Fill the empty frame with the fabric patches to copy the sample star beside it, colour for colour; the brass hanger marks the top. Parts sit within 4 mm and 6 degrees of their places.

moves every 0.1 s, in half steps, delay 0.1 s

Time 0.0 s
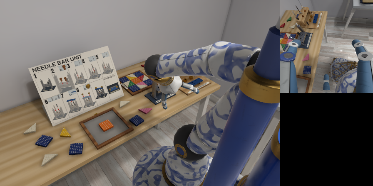C538 R540625420541576551532541415142t500418647i571541647m429541647e562547330

hold
R490504497500504504500t500506500i495497500m505497500
R476510494502510510500t500512500i490494500m510494500
R454520490504522518500t500511500i490494500m510494500
R430532482506534528500t500509499i491495499m509495499
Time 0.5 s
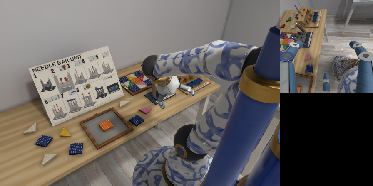C538 R535627418539578549521544413127t500429647i562536647m438536647e559546333

R414538479505540534500t500506500i491495500m509495500
R409540476506544537500t500505500i490495500m510495500
R407542475506548537500t500506500i490494500m510494500
R406542477502548535500t500507500i490494500m510494500
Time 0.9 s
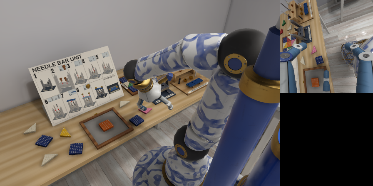C538 R515636413533585541481549415105t500436647i551530647m449530647e549542343

R406542477501548534500t500508500i496498500m504498500
R406542477501550532500t500508500i496498500m504498500
R406542477501550532500t500508500i497498500m503498500
R406542477500550531500t500499500i495497500m505497500
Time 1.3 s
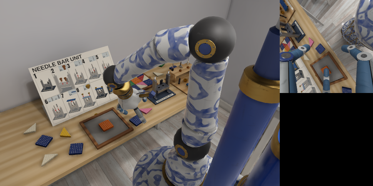C538 R494645408526591532441541431090t500446647i545526647m455526647e536542356

R406542477499552529500t500511499i480488496m520488496
R406542477497552528500t500501500i499500500m501500500
R406542477495552527500t500504500i504502500m496502500
R405542476496554525500t500499500
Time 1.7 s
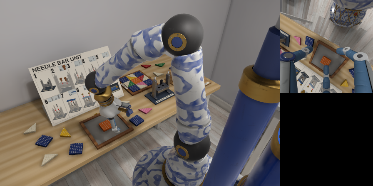C538 R474655402518596521412526460077t500450647i538522646m462522646e523545367

R404542478494554524500
R406542477493554523500
R405542478492556520500
R405542478491556518500
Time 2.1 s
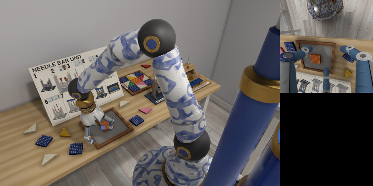C538 R453664397510599511401510499084t500450646i543525646m457525646e508552375

R408542478491554518500
R413542480490552515500
R429538484492542512500
R454528490495526509500
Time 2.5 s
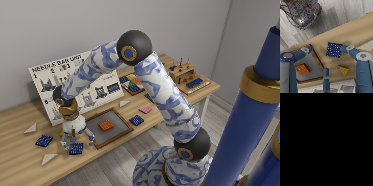C538 R435673392503600501406502535084t500450646i543525646m457525646e495560379

R475514496496514507500
R491506500498506504500
hold
hold
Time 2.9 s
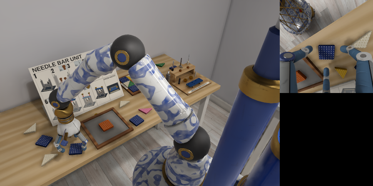C538 R431675392500600500409500541084t500450646i543525646m457525646e493562380

R500498500
hold
hold
R502512505
R501524512500502500500
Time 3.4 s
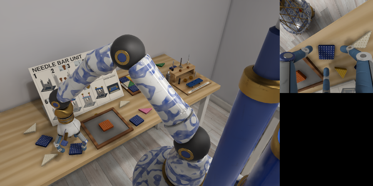C538 R431676392500600500409500541084t500450646i543525646m457525646e493563380

R502528510
R500526504
R502524501
R500520500
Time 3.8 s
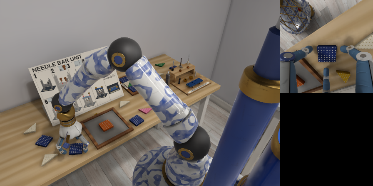C538 R432682393500600500409500542084t500450646i543525646m457525646e490565381

R500514500
R500510500
hold
R502506501500500500500
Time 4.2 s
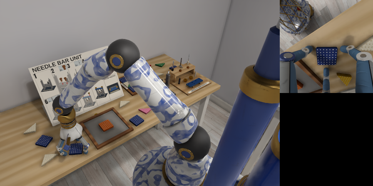C538 R431684393500600500409500542084t500450646i543525646m457525646e490566382

hold
Rm500501501
hold
R500502500i500501501
R500498500
R500498500i499501501m499501501
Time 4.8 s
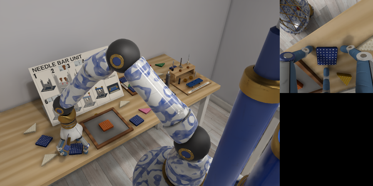C538 R431684394500600501409499542084t500450646i544525646m457525647e490566381

hold
hold
Rt500506500i496497499m504497499
Rt500511500i491494499m509494499
Rt500512500i490493499m510494499
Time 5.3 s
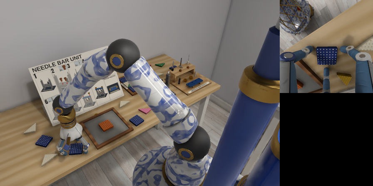C538 R431684394500600500409500542076t500455647i540523647m460523647e490566382

Rt500512500i490494500m510494500
Rt500505500i491494500m510494500
Rt500501500i498498500m501499500
Rt500502499i497497499m500500499
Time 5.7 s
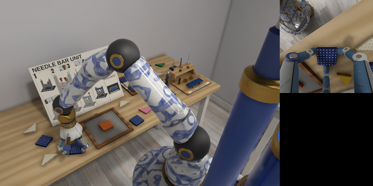C538 R431684394500600500409500542059t500462647i534521647m469517647e490566382

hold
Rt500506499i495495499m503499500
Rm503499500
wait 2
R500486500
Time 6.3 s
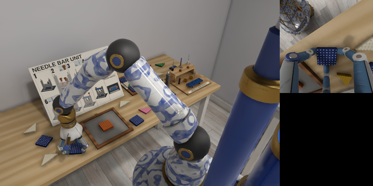C538 R431684394500600500409500542059t500462647i533521647m470518646e490566382

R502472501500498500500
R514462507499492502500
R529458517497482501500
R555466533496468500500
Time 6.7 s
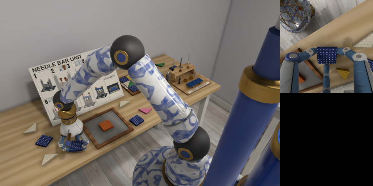C538 R435676395499600500406499535058t500463647i533521647m471517646e496561382

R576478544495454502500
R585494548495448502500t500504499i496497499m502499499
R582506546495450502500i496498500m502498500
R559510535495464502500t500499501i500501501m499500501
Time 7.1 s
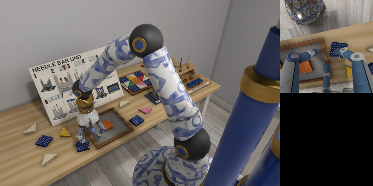C538 R452674405499600496400499500047t500469646i528515646m472516645e509557388

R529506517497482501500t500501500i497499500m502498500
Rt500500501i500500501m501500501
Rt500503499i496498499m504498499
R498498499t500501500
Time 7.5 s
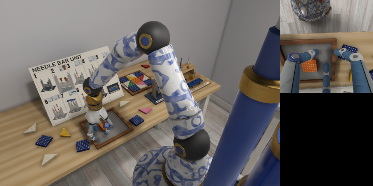C538 R456675407499600495400498492045t500469646i526515647m473515646e511556390

R493496496500504500500t500496500i502501500m497502500
R482492491502508501500t500487501i512507501m488507501
R470492484503514499500t500484501i516509501m484509501
R459492479504518497500t500487500
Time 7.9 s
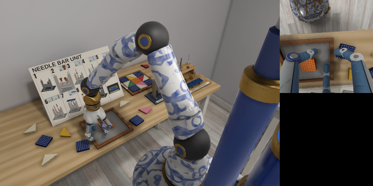C538 R452674405498600496400498498063t500459647i533519647m466520647e509556388

R456496477504520497500
R454502476504522497500
R456512477505520498500i502501500
R460518477504518500500
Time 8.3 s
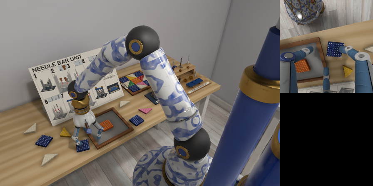C538 R442674400500600499401500514078t500452646i540523647m459524647e501559385

R472518484503512499500
R484514492502508501500
R495508497
hold
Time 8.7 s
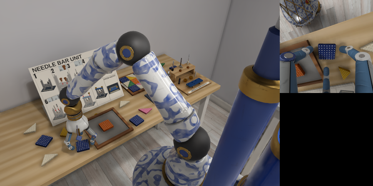C538 R438678398500600500402500521079t500452646i541524647m459524646e497561384

R500500500
hold
hold
R500514500
R501528503498502499500
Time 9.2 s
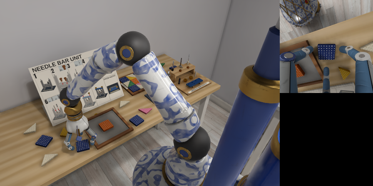C538 R438679398500600500402499520079t500452646i541524647m459524646e496562384

R502530501
R500522500
hold
R500502500
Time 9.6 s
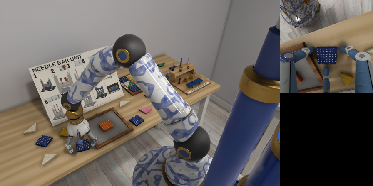C538 R438684398500600499402500521079t500452646i541524647m459524646e494564385

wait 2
Rt500506500i495497500m505497500
Rt500511500i490494500m510494500
Rt500512500i490494500m510494500
Rt500512500i489494500m510494500
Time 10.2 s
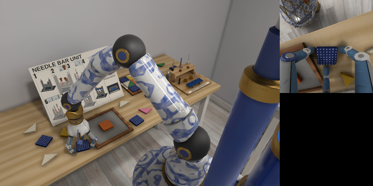C538 R438684398500600499402500521066t500459646i536520647m465520647e494564385

Rt500501500i497498499m502499500
Rt500500499i497497498m500500499
Rt500500499i498496498
Rt500502499
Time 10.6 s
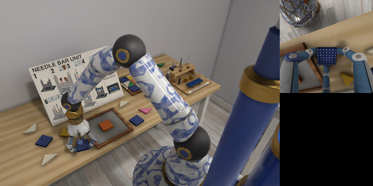C538 R438684398500600499402500521060t500460647i533520647m469518646e494564385

Rt500506499i496495499m503499499
hold
hold
R500488500
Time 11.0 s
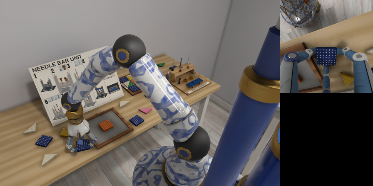C538 R438684398500600499402500521059t500461646i533520646m470518645e494564385

R504474502500498500500
R518462509500492500500
R537456519497482501500
R564470533495470502500
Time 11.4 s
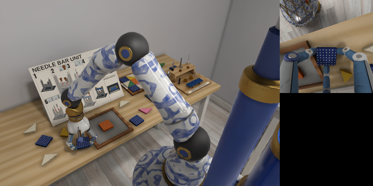C538 R440678399500600499401500517059t500461646i533520646m470518645e500560385

R584488543492460503500
R573500537493466501500
R548506525496478500500
R523506512498488499500
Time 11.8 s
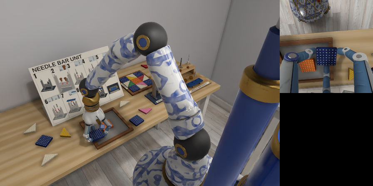C538 R456675407499600495400499492059t500461646i533520646m470518645e511556390

Ri496495499m501498500
R500500500
hold
hold
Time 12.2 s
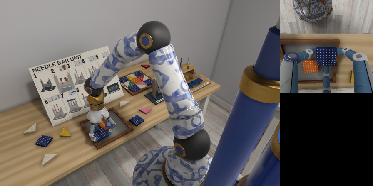C538 R457676408500600494401499489059t500461646i533520646m470517646e511556390

hold
hold
R500510500
R498520499501500498500
R499524497
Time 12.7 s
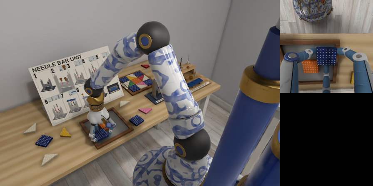C538 R457678408500600495401500489059t500461646i533520646m470517646e510558391

R501522498
R502512501
R500504500
R500500500
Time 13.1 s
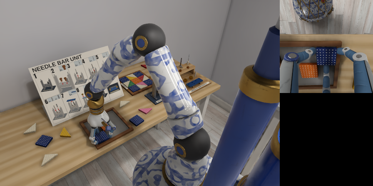C538 R457681408501600495401500489059t500461646i533520646m470517646e508559392

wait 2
Rt500502500i498497500m501499500
Rt500501500i499500500m501500500
Rt500499500i501500500m499501500
Rt500498500i502501500m498501500
Rt500498500i502501500m497501500
Rt500497500i503501500m497502500
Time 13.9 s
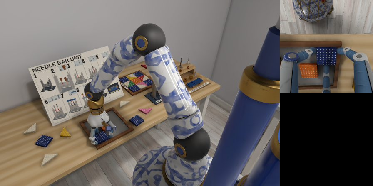C538 R457681408500600495401500489062t500459647i535521647m469518646e508559392

Rt500498500i502501500m496502500
Rm496502500
Ri501500500
Rm498501501
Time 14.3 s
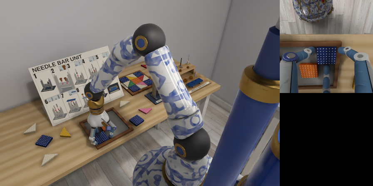C538 R457681408501600495401500489068t500457647i537522647m465520646e508559392

hold
hold
R500488500t500497500i502501500m498502500
R504478502
R516470513500498500500t500498500i502501500
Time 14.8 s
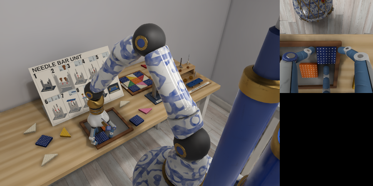C538 R457680408501600495401500489071t500456647i538522647m463522647e510558391

R534466526502496501500
R562474545502494501500m499500500
R586488564502492501500
R600496576504492500500
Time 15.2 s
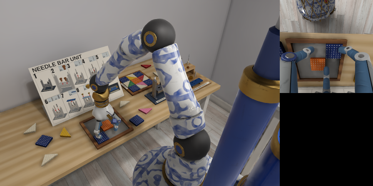C538 R467674415500600496401499485074t500455647i539523646m461523647e519554391

R605500576504492500500
R599508573504492500500
R594518571503492499500
R568520551503494499500
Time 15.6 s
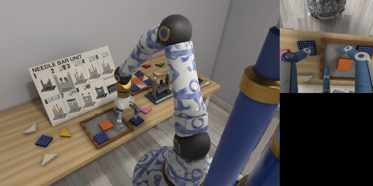C538 R490675432499600499402499479074t500455647i539523646m461523647e530553394

R543516531503496499500
R520508513
hold
R500500500
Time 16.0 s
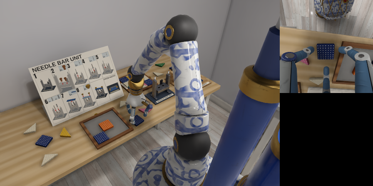C538 R498678438500600500403500477074t500455647i539523646m461523647e532554397

hold
hold
R501514503
R503528504
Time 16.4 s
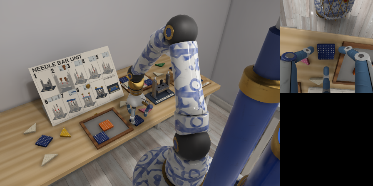C538 R498679438500600500403500477074t500455647i539523646m461523647e531555397

R503530504500502500500
R502522501
R501510498
hold
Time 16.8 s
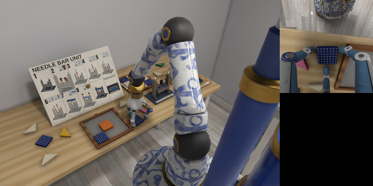C538 R499684438500600500403500478074t500455647i539523646m461523647e530557401

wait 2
Rt500506500i495497500m505497500
R500500500t500511500i490494500m510495500
Rt500512500i490494500m510494500
Rt500501500i499499500m502499500
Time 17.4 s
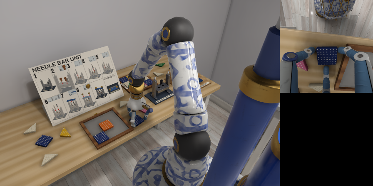C538 R499684438500600500403500478062t500461647i534520647m466520647e530557401

Rt500501499i498497499m501499499
Rm500500499
Rt500506499i494494499m504498499
Ri495495499
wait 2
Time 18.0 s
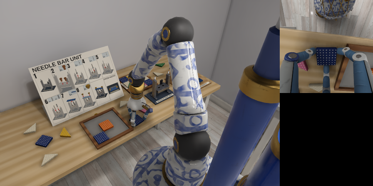C538 R499684438500600500403500478059t500462647i533520647m470518646e530557401

R500488500
R496474498
R483460489500502500500
R464458475499506497500
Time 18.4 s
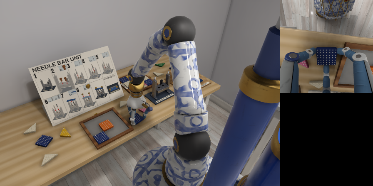C538 R497679437500600500402500478059t500462647i533520647m470518646e531554397

R438474455499512493500
R420492441499516493500
R429504450499514493500
R452510466500510496500
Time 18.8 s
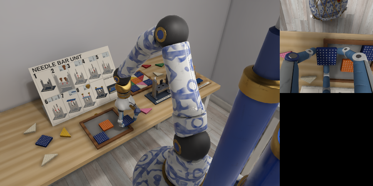C538 R483676427505600499401505488059t500462647i533520647m470518646e522554392

R477510484
hold
Ri496494499
hold
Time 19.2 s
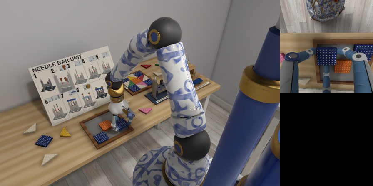C538 R480677425505600500401505490059t500462647i533520647m470518646e519554392

hold
hold
hold
R502504496
R504508497497500501500
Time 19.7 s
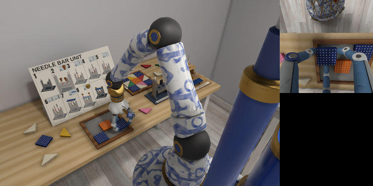C538 R480678425505600499401505490059t500462647i534520647m470518646e519554392

R504516497
R501520498
R501514498
R500504500
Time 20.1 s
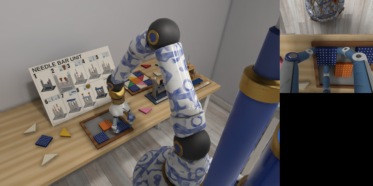C538 R480681424505600498401505490059t500462647i534520647m470518646e518556394

hold
hold
hold
R499500502501500498500m501498500
hold
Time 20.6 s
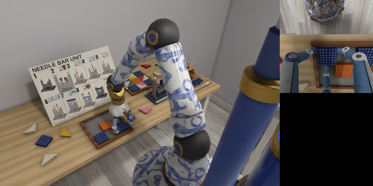C538 R480681424505600498401505490059t500462647i534520647m470518646e518556394

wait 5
Rt500503500i498497500m501499500
Rt500501500i499500500m501500500
Rt500499500i501500500m499501500
Rt500498500i501501500m498501500
Rt500497500i502501500m497501500
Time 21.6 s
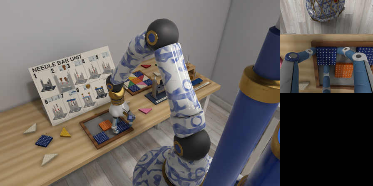C538 R480681424506600499401506490062t500460647i535521647m469518646e518556394

Rt500497500i503501500m497501500
Rt500497500i503501500m497502500
Ri502500500m496503500
Rt500499499
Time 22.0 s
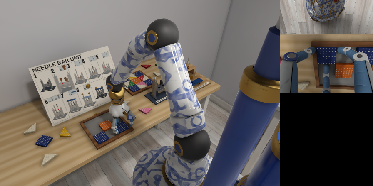C538 R480681424506600499401506490067t500457647i537522647m466519646e518556394

hold
Rm498501500
hold
hold
R500490500t500501500
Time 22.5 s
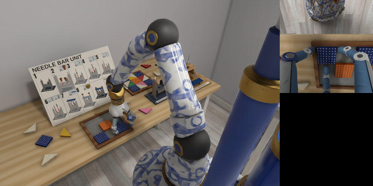C538 R480681424506600499401506490070t500456646i537521647m463522646e518556394

R498478504
R485472512
R467474526
R441496546e477530536
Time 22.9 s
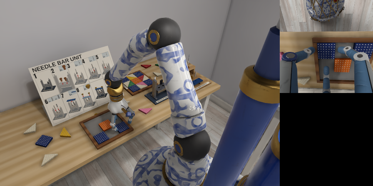C538 R476676427506600499401505490070t500457646i537521647m463522646e518556394

R424520560
R436530555
R457528536
R480516517
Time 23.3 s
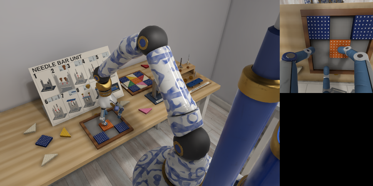C538 R464680438506600498401506490071t500457646i541517646m463522646e511566403

Ri497503500
R498512504504502500500i494507501
Ri492509501
Ri491510502
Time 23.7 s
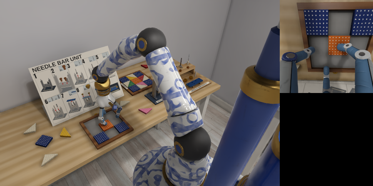C538 R463680438505600497401505489072t500457646i543515645m463522646e511566404

R498508504i490511502
R498500504i490511502e495492497
R499486502i492508502e495476497
R500468500i494506501e496460495
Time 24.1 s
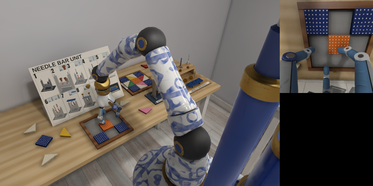C538 R462679439506600498401505490070t500457646i534525647m463522646e510564404

R503450499i501499500e499452493
R502448501i503496500e503452495
R500454500i505495499e501456498
R500460500e500458500
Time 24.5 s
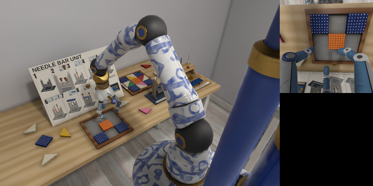C538 R463668439506600499401506490069t500457646i536522647m463522646e510554403

R500460500e499460502
R500466500i501500500e496462503
R500480500e495474504
hold
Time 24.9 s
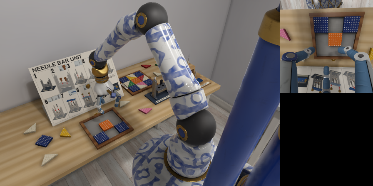C538 R463661439506600499401506490070t500457646i537522646m463522646e510546404

hold
hold
hold
hold
B502497498
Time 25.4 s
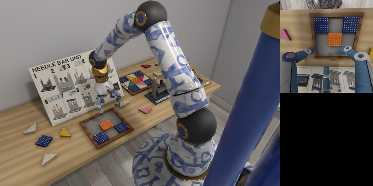C538 R463661439506600499401506490070t500457646i538522646m463522646e510546404

B505488493
B510477486
B516466480
B520456474
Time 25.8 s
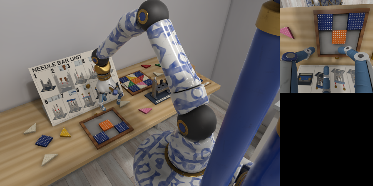C538 R467661448506600499400506493070t500457646i538522646m463522646e515546415

B523449470
B524445467
B525442466
B525442466
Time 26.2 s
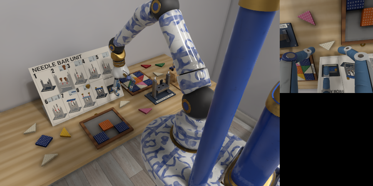C538 R484661480506600498400506502070t500457646i538522646m463522646e529546443

B525444467
B523449470
B519457475
B515466480
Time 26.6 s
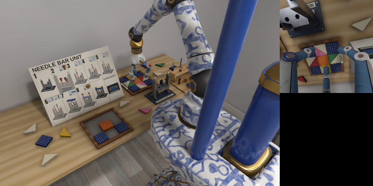C538 R505661511505600498401506512070t500457646i538522646m463522646e545546469

B511477486
B506488493
hold
hold
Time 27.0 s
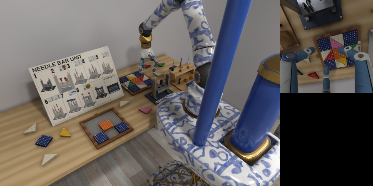C538 R513661522505600497401506515070t500457646i538522646m463522646e551546476

hold
hold
R507502517500514500500t500496500i503502500m497502500
R515506537502530501500
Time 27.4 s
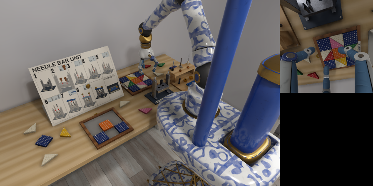C538 R513661522505600498402506517070t500457646i538522646m463522646e550547476

R530514565504552500500
R547518587504572500500m498501500
R559520595504582500500
R571520595504586500500
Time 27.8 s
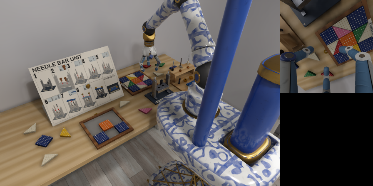C538 R521664537504600498418505557077t500453646i540523646m460524646e551554483

R581520588506586501500
R589522581506588501500
R595522569504586500500
R602522559504586500500
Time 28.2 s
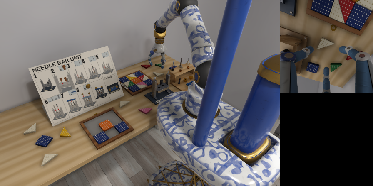C538 R539669555502600498471502596077t500453646i540523646m459524646e556564491

R603528548504582500500
R599534539504578502500
R573532524502556501500
R547524513502536501500
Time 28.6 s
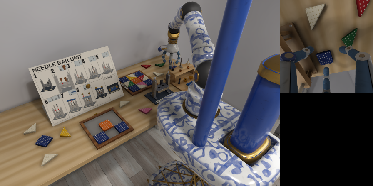C538 R561675565500600499530501596077t500453646i540523646m459524646e563572496

R522512505
R506504501501504498500
hold
hold
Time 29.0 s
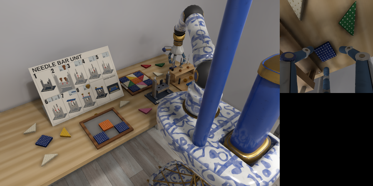C538 R565678566500600500540500592077t500453646i540523646m459524646e564574497

hold
R499512497
R498526495501502503500
R498528495
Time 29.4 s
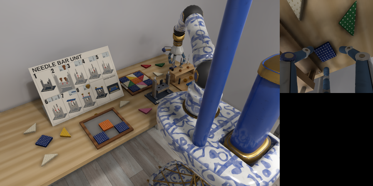C538 R565680566500600500540500591077t500453646i540523646m459524646e564575497

R501522498500500500500
hold
R500502500
hold
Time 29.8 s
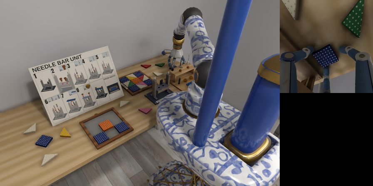C538 R565683566500600500540500591077t500453646i540523646m459524646e564576498

hold
Rt500503500i498499500m502498500
Rt500508500i493496500m507496500
Rt500512500i490494500m510494500
Rt500512500i490494500m510494500
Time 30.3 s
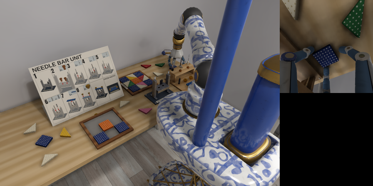C538 R565683566500600500540500591065t500460646i535520646m464521646e564576498

Rt500501500i499499500m501499500
Rt500501499i499499499m503497499
Rm503496499
Rt500505499i496498499m506495499
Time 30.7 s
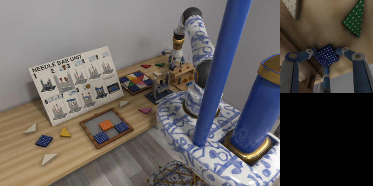C538 R565683566500600500540500591061t500461647i532518646m466521647e564576498

Rm505495499
Rt500506499
hold
R500498500
R500488500
R496474498
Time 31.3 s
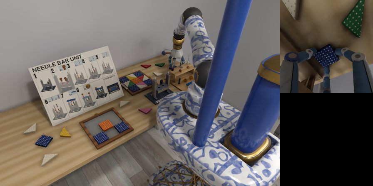C538 R565683566500600500540500591059t500462646i530517646m467520647e564576497

R481462493500494500500
R462458483500488500500
R432466465500478500500
R407480450500470500500
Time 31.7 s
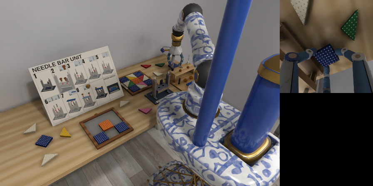C538 R559675563500600501534500594059t500462646i530517646m467520647e560568493

R397490438501466498500
R398496427501466498500i499499500m504494499
R403498421500466500500
R409498415500464500500
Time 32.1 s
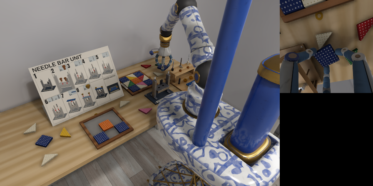C538 R534674547500600502506498600059t500462646i530518646m466520647e549558486

R411498410500464500500
R416498405500464500500e470468462
R422500402500464500500
R426500399500464500500
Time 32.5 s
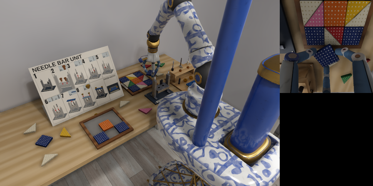C538 R518674529500600503482497598059t500462646i530518646m466520647e542551477

R428498396500464500500
R433498394498464499500
R437498396499466497500
R436500393501466498500
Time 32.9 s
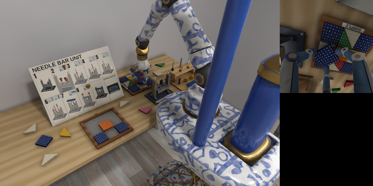C538 R502674506500600503456497590059t500462646i530518646m466520647e533546466

R435500390500464500500
R438498392498464499500
R438498394499464497500
R436500393501466498500
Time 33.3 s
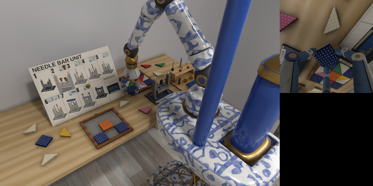C538 R488673483501600504434497575059t500462646i530518646m466520647e525544455

R435500395501466498500
R434500396501464498500
R433506403498466499500
R436514413498470499500
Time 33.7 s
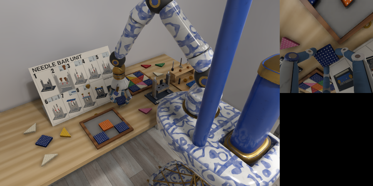C538 R473674459501600505416498555059t500462646i530518646m466520647e516545443

R453516438500478500500
R470514462500486500500
R486508484
hold
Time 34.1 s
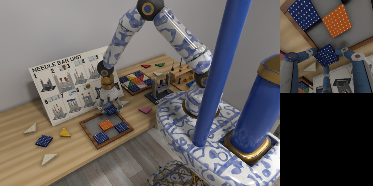C538 R464677447501600505409499542059t500462646i530518646m466520647e510549439

hold
hold
hold
hold
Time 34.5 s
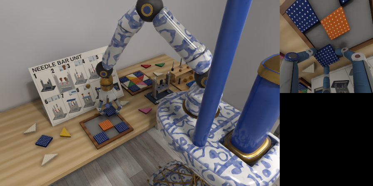C538 R464677447501600505409499542059t500462646i530518646m466520647e510549439

hold
R499502497501500503500
R496504494
R496504494501500503500
R499506497
R500514500
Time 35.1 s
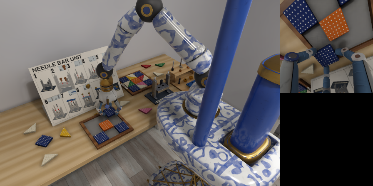C538 R463678446499600506409497542059t500462646i530518646m466520647e510549438

R500520500
R500516500
hold
hold
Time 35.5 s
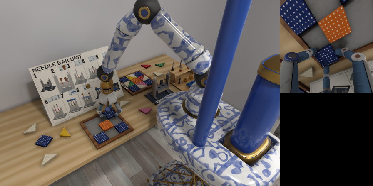C538 R463681447499600506409497542059t500462646i530518646m466520647e508551438

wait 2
Rt500502500i500499500m502497500
Rt500499500i499500500m501500500
Ri501501500m499500500
Rt500499500i502501500m498501500
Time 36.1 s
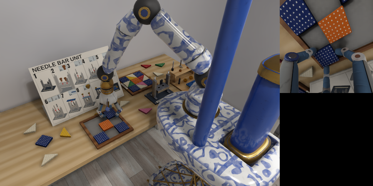C538 R463681447499600506409497542060t500460647i530518646m466521647e508551438

Rt500498500i503502500m498501500
Rt500497500i503502500m497502500
Rt500497500m496502500
Ri502501500
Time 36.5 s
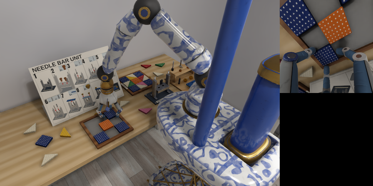C538 R463681447499600506409497542066t500458647i533520646m464522647e508551438

Rm498501500
hold
Ri502501500
Rm501499500
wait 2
R500500504500518500500
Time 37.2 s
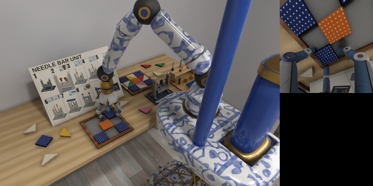C538 R463681447499600506410497543069t500457647i536521646m462522647e508551438

R501500507500534500500
R501500507500536500500
R499500506500530500500
R499500511500516500500
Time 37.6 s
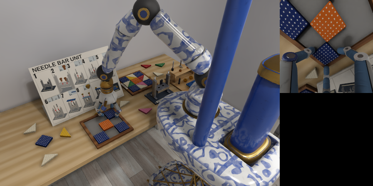C538 R463681448500600506422497563069t500457647i536521646m463522647e507551437

R500500513
R502500510
hold
Rt500501500m499501500
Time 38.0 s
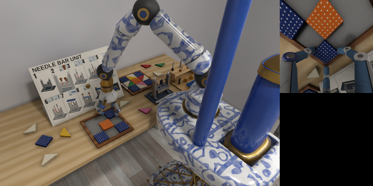C538 R463681450500600506423497564069t500457647i536521646m463522647e508552438

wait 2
R500488500t500506500i496498501m505497500
R501476503t500511500i491495501m510494500
R511468517t500512500i490494501m510493500
R525466535498502499500t500503499i497498499m502498499
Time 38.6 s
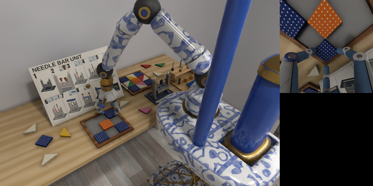C538 R463678450500600506423497564056t500464647i531518647m468519647e510549439

R543474565t500504499i495497499m505497499
R558486588498502499500t500502500i498499500m503498500
R564496603497502501500t500504499i495497499m504497499
R564500607497502501500
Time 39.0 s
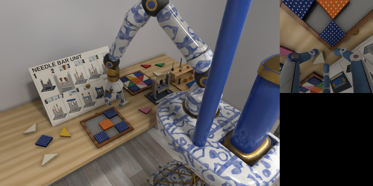C538 R474673466500600504424498565045t500470646i526515646m473515646e519545449

R565500610t500500501i499500500m500500501
R564498612500502500500t500499501i502501501
R564500612500504500500
R565500610498502499500
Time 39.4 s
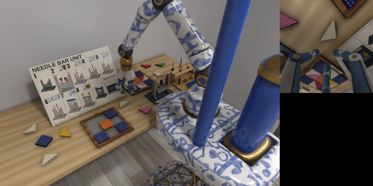C538 R488673490500600503425498566043t500470647i525514646m474515647e529546463

R566500608498502499500
R570500608e555520560
R573500607500502500500e557522556
R573500603499502502500e551522549
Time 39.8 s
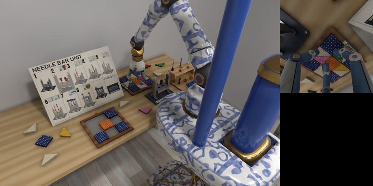C538 R503673514501600502426499567044t500470647i526515647m474515647e541550475

R578500598e551524544
R582502594500502500500
R586510587500504500500
R582516576
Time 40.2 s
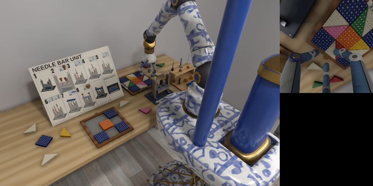C538 R521674535500600500427500569044t500470647i526515647m474515647e552556485

R562518554500502500500
R538516531
R517510515
hold
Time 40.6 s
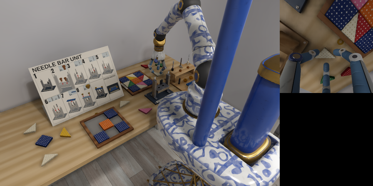C538 R534678545500600500428500569044t500470647i526515647m474515647e558561490

hold
hold
hold
R502514501
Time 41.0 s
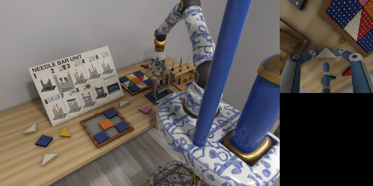C538 R534678545500600500428500569044t500470647i526515647m474515647e557561489

R504528502
R501530503
R500522500
R501512498
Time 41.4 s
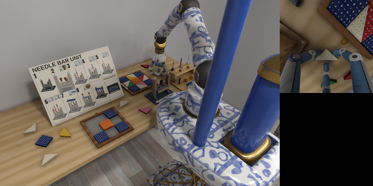C538 R534683546500600500428500569044t500470647i526515647m474515647e557565492

hold
R500500500
hold
Rt500503500i498499500m503498500
Rt500508500i493496500m508496500
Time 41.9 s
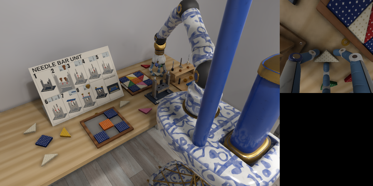C538 R534684546500600500428500570043t500470647i526515647m474515647e557565492

Rt500507500i495497500m506497500
Rt500503499i495497498m505497498
Rt500503499i495497498m505497498
Rt500503499m505497498
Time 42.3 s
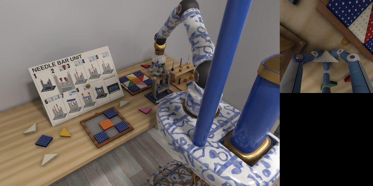C538 R534684546500600500428500569031t500476646i520511646m480511646e557565492

Rt500504499m504498499
hold
hold
R500488500
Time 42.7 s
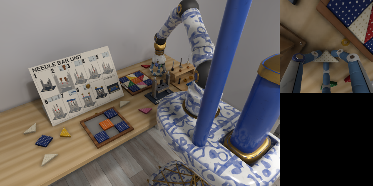C538 R534684546500600500428500570030t500477646i520511646m480511646e557565492

R496474498
R483462489500494500500
R464456479498484499500
R438464459498472499500
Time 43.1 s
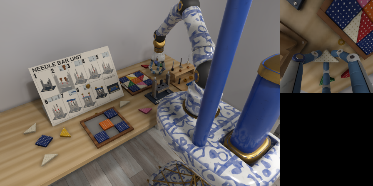C538 R530676544500600500424500565030t500477646i520511646m480511646e556560488

R417478439496462498500
R408490426496458498500
R409498415496454500500
R417498408496454500500
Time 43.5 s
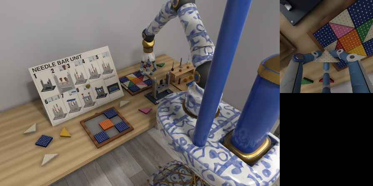C538 R511674528502600498408502539030t500477646i520511646m480511646e547556483

R424498403496454500500
R431500397496454500500
R439500395494456499500
R445498389493456501500
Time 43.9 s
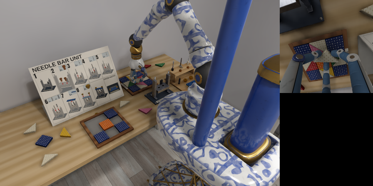C538 R495674506504600496400504505030t500477646i520511646m480511646e539552476

R450498387495456502500
R458500384495454502500
R464500382493454501500
R467498380493454501500
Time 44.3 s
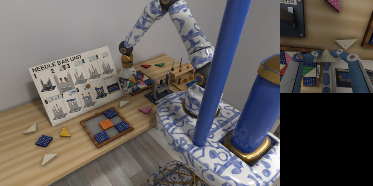C538 R485674481505600494404503471030t500477646i520511646m480511646e532549469

R469498381493456501500
R472498380493456501500
R474500379492454503500e471502474
R478504385494456504500e469506477
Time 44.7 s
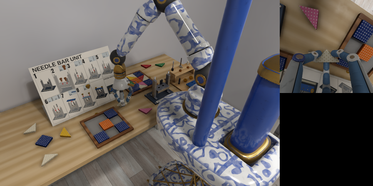C538 R478674451507599491422499437030t500477646i520511646m480511646e525548462

R480508393494460504500
R486510421495472502500
R492510453496484500500
R497506480497492501500
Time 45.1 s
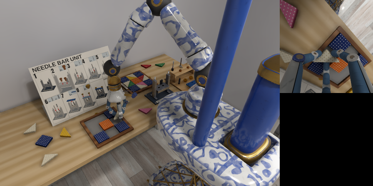C538 R475676436507599490435497424030t500477646i520511646m480511646e519550458

R498502495
hold
hold
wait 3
R501506503502500501500
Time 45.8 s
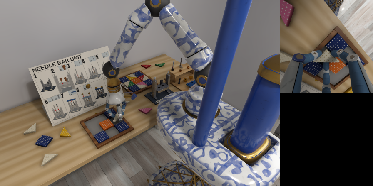C538 R475676436507599489436496423030t500477646i520511646m480511646e519550458

R501510507504500502500
R500510504504500502500
R501510503
R500512500
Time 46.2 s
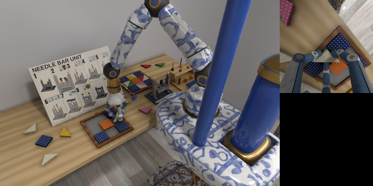C538 R475678437506599491436497423030t500477646i520511646m480511646e517551457

R500514500
R503508499
hold
hold
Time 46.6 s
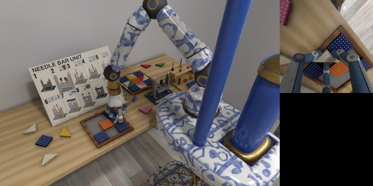C538 R476680436506599491436497423030t500477646i520511646m480511646e516552457

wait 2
Rt500502500i498499500m502498500
Rt500499500i499500500m501500500
Ri501500500m499500500
Rt500498500i502501500m498501500
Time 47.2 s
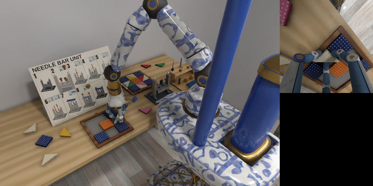C538 R476680437506599491436497423031t500476646i521512646m479512647e516552457

Rt500498500
hold
Rm499501500
Rt500499500i501501500m499501500
Rt500499500
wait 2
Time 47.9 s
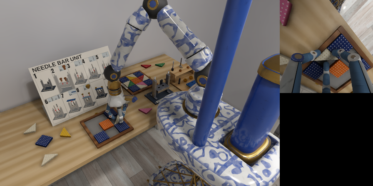C538 R476680437506599491436497423037t500473647i523513646m477513647e516552457

R500490500t500497500i502501500m498501500
R504480502i503502500m497502500
R514474507502492501500t500497500
R528472515501480503500
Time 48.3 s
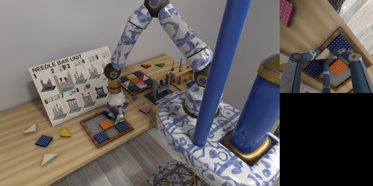C538 R477677437506599492438498422042t500471647i525515647m475515647e519549457

R553480527502464505500
R575492538503452508500
R587496545503444508500
R591500547504440506500
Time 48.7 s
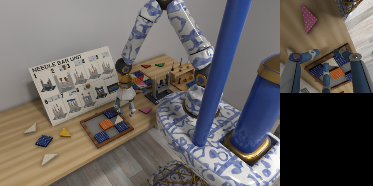C538 R491674445503600496467497406044t500470647i526515647m474515647e531542459

R589508546504442505500
R582516542504446505500
R561518531503460504500
R537516519504476502500
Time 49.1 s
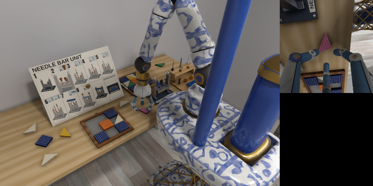C538 R508677454500600499505499400044t500470647i526515647m474515647e539540461

R516510508503490499500
hold
R502500501500500500500
hold
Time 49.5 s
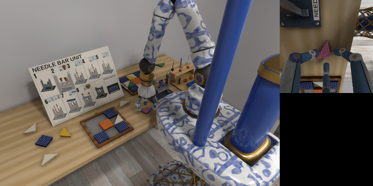C538 R510678455500600500510500401044t500470647i526515647m474515647e538540461

hold
hold
R496514503
R495526504
R496528503
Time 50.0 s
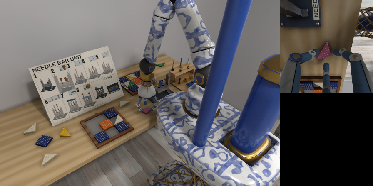C538 R510681455500600500510500401044t500470647i526515647m474515647e535542462

R500520500
R503510499
hold
R500500500
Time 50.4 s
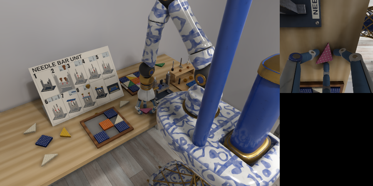C538 R510684455500600500510500401044t500470647i526515647m474515647e531543461

hold
Rt500503500i498499500m503498500
Rt500508500i493496500m508495500
Ri494497500m505497499
Rt500504499i495497499m505497498
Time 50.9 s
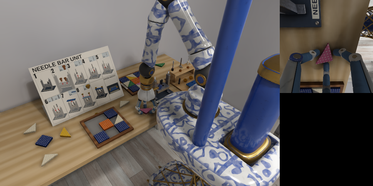C538 R510684455500600500510500401033t500476647i522513647m479512647e531543461

Rt500502500i499499500m502499500
Ri498499499m502499499
Rt500504499i496498499m504498499
Rm504497498
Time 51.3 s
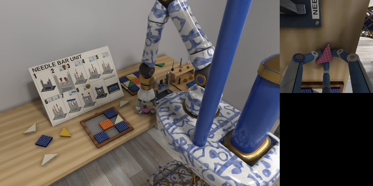C538 R510684455500600500510500401031t500477647i521512646m480512647e531543461

hold
Ri496497499
hold
R500498500
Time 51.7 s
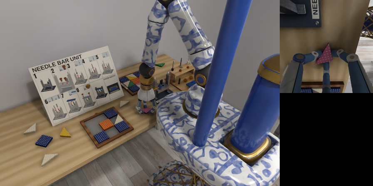C538 R510684455500600500510500401030t500477646i520512647m480511646e531543461

R500486500
R498474499500504500500
R490462497500514500500
R478456491501528498500
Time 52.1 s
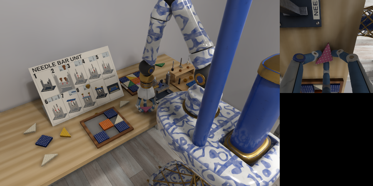C538 R508678455500600500502500400030t500477647i520512647m480511646e537540461

R457464483501552498500
R440480476500572500500
R431492472500584500500
R431498472500586500500
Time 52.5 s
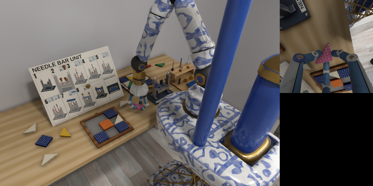C538 R497674450500600500457501410030t500477647i520512647m480511646e533539456

R430500471500588500500
R430500471500588500500
R430500471500588500500
R430502471500588500500
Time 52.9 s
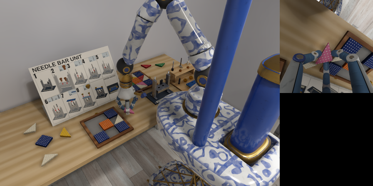C538 R482674444500600500410500455030t500477647i520512647m480511646e523541448

R431510472500584500500
R439516475502578501500
R454518481502560501500
R472516488502536501500
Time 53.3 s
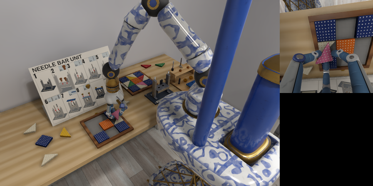C538 R469677438500600500401501510030t500477647i520512647m480511646e513546441

R488510496500516500500
hold
hold
hold
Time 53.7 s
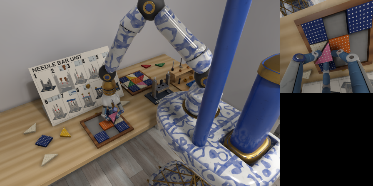C538 R467678438500600500401501517030t500477647i520512647m480511646e512548440

R500500500
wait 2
R501502498498498504500
R502504496495496504500
R504506497
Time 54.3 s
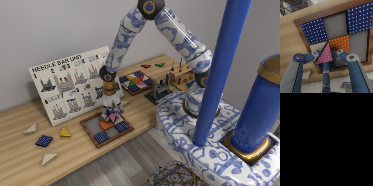C538 R467678437499600498401499516030t500477647i520512647m480511646e512548441

R501506498
R500504500
hold
hold
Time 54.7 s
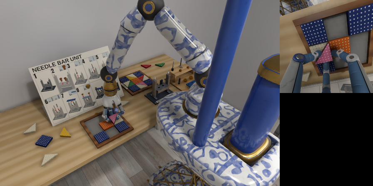C538 R467680437499600498401499515030t500477647i520512647m480511646e512548441

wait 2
Rt500502500i498498499m501499500
Rt500501500i499500500m501500500
Rt500499500i501501500m499501500
Rt500498500i502501500m498501500
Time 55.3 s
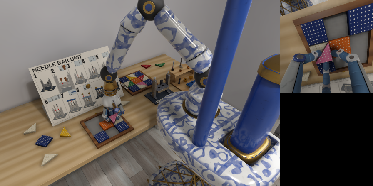C538 R467679437499600498401499515031t500477647i521512647m480512647e512548441

Rt500497500i502501500
Ri502501500m498501500
Rm498501500
hold
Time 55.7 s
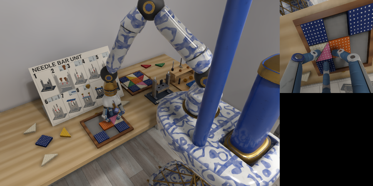C538 R467679437499600498401499515037t500474647i523513647m477513646e512548441

hold
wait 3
R500490500t500496500i503502500m497502500
R501480503500502500500
R506474519500510500500
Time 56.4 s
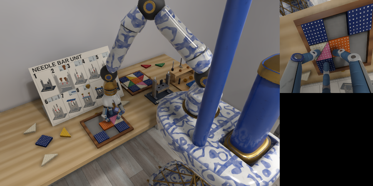C538 R467677437498600498401499516041t500471647i525515647m475514646e513547441

R513474540500520500500
R523484573501538498500
R531496601502554496500e525498540
R534508614502562496500
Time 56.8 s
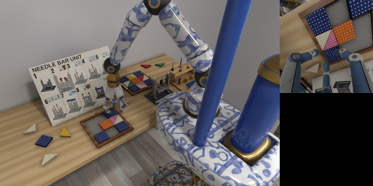C538 R472674452499600498409500542044t500470647i526515647m474515646e518544447

R534516609504560497500
R526518581503544499500
R518516552503528499500
R508510524
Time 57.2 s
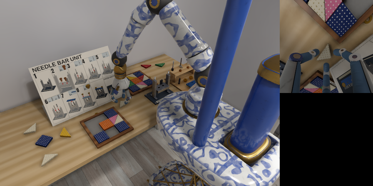C538 R478678470500600500428500570044t500470647i526515647m474515646e520547454

hold
R500500500500500500500
hold
hold
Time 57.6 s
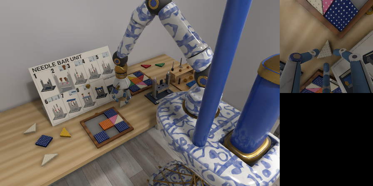C538 R478678471500600500429500571044t500470647i526515647m474515646e520548454

R501514498500502500500
R499528497
R498528499
R500520500
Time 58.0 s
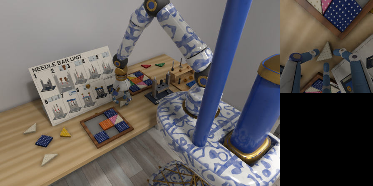C538 R478682471500600500430500572044t500470647i526515647m474515646e517550455

R501512498
hold
R500500500
Ri501500500
Rt500504500i498498500m502499501
Rt500510500i492495500m507496501
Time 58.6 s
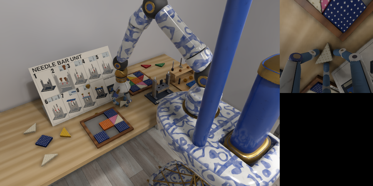C538 R478684471500600500430500571044t500470647i526515647m474515646e516551456

Rt500507500i495497500m505497500
Rt500505498i494497498m506497498
Rt500504498i494497498m506497498
Rm505497498
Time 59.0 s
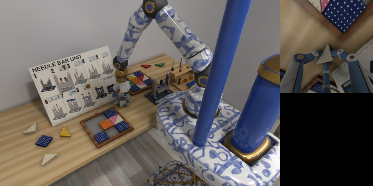C538 R478684471500600500430500571031t500477646i520512646m479512646e516551456

Rt500504499i495497499
hold
hold
R500488500
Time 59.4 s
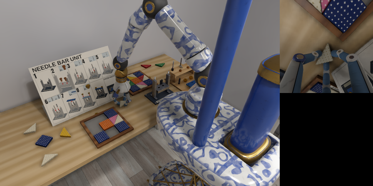C538 R478684471500600500430500571030t500478646i520512647m480512646e516551456

R499474497500498500500
R497460487500486500500
R496456473499470502500
R492466453498448504500
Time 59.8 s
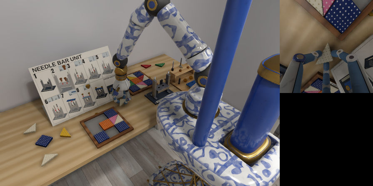C538 R478678469500600500425500566030t500478646i520512647m480512646e520546453

R489478434498428504500
R487490424497418505500
R488496418497412505500i496496498
R487500419499412506500
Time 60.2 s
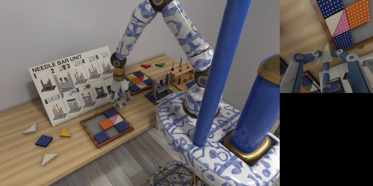C538 R475674455497600498402497517030t500478646i520512647m480512646e522544450

R486500418500410509500
R487500417500410509500
R487500419501412507500
R487500419501412507500
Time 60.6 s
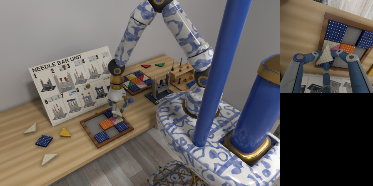C538 R472674436493600496413492451030t500478646i520511647m480512646e520544447

R487500419502414510500
R486504423502416510500
R489508429503424508500
R491512448503442508500
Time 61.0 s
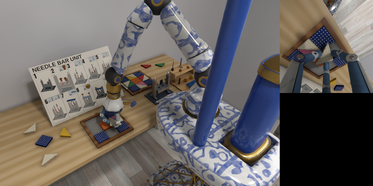C538 R469675417491599493467491406030t500478646i520511647m480512646e515546444

R494510468502466505500
R498506486501484503500
hold
R502500501
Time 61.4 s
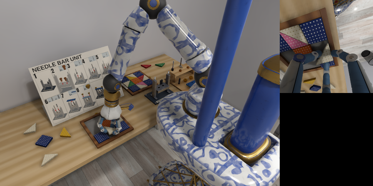C538 R468676413489599493484491402030t500478646i520511647m480512646e513547443

hold
hold
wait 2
R501506503499504497500
R500514504498506495500i495496498m503497499
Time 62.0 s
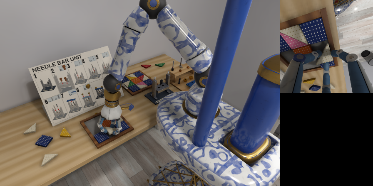C538 R468677413489599493483491402030t500478646i520511647m480512646e513548443

R500518504500504496500
R502516501
R501510498
R501502498
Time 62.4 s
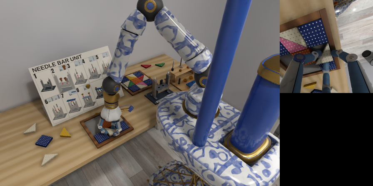C538 R468680413492599493480491402030t500478646i520511647m479511647e510550443

hold
hold
hold
R500500500t500502500i498498499m502499500
Rt500501500i499500500m501500500
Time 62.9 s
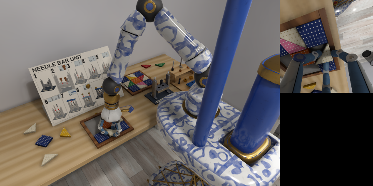C538 R468680413492599493480491402030t500477647i520511647m479511647e510550443

Rt500499500i501501500m499501500
Rt500498500i502501500m498501500
Ri502501500m497501500
Rt500497500i502501500m497501500
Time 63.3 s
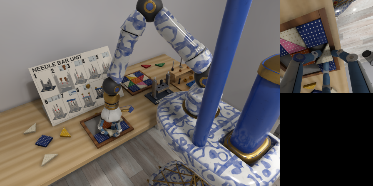C538 R468680413492599493480491402033t500476647i521512647m478512647e511550443

Ri502501500m497502500
Rm498501500
hold
Rm501500500
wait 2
R501502498495500504500
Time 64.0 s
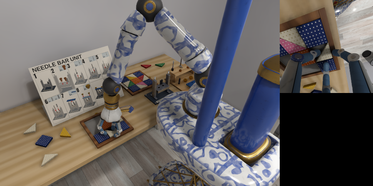C538 R468680413492599493480491402038t500473647i523513647m476513647e510550443

R500504496491498509500
R499502493492498507500
R497502489
hold
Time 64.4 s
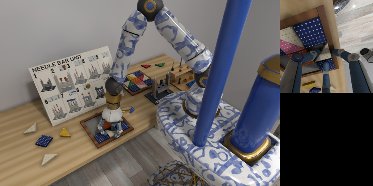C538 R468681412487598488482486403038t500473647i523513647m476513647e511550443

R497500496
R499500497t500501499i500501500m500501500
hold
hold
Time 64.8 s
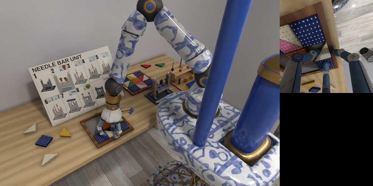C538 R467681411487598488482486403038t500472647i523513647m477513646e511550443

Rt500502499
hold
hold
hold
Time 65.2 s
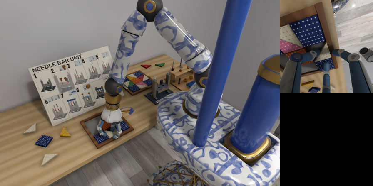C538 R467681411487598488482486403038t500473646i523514647m477514646e511550443

hold
hold
hold
Rt500501501
R500498500t500498501i503501500m497501501
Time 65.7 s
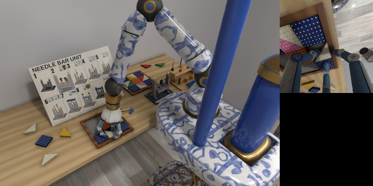C538 R467681411487598488482486403038t500473646i523514647m477514646e511550443

R500486500m496502501
R500468504t500497500m497501500
R504448522501504498500i501501500
R509436543499512497500
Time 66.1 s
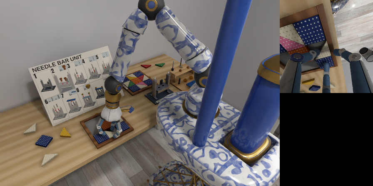C538 R467676412487598488481486403043t500471647i526514647m474515647e516547446

R516432574497520496500
R523440600498526495500
R528458616499530493500
R531478619499532493500
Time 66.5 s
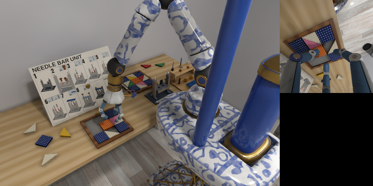C538 R472662430488599489465486407044t500470647i526515647m474515647e532540456

R532492617498532495500
R535498617498532495500
R536500618499532493500
R538502618501532494500e542510537
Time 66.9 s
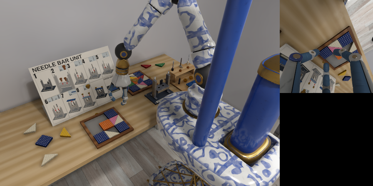C538 R479661455490599490444486419044t500470647i526515647m474515647e543540465

R539500617501532494500
R542500616501532494500
R544500615501532494500
R544500615503532495500
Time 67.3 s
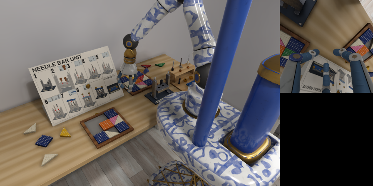C538 R489661481493599492425489435044t500470647i526515647m474515647e551543472

R547502614502532496500
R547500614502534496500
R551500611503532495500
R552500610503532495500
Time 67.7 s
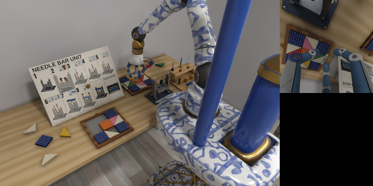C538 R500661506494600494411492455044t500470647i526515647m474515647e557547478

R553502611502532496500
R554500609502532496500
R557500608503532495500
R557502608503532495500
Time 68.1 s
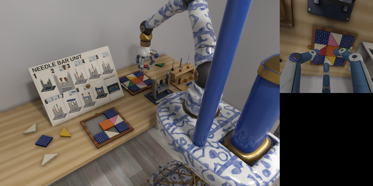C538 R512661530496600495403495478044t500470647i526515647m474515647e561554485

R559502609505532496500
R563506609504532497500
R563522604504532497500
R564542603505532496500
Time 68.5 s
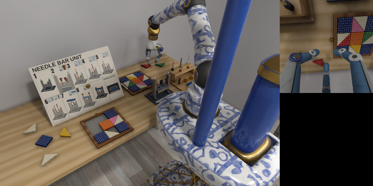C538 R526662554497600497400498502044t500470647i526515647m474515647e563566493

R563558597505530496500
R557564590504528497500
R541554564504522497500
R526542538504514497500
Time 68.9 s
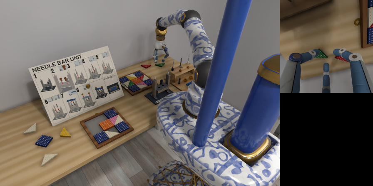C538 R539674573499600499403500524044t500470647i526515647m474515647e562588501

R510522516
R502506505
R499500502
hold
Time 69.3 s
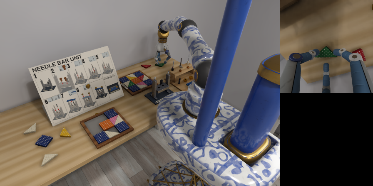C538 R541677577500600500404500527044t500470647i526515647m474515647e562592502

hold
hold
R500514500
R503528499
R502528501
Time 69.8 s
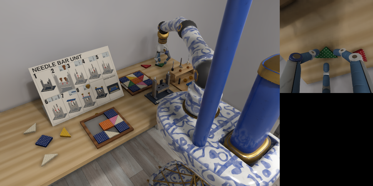C538 R542681577500600500404500527044t500470647i526515647m474515647e562594502

R500520500
hold
R500504500
R500500500
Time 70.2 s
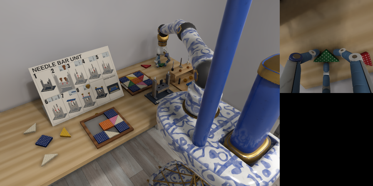C538 R542683577500600500404500527044t500470647i526515647m474515647e561596502

hold
Rt500503500i497498500m502499500
Rt500509500i492495500m507496500
Rt500512500i490494500m510494500
Rt500503499i496498499m504498499
Rt500503498i495497497m505498498
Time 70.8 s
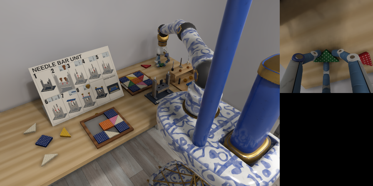C538 R542683577500600500404500527030t500478647i520511647m479512647e561596502

hold
Ri496498498
hold
Ri497499499
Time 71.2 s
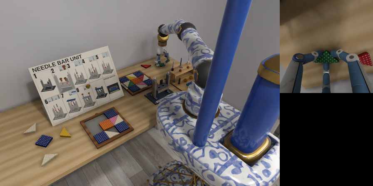C538 R542683577500600500404500527030t500478646i519511646m479512646e561596502

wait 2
R500484500
R499466497
R489446483499492502500
R474432464499480502500e515418483
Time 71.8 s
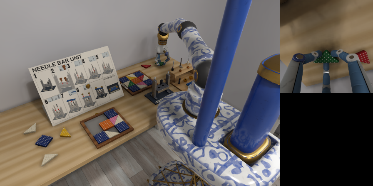C538 R541679576500600500404500527030t500478646i519511646m479512646e562589501

R456426437500464500500e515396472
R439430413500452500500m503497498
R430448399498446499500
R430466392498442499500
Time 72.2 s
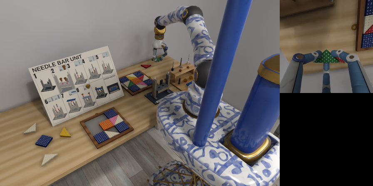C538 R530664561500600501400500498029t500478646i519511646m479512646e564567493

R432484391497442501500
R433494389497442501500
R435500390497442501500
R436500388497442501500
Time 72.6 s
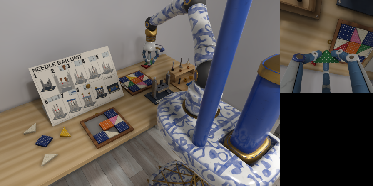C538 R515661538500600501410500456030t500478646i519511646m479511646e561555485

R439500388497444501500
R441498387497444501500
R444498386499442502500e482480477
R446498387499442502500
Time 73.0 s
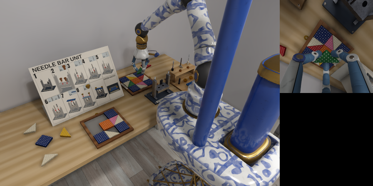C538 R500661510500600501441500419030t500478646i519511646m479511646e556548479

R448500386498442499500
R449500384498442499500
R453500381497444501500
R455498382497444501500
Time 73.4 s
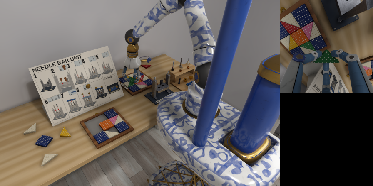C538 R490661488500600500476500403030t500478646i519511646m479511646e549545474

R455498382499444502500
R457500382499444502500
R462500382498444499500i497498499m504498499
R463504380498442499500
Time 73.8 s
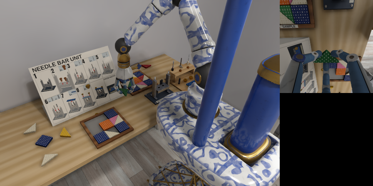C538 R481661462500600500519500402030t500478646i519511646m479511646e539545468

R463520380499442502500
R466538377499444502500
R472552384497446501500e416548479
R474560392498450499500e416554479
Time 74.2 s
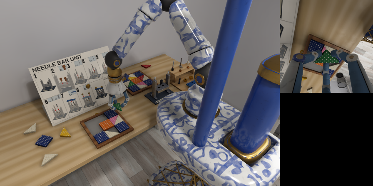C538 R473667436500600500558500419030t500478646i519511646m479511646e523551463

R481552423499464502500
R490538454499480502500
R498520479499490502500
hold
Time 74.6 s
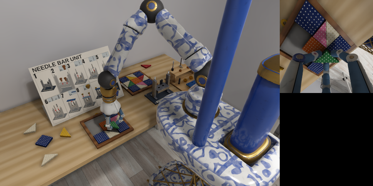C538 R469677421500600500576500435030t500478646i519511646m479511646e512558459

hold
hold
hold
hold
hold
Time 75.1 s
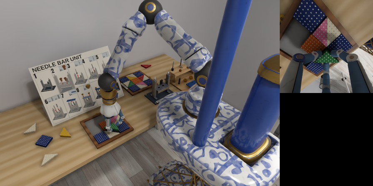C538 R469678421500600500576500435030t500478646i519511646m479511646e512558459

R500504500
R501508498
R501510498
R502506501
R502502501
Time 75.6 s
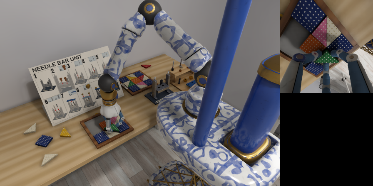C538 R469679421500600500576500435030t500478646i519511646m479511646e512559459

hold
R500500500
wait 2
Rt500501500i498499500m503498499
Ri499500500m501499500
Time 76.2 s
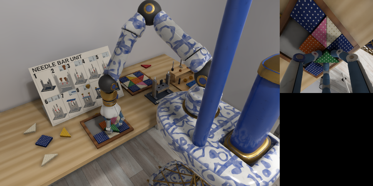C538 R469680421500600500576500435030t500478646i520511646m479511646e511559459

Rt500499500i501500500m499500500
Rt500499500i501501500m499501500
Rt500498500i502501500m498501500
hold
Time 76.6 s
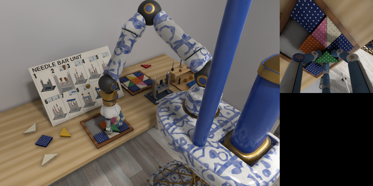C538 R469680421500600500576500435033t500476646i521512647m478512646e511559459

Rt500498500i502501500
Rt500498500
Ri501501500
Ri501501500m500501500
Rt500499500
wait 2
R500490500
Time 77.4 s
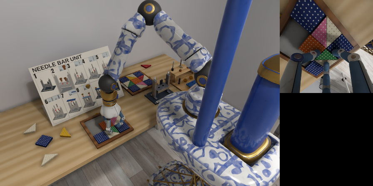C538 R469680421500600500576500435038t500473646i523513647m477513646e511559459

R498478499
R491468500
R480468499
R466480496
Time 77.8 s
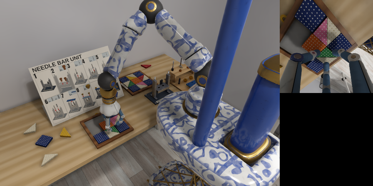C538 R467674421500600500576500435038t500473646i523513647m477514646e514557459

R455494495
R460504495
R474506498
R487504498
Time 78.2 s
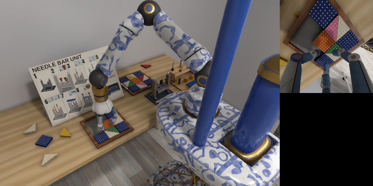C538 R459673420500600500576500435038t500473646i523513647m477514646e510561458

hold
R500500500
hold
B500501500
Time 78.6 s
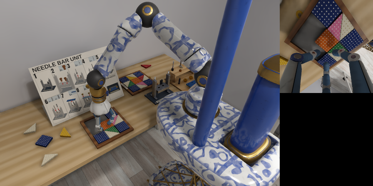C538 R458674420500600500576500435038t500473646i523513647m477514646e509561458

B505507500
B514518500
B523530500
B529539500
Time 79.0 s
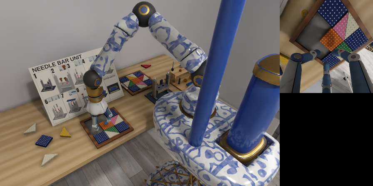C538 R450674420500600500576500435038t500473646i523513647m477514646e501561458

B532543500
B532542500
B530538500
B523530500
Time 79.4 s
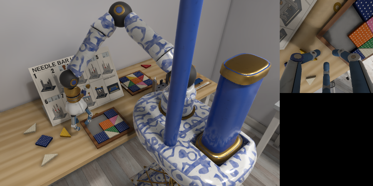C538 R426674420500600500576500435038t500473646i523513647m477514646e478561459

B514519500
hold
hold
hold
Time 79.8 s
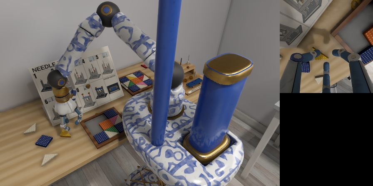C538 R421674420500600500576500435038t500473646i523513647m477514646e472561459

hold
hold
hold
R493498496500504500500t500499500i501501500m499501500
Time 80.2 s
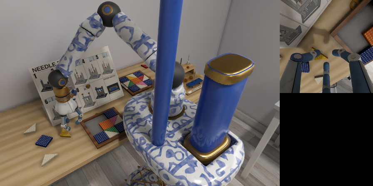C538 R421674420500600500576500435038t500473646i523513647m477514646e472561459

R484498492500510500500t500493500i506504500m494503500
R472498484500518500500t500488500i511506500m489506500
R462498478500524500500t500484500i515508500m485508500
R456500475500528500500t500486500i513507500m487507500
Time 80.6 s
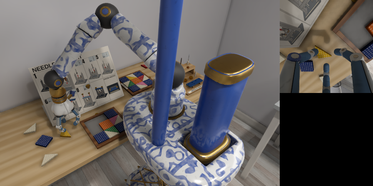C538 R415673417500600500567500426059t500462647i532518647m468519647e468563455

R454500476500530500500
R452500475500530500500
R453500474502528501500
R453500474502528501500m499501500
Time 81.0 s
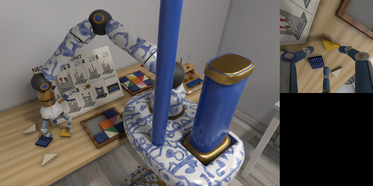C538 R405673412500600500549500413077t500453646i540523647m460523647e462567449

R455502475500528500500
R456508477499528502500
R459516479501526503500
R469518482502520501500
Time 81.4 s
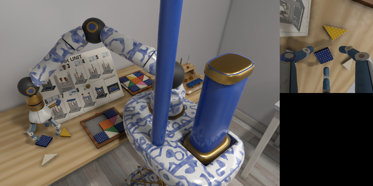C538 R395675407500600500530500405078t500453646i540523647m459523647e457573442

R481516488500512500500
R493510496
hold
R500500500
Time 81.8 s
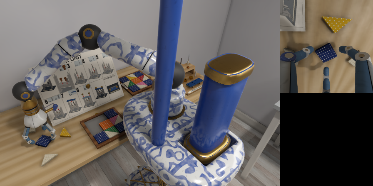C538 R392678405500600500525500403078t500453646i540523647m459523647e455577439

hold
hold
R499514497500502500500
R496530494
R496532495
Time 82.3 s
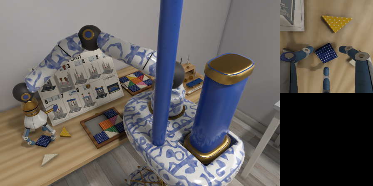C538 R392681404500600500524500403078t500453646i540523647m459523647e454579439

R498522499
hold
hold
hold
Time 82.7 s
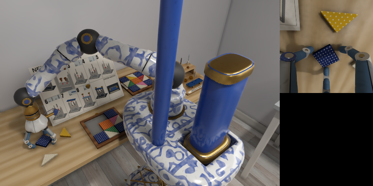C538 R392684404500600500524500403078t500453646i540523647m459523647e453581438

hold
R500500500t500503500i497499500m502499500
Rt500508500i493496500m507496500
Rt500512500i489494500m510494500
Rt500512500i489494500m510494500
Rt500501500i498499500m502499500
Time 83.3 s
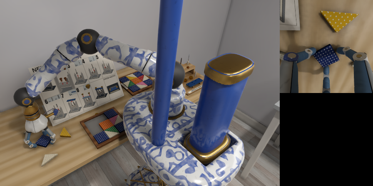C538 R392684404500600500524500403059t500462647i531518647m466521647e453581438

Rt500501499i499499499m503497499
Ri500500499
Rt500506499i496498499m506495499
hold
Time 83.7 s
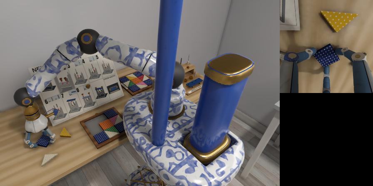C538 R392684404500600500524500403060t500461646i531518646m466520647e453581438

hold
hold
R500488500
R504474502500502500500
R516462508502506501500
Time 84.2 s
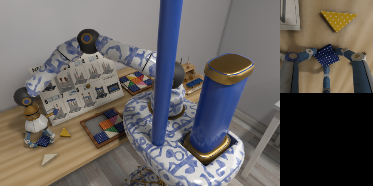C538 R392682404500600500524500403059t500462647i530518646m466520647e454579438

R533456519501514503500e526450524
R560464535499524502500
R584478547499534502500
R596490554499538502500
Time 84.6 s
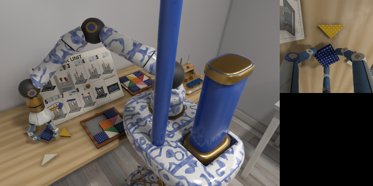C538 R401675410498600500511501401059t500462647i530518646m466520647e462565445

R601496556499540502500
R601498556500542500500
R600500556500540500500
R598506555499540502500
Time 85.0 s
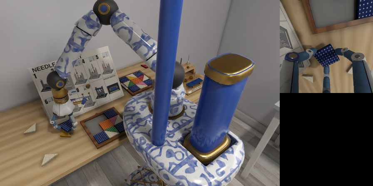C538 R423674421496600501481500402059t500462647i530518646m466520647e475550448

R591512551499538502500m505494498
R569514537500528500500
R540514523500516500500
R520510510
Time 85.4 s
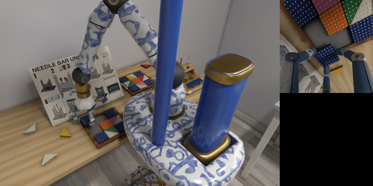C538 R440676431494600501458499409059t500462647i530518646m466520647e481544447

hold
R500500500499500497500
hold
hold
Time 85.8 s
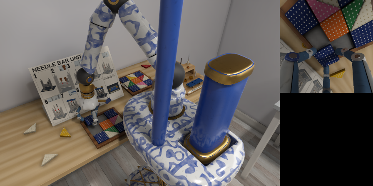C538 R441677432495600501456499410059t500462647i530518646m466520646e481544448

R500498500
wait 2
Ri499498500
hold
R500500500
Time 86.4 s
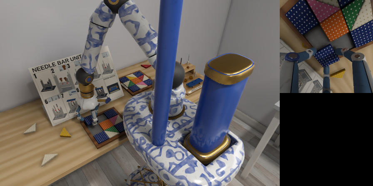C538 R441677432495600501457499410059t500462647i531518647m466520646e481544448

R498506499
R496512498502500501500
R498518499
R500520500
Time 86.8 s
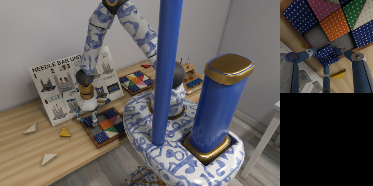C538 R441680431494600502457499410059t500462647i531517647m466520646e479546446

R502514501
hold
hold
hold
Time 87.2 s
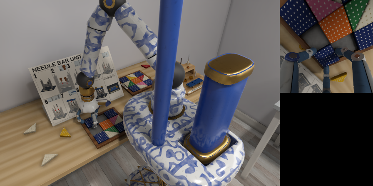C538 R441681432494600502457499410059t500462647i531517647m466520646e478546446

hold
R500500500498500499500
R501498498496500498500
hold
R500500500
hold
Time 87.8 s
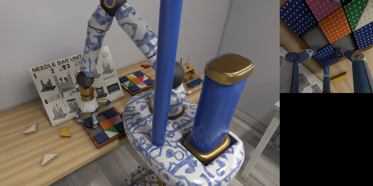C538 R441681431495600500457498410059t500462647i531517647m466520646e478547447

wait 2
Rt500503500i499499500m502497500
Rt500501500i499500500m501500500
Rt500499500i501501500m499501500
Rt500498500i502501500m498501500
Rt500498500i503501500m498501500
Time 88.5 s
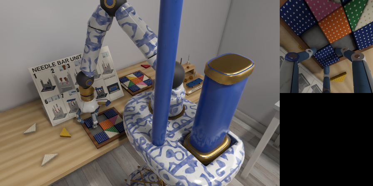C538 R441681431495600500457498410061t500460647i531518647m465521647e478547447

Rt500497500i503502500m497501500
Rt500497500i503502500m497501500
Ri504503500
Rm500499500
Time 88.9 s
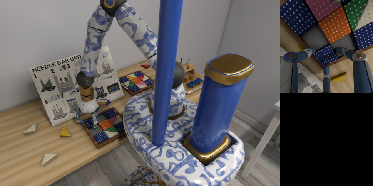C538 R441681431495600500457498410068t500457647i534520647m463522647e478547447

hold
hold
hold
R500488500t500506499i495497500m505498500
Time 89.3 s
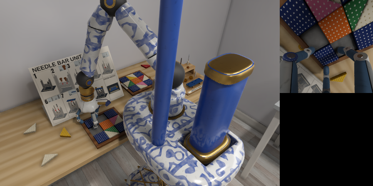C538 R441681431495600500457498410070t500457647i537521647m463521647e478547447

R498476499t500512499i490494500m509495500
R482468495500502500500t500512500i490494500m510494500
R460466491500508500500t500503499i496498499m504497499
R429476477499516497500t500501500i499499500m501499500
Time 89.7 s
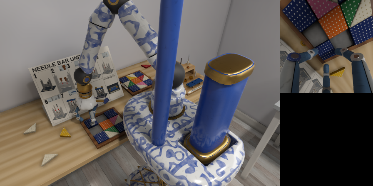C538 R437675430495600500454498411049t500468647i528516647m472516646e481545448

R404488460499520497500t500501500i499499500m501500500
R391496446499524497500t500505499i495497499m505498499e442550482
R388498443499526497500t500501500i498499500m501499500
R386500446500524500500t500501500i498499500m502499500
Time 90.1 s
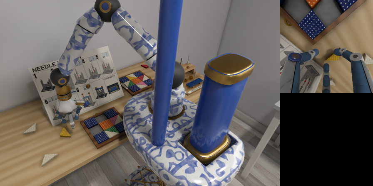C538 R414673420498600500439499420044t500470646i526515646m474515646e469555445

R382502453500524500500t500502500i497498499m503498499
R379502469500526500500t500500501i499499500m501500500
R376504492500526500500t500502499i496498499m503498499
R382510520500524500500t500499501i502501501m499501501
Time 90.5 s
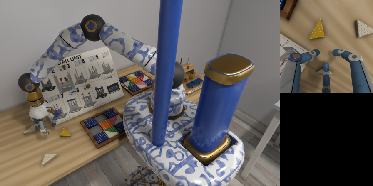C538 R388673413500600500426500433041t500470646i524514646m475514646e456572436

R393518542502522501500
R424520542501518503500t500499501
R457518532501510503500
R479510519
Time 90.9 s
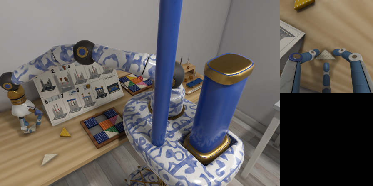C538 R372677421501600499418500443044t500470647i526515647m474515646e449592431

hold
R499502502502502501500
hold
hold
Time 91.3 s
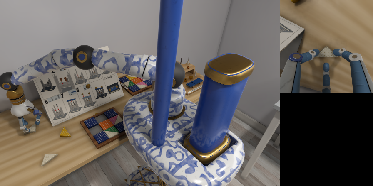C538 R371678422501600500417500444044t500470647i526515647m474515646e449594431

hold
R503512499
R504526500499502502500
R503528499
R502520501
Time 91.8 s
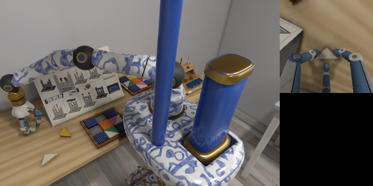C538 R372681421500600500417500445044t500470647i526515647m474515647e449595431

R500510500
hold
R500500500
hold
Rt500504500i497499500m502499500
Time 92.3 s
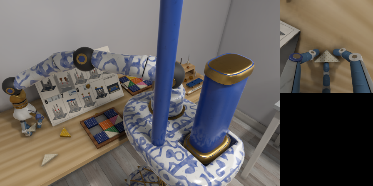C538 R371684421500600500417500445044t500470647i526515647m474515647e449596431

Rt500509500i492496500m507496500
Rt500505500i497498500m503498500
Rt500504498i495497498m505497498
Rt500503500i498499500m502499500
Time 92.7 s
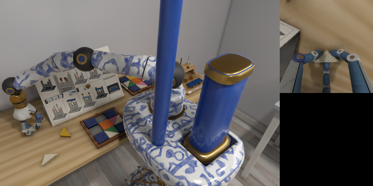C538 R372684421500600500417500445032t500476647i521512646m479512646e449596431

Rt500505500i496498500m504498500
Rt500501500i499499500m501499500
Rt500501498i496498498m503498498
Rt500501498
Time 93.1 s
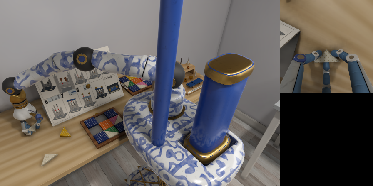C538 R372683421500600500417500445030t500477647i520511647m479512646e449596431

hold
Ri498499499
hold
hold
R500484500i497499499
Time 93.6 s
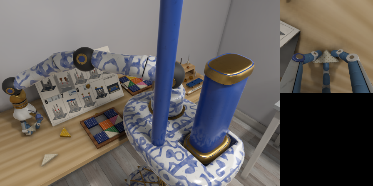C538 R372683421500600500417500445030t500477646i520511646m479512646e449596431

R503466499
R514446487500490500500
R530432473501478498500
R556424457502462496500
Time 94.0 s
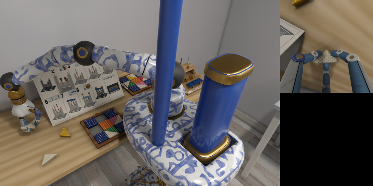C538 R374673419500600500421500438030t500477646i520511646m479512646e451585432

R582430445502446496500e539398520
R602448451500436496500e545404525
R610468464499434493500e547418526
R615484491499434493500
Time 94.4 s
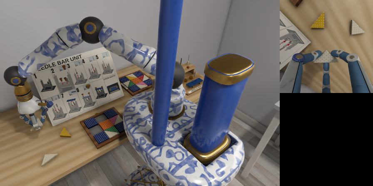C538 R395662409502600502455503411030t500477646i520511646m479512646e460564437

R615494516499434493500
R608498544499434493500
R599500562497434492500i497498499m503499499
R592500574498434490500
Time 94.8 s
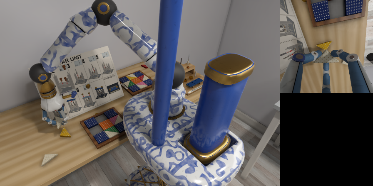C538 R418661417504600504503504400030t500477646i520511646m479512646e473552447

R587502580498436490500
R586516582497436492500
R587534580496436491500e549500563
R588548570496438491500e537512559
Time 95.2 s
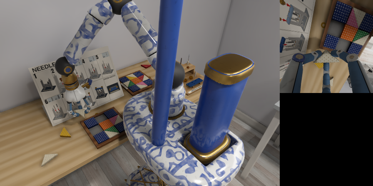C538 R437665434508600505549501413030t500477646i520511646m479512646e485548460

R585556557497442492500
R567550536498458495500
R545538518497474496500
R520518506499488497500
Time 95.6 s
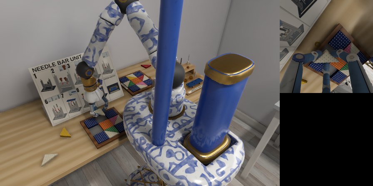C538 R452676443510599506575496434030t500477646i520511646m479512646e489551467

R506504501
R500500500
hold
hold
hold
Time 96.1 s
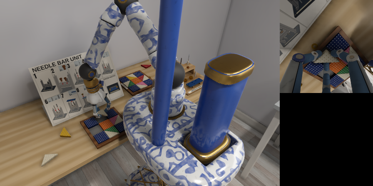C538 R453677443511599507576496435030t500477646i520511646m479512646e488551467

hold
R500508500503500499500
R500516500504500497500
R498520499504500497500
R500516500
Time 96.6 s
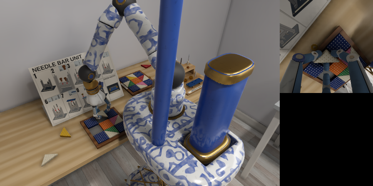C538 R453680443513599509576496435030t500477646i520511646m479512646e485553467

R500510500
R501502503
hold
Ri497499499
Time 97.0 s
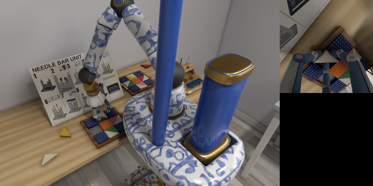C538 R453681444512599509576496435030t500477646i520511646m479512646e485554467

R500500500
hold
Rt500501500
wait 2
Rt500501500i499500500m501500500
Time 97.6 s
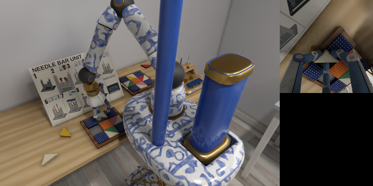C538 R453681444512599509576496435030t500477646i520511646m479512646e485554467

Rt500500499i501500500m499500500
Rt500499500i501501500m499501500
Rt500498500i502501500m498501500
hold
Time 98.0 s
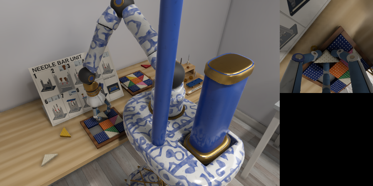C538 R453681444512599509576496435033t500476646i521512646m478513646e485554467

hold
Rt500498500i501501500
Ri501501500
Ri501501500
hold
R500498500t500496500i503502500m497502500
R500486500
R504468502500502500500
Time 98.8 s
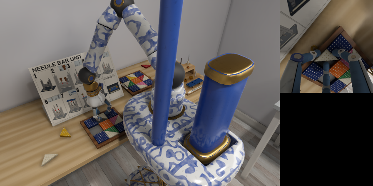C538 R452680443512599509576496435040t500472646i524514646m476514646e485553467

R516448513501512503500
R534436526503524504500
R560434549504544505500
R581438571504562506500
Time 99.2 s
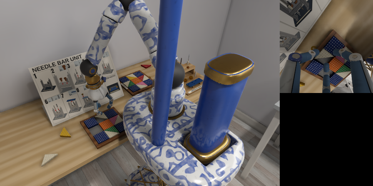C538 R458669448511599509566499425044t500470646i525515646m474515646e500541464

R589458584505570507500
R588480592506574505500
R580494597504574505500
R575498604504574506500
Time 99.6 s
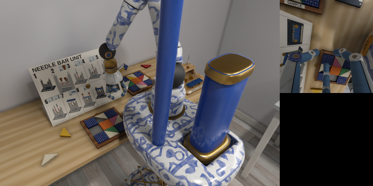C538 R477661466509599507519505402044t500470646i526515646m474515646e519532458

R569500607505572507500
R562500611506574505500
R556500614504574505500
R552500619504574505500
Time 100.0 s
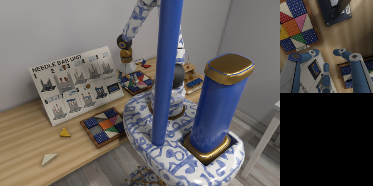C538 R492661490507600505464507407044t500470646i526515646m474515646e529533462

R545500622504574505500e531528545
R541500622504574505500
R537502625503574504500
R533502625503572504500
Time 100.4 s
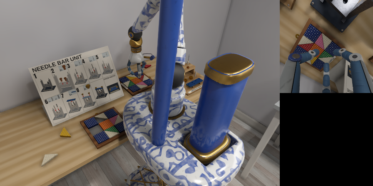C538 R502661516505600503419505441044t500470646i526515647m474515646e535540473

R528502625503572504500
R527506626503574504500
R525524627501574503500
R522544628501574503500
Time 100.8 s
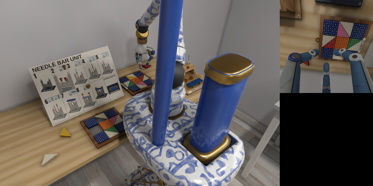C538 R509662543502600501400502493044t500470646i526515646m474515646e535553485

R520560623501572503500
R517564612502566501500
R512556582502548501500
R504542549502528501500
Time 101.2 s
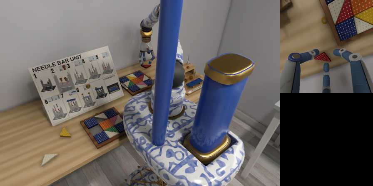C538 R515675569500600499411501545044t500470646i526515646m474515646e532577499

R501522521503512499500
hold
hold
R497500501
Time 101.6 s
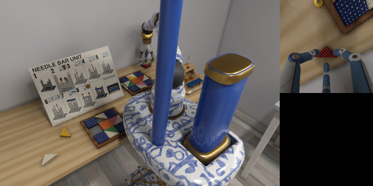C538 R515677572500600500413500550044t500470646i526515646m474515646e531581500

hold
hold
hold
R500514500500502500500
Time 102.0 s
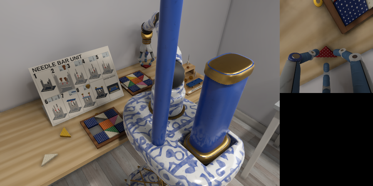C538 R515678572500600500413500550044t500470646i526515646m474515646e531582500

R500528500
R500528500
R500520500502500501500
R501512498
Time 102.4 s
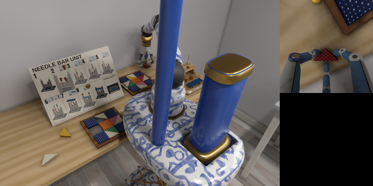C538 R515683572500600500414500551044t500470646i526515646m474515646e530585501

hold
hold
Rt500502500i498499500m501499500
Rt500507500i493496500m506496500
Rt500511500i490494500m509494500
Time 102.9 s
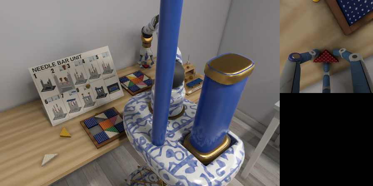C538 R515684572500600500414500551040t500472646i524514647m475514646e531585501

Rt500506500i496498500m504497500
Rt500503499i496497498m504498499
hold
Rt500504499i494497498m505497498
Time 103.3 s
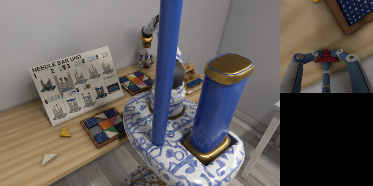C538 R515684572500600500414500551030t500477646i519511646m479512646e531585501

Ri495498499
hold
hold
hold
R500484500
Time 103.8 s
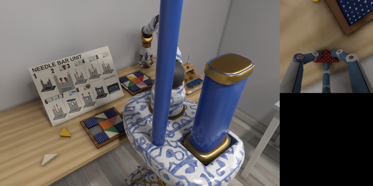C538 R515684572500600500414500551029t500478647i519511647m480512646e531585501

R499466497
R497446480
R493432461500502500500
R485426429
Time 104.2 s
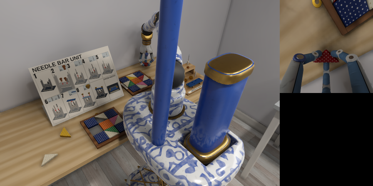C538 R514675569500600501414500551029t500478647i519511647m480512646e531573497

R477430400498504499500
R472448384497504501500
R469470381497504501500e499416436
R466486382497504501500
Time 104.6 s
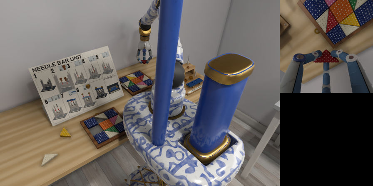C538 R509663548500600501415499553029t500478647i519511647m480512646e531551484

R465494381498504499500
R462498382498504499500
R459498382497504501500
R456500385497504501500
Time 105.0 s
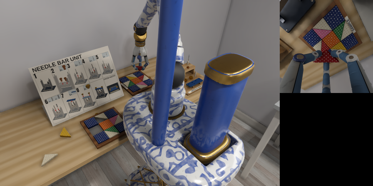C538 R501662523500600501417499556029t500478647i519511647m480512646e526539471

R455500387496504498500
R453500386498504499500
R451498389497504501500
R448498390497504501500
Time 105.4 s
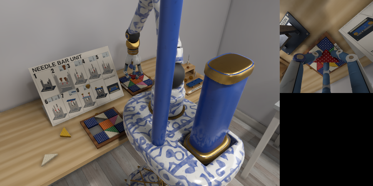C538 R491662498500600501419499558029t500478647i519511647m480512646e519532459

R446500391498504499500
R443500392498504499500
R439500395497504501500
R438502397497504501500
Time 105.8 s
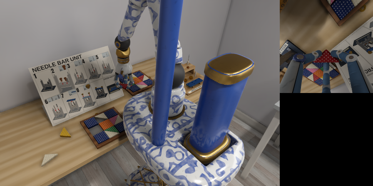C538 R478662475500600501421500561029t500478647i519511647m480512646e511529449

R436506397500504500500
R433522398500504500500
R432540400497504501500
R433556407497504501500
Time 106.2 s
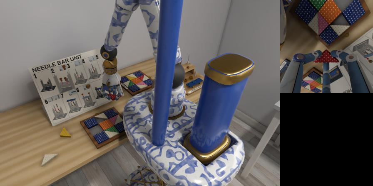C538 R464665452500600501423500563029t500478647i519511647m480512646e498531442

R438562414
R453554438499502502500
R472538463
R486520484
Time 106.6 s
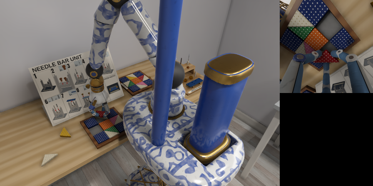C538 R452678436500600500424500565029t500478647i519511647m480512646e482540436

hold
R500500500500500500500
hold
hold
hold
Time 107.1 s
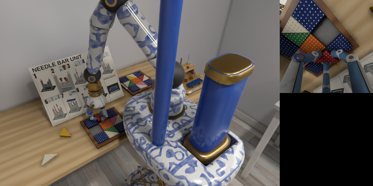C538 R451678435500600500424500565029t500478647i519511647m480512646e481540435

hold
R500502500499500502500
R500504500496498503500
R500506500
R500506500
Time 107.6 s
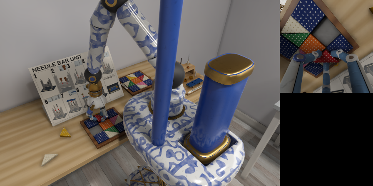C538 R451679435499600499423500564029t500478647i519511647m480512646e481541437

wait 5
Rt500502499i498499499m502499499
Rt500499500i499500500m501500500
Ri501501500m499500500
Rt500498500i502501500m498501500
Rt500498500i502501500m498501500
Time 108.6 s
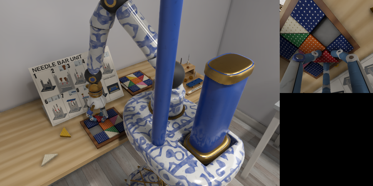C538 R451680435499600499423500564031t500476647i520512647m479512646e480541437

Rt500497500i503501500m497502500
Ri502501500
hold
hold
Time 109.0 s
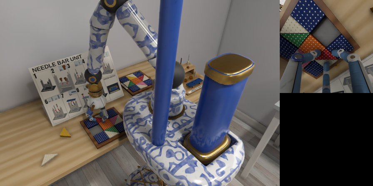C538 R451680435499600499423500564038t500473647i522513647m476514646e480541437

hold
R500490500t500497500i504502500m496502500
R499480497m495503500
R488474487m498501500
R474472471i501501500m501500500e510490489
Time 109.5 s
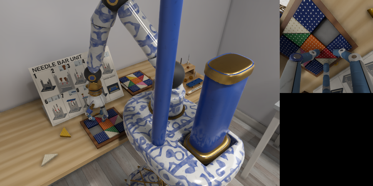C538 R450676434499600499424500564045t500470647i526515647m472516646e483539436

R453482447e492502476
R435492429501500498500e471514460
R424500416e461524453
R421500412502502501500e458528454
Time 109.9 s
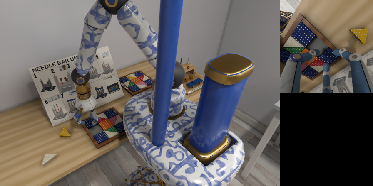C538 R437674420500600499424501564044t500470647i526515647m474515646e478541429

R421500412e460530455
R423500413
R422502411
R421502412500500500500
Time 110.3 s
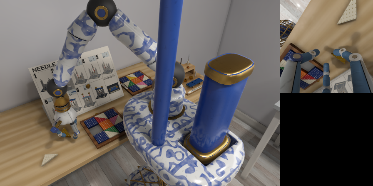C538 R420674400500600500424500565044t500470647i526515647m474515646e469549418

R426510417
R430518421
R449520442
R468516466
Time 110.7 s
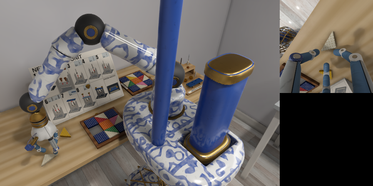C538 R405677384501600500424500565044t500470647i526515647m474515646e461561409

R487508486
hold
R500500500
hold
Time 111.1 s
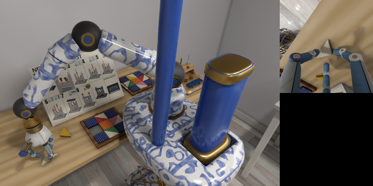C538 R404678382500600500424500565044t500470647i526515647m474515646e460563408

hold
R499514497
R497530496
R497530496
R501522498
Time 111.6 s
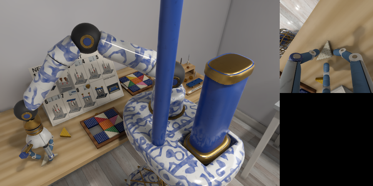C538 R403682381500600500424500565044t500470647i526515647m474515646e458566407

R500510500
R500504500502500501500
hold
hold
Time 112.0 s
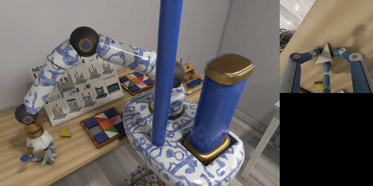C538 R403684381499600500424499565043t500470647i525515646m474515646e458567406

Rt500503500i498498500m502499500
Rt500509500i493496500m507496500
Rt500511500i490494500m510494500
Rt500503499i496498499m503498499
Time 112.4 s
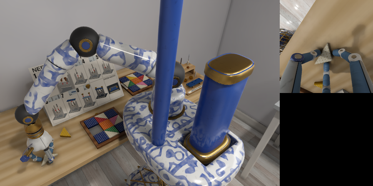C538 R403684381499600500424499565032t500477647i521512647m479512647e458567406

Rt500503498i496497498m504497498
Rt500503498
Rt500505499i496498499
Rt500504499m504498499
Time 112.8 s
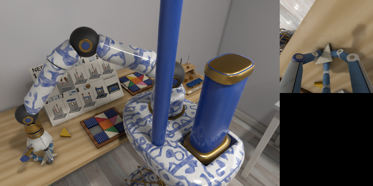C538 R403684381499600500424499565030t500477646i520511646m480512646e458567406

hold
R499498502
R499488502
R503476504
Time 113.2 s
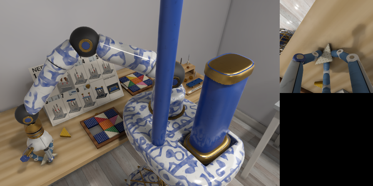C538 R403683381500600501424499565030t500478646i520512646m480512646e458566406

R514462512500496500500
R527456525502490501500
R549464545504482502500
R570478565505474503500
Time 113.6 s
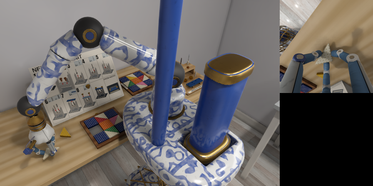C538 R409675387498600502420498559030t500478646i520512646m480512646e464556410

R580490577505470503500
R583496579506470501500
R584500577508470502500
R586500578508468502500
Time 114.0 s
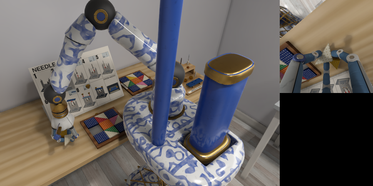C538 R427674404495600506408493539030t500478646i520512646m480512646e473545416

R582504578509470500500
R574508570507474499500
R555512551507480499500
R535512533504488500500
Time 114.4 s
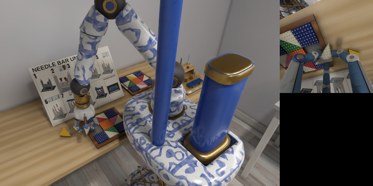C538 R443676419492599510402490519030t500478646i520512646m480512646e479539418

R515506514
R504502505i496497498m503496498
R500500500501500498500
hold
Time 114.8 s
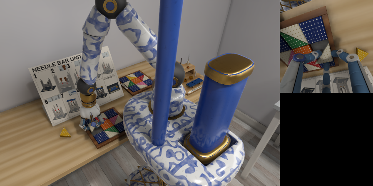C538 R444677420492599510402490518030t500478646i519512646m480511646e479539418

hold
hold
hold
R502502496498496499500m504498499
R504506493498492499500
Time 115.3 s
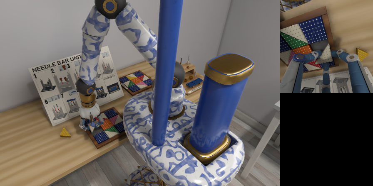C538 R445677420493599510402491516030t500478646i519511646m479511646e479540419

R505506496498494499500
R503506499
R500510500
R500514500
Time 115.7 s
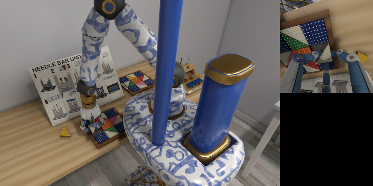C538 R445679419493599509401492514030t500478646i519511646m480512646e478541418

R500510500
R497504501
hold
hold
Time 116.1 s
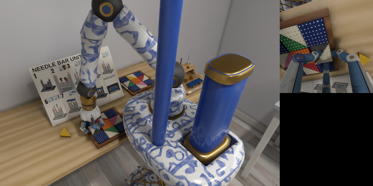C538 R444680419493599509401492514030t500478646i519511646m480512646e476542418

hold
Rt500502499i499499499m502499499
Rt500499500i499500500m501500500
Ri501500500m499500500
Rt500498500i501501500m498501500
Rt500498500i502501500m497501500
Ri502501500m498501500
Rt500498500
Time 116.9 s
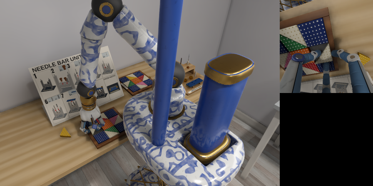C538 R444680419493599509401492514034t500475647i521513646m477513646e476542418

hold
hold
Ri501500500
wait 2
R500490500t500497500i503502500m497502500
R497478501500496500500
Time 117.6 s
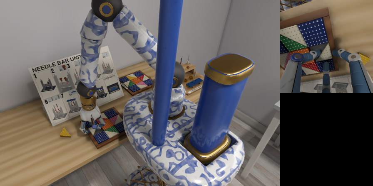C538 R444680419493599509401492514038t500473647i523513646m476513646e477541418

R483472498499486497500
R460472495498472495500
R427480489497450492500
R402492486496430491500
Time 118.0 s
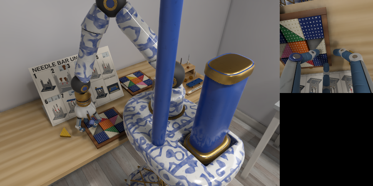C538 R436674418495600507400495492044t500470647i526515646m474515646e477541427

R388506485491420491500e446568575
R393516486490422493500e443580567
R420520490493440496500
R452518493496462498500
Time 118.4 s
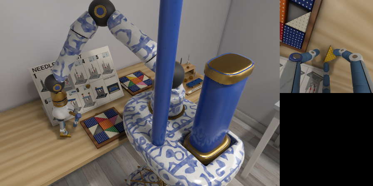C538 R415676415500600500418500443044t500470647i526515646m474515646e466556440

R478510495
R494504499499494502500
hold
R500500500
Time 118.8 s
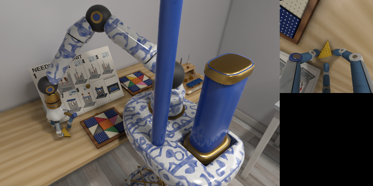C538 R412678415500600500424500435044t500470647i526515646m474515646e465559441

hold
hold
hold
R500514500500502500500
R498528499501504498500
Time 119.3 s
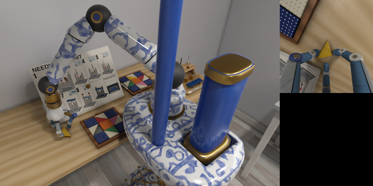C538 R411679415500600500423500436044t500470647i526515646m474515646e464560441

R498528499
R500520500
R502510501
hold
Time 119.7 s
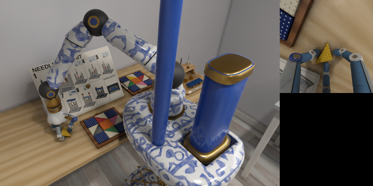C538 R411684415500600500422500437044t500470647i526515646m474515646e462563440

R500500500
hold
Rt500503500i498499500m502499500
Rt500508500i493496500m507496500
Rt500511500i490494500m510494500
Rt500503499i497498499m504498499
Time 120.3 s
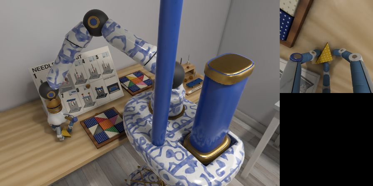C538 R411684415500600500422500437035t500475647i522513647m477513647e462563440

Rt500503498i496498498m504498498
hold
Rt500504499i495497499m504498499
hold
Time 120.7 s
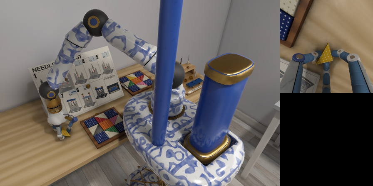C538 R411684415500600500422500437030t500478646i520512646m480512646e462563440

hold
hold
Rm504497498
R500498500
R500488500
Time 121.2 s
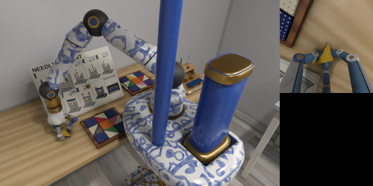C538 R411684415500600500422500437030t500478646i520512647m480511646e462563440

R502474501500498500500
R511462501500486500500
R520458501500470500500
R534466504499446502500
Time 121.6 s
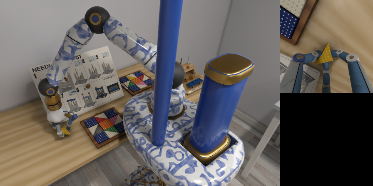C538 R413678415500600500427500431030t500478646i520512647m480511646e466558442

R548480507500424500500
R555490506498412499500
R556496504498410499500
R558500505500410500500
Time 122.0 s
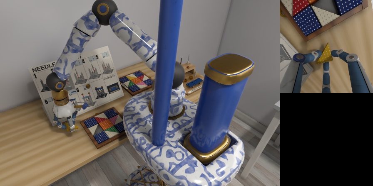C538 R423674416500600500477500403030t500478646i520512647m480511646e472553448

R558500505500408500500e525494535
R558500505498408499500
R558500505498408499500
R561498504500406500500
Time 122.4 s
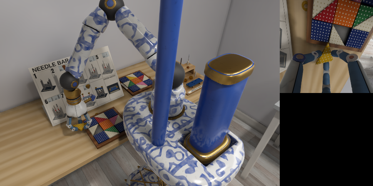C538 R436674417500600500545500411030t500478646i520512647m480511646e478552455

R558500505500410500500
R555508506498412499500i496496498m504498499
R551514506498418499500
R539516502500440500500
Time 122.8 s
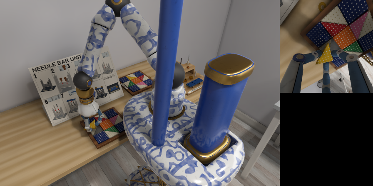C538 R448675418500600500591500458030t500478646i520511647m480511646e482551460

R524516501500462500500
R511510501500482500500
hold
hold
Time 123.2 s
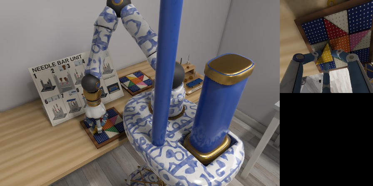C538 R453678418500600500598500482030t500477646i520511647m480511646e482552461

hold
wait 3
R499504502502502501500
R499510502504504500500
R501510503504504500500
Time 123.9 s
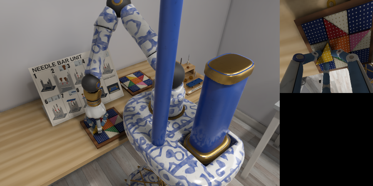C538 R453679419499600501598501481030t500477646i520511647m480511646e480552460

R499508502
hold
R500500500
hold
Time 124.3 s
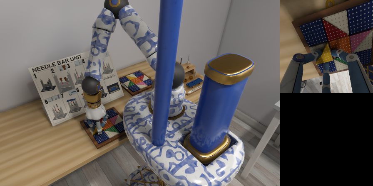C538 R453680419499600502598501479030t500477646i520511647m480511646e480553459

Rm503497499
hold
hold
Rt500502499i498499499m502499499
Rt500501500i500500501m500501500
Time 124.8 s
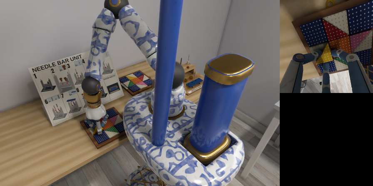C538 R453680419499600502598501479030t500477646i520511647m480511647e480553459

Rt500499500i501500500m499501500
Rt500498500i502501500m498501500
Rt500497500m498501500
Ri502501500m498501500
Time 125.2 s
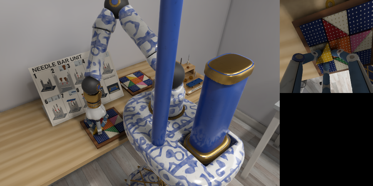C538 R453680419499600502598501479034t500475647i522512647m478512647e480553459

hold
hold
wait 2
R500486500t500495500i504503500m495503500
R499468497499500502500t500489500i509506500m491506500
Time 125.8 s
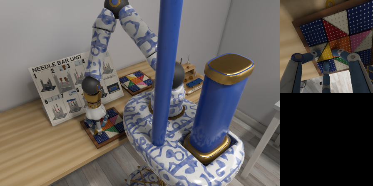C538 R453680419499600502598501480037t500474647i523513647m477513647e480552459

R493446483496500507500t500485500i513508500m487508500e538466501
R481428463493498514500t500488500i511507500m489506500
R464416434485494526500m493504500
R451410407479492536500
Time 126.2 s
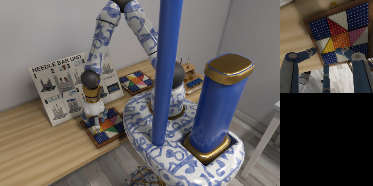C538 R449667413491600498598508480066t500459647i535520647m465520647e490543457

R444416395478494543500
R441430391477494544500
R447454401480492539500e510468424
R459476414483492534500e472508481
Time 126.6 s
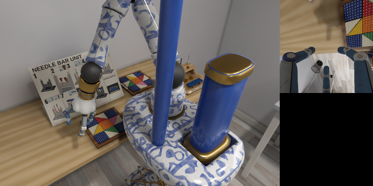C538 R436650390461591483592536482069t500457647i537522647m463521647e496532441

R460488421484494532500e436546532
R449494411480494539500e397592557
R447500401478494543500e377620547
R458504420483496534500e401602519
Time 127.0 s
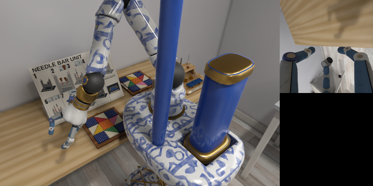C538 R426648372441576471581556482069t500457647i537522647m463521647e477549448

R475506449489498521500
R490504475494498512500
R497502492
hold
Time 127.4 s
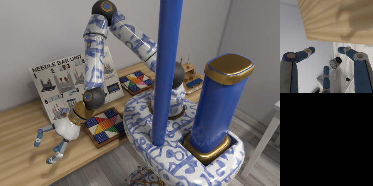C538 R420648362432565465573565479070t500457647i537522647m463521647e469557448

hold
hold
hold
hold
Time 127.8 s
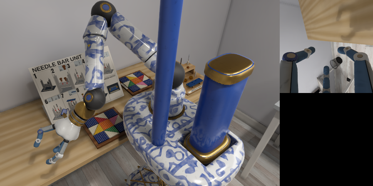C538 R420648362432564465573565479070t500457647i537522647m463521647e468558448

hold
hold
hold
hold
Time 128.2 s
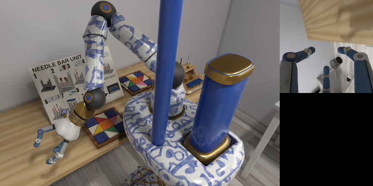C538 R420648362432564465573565479070t500457647i537522647m463521647e468558448

done
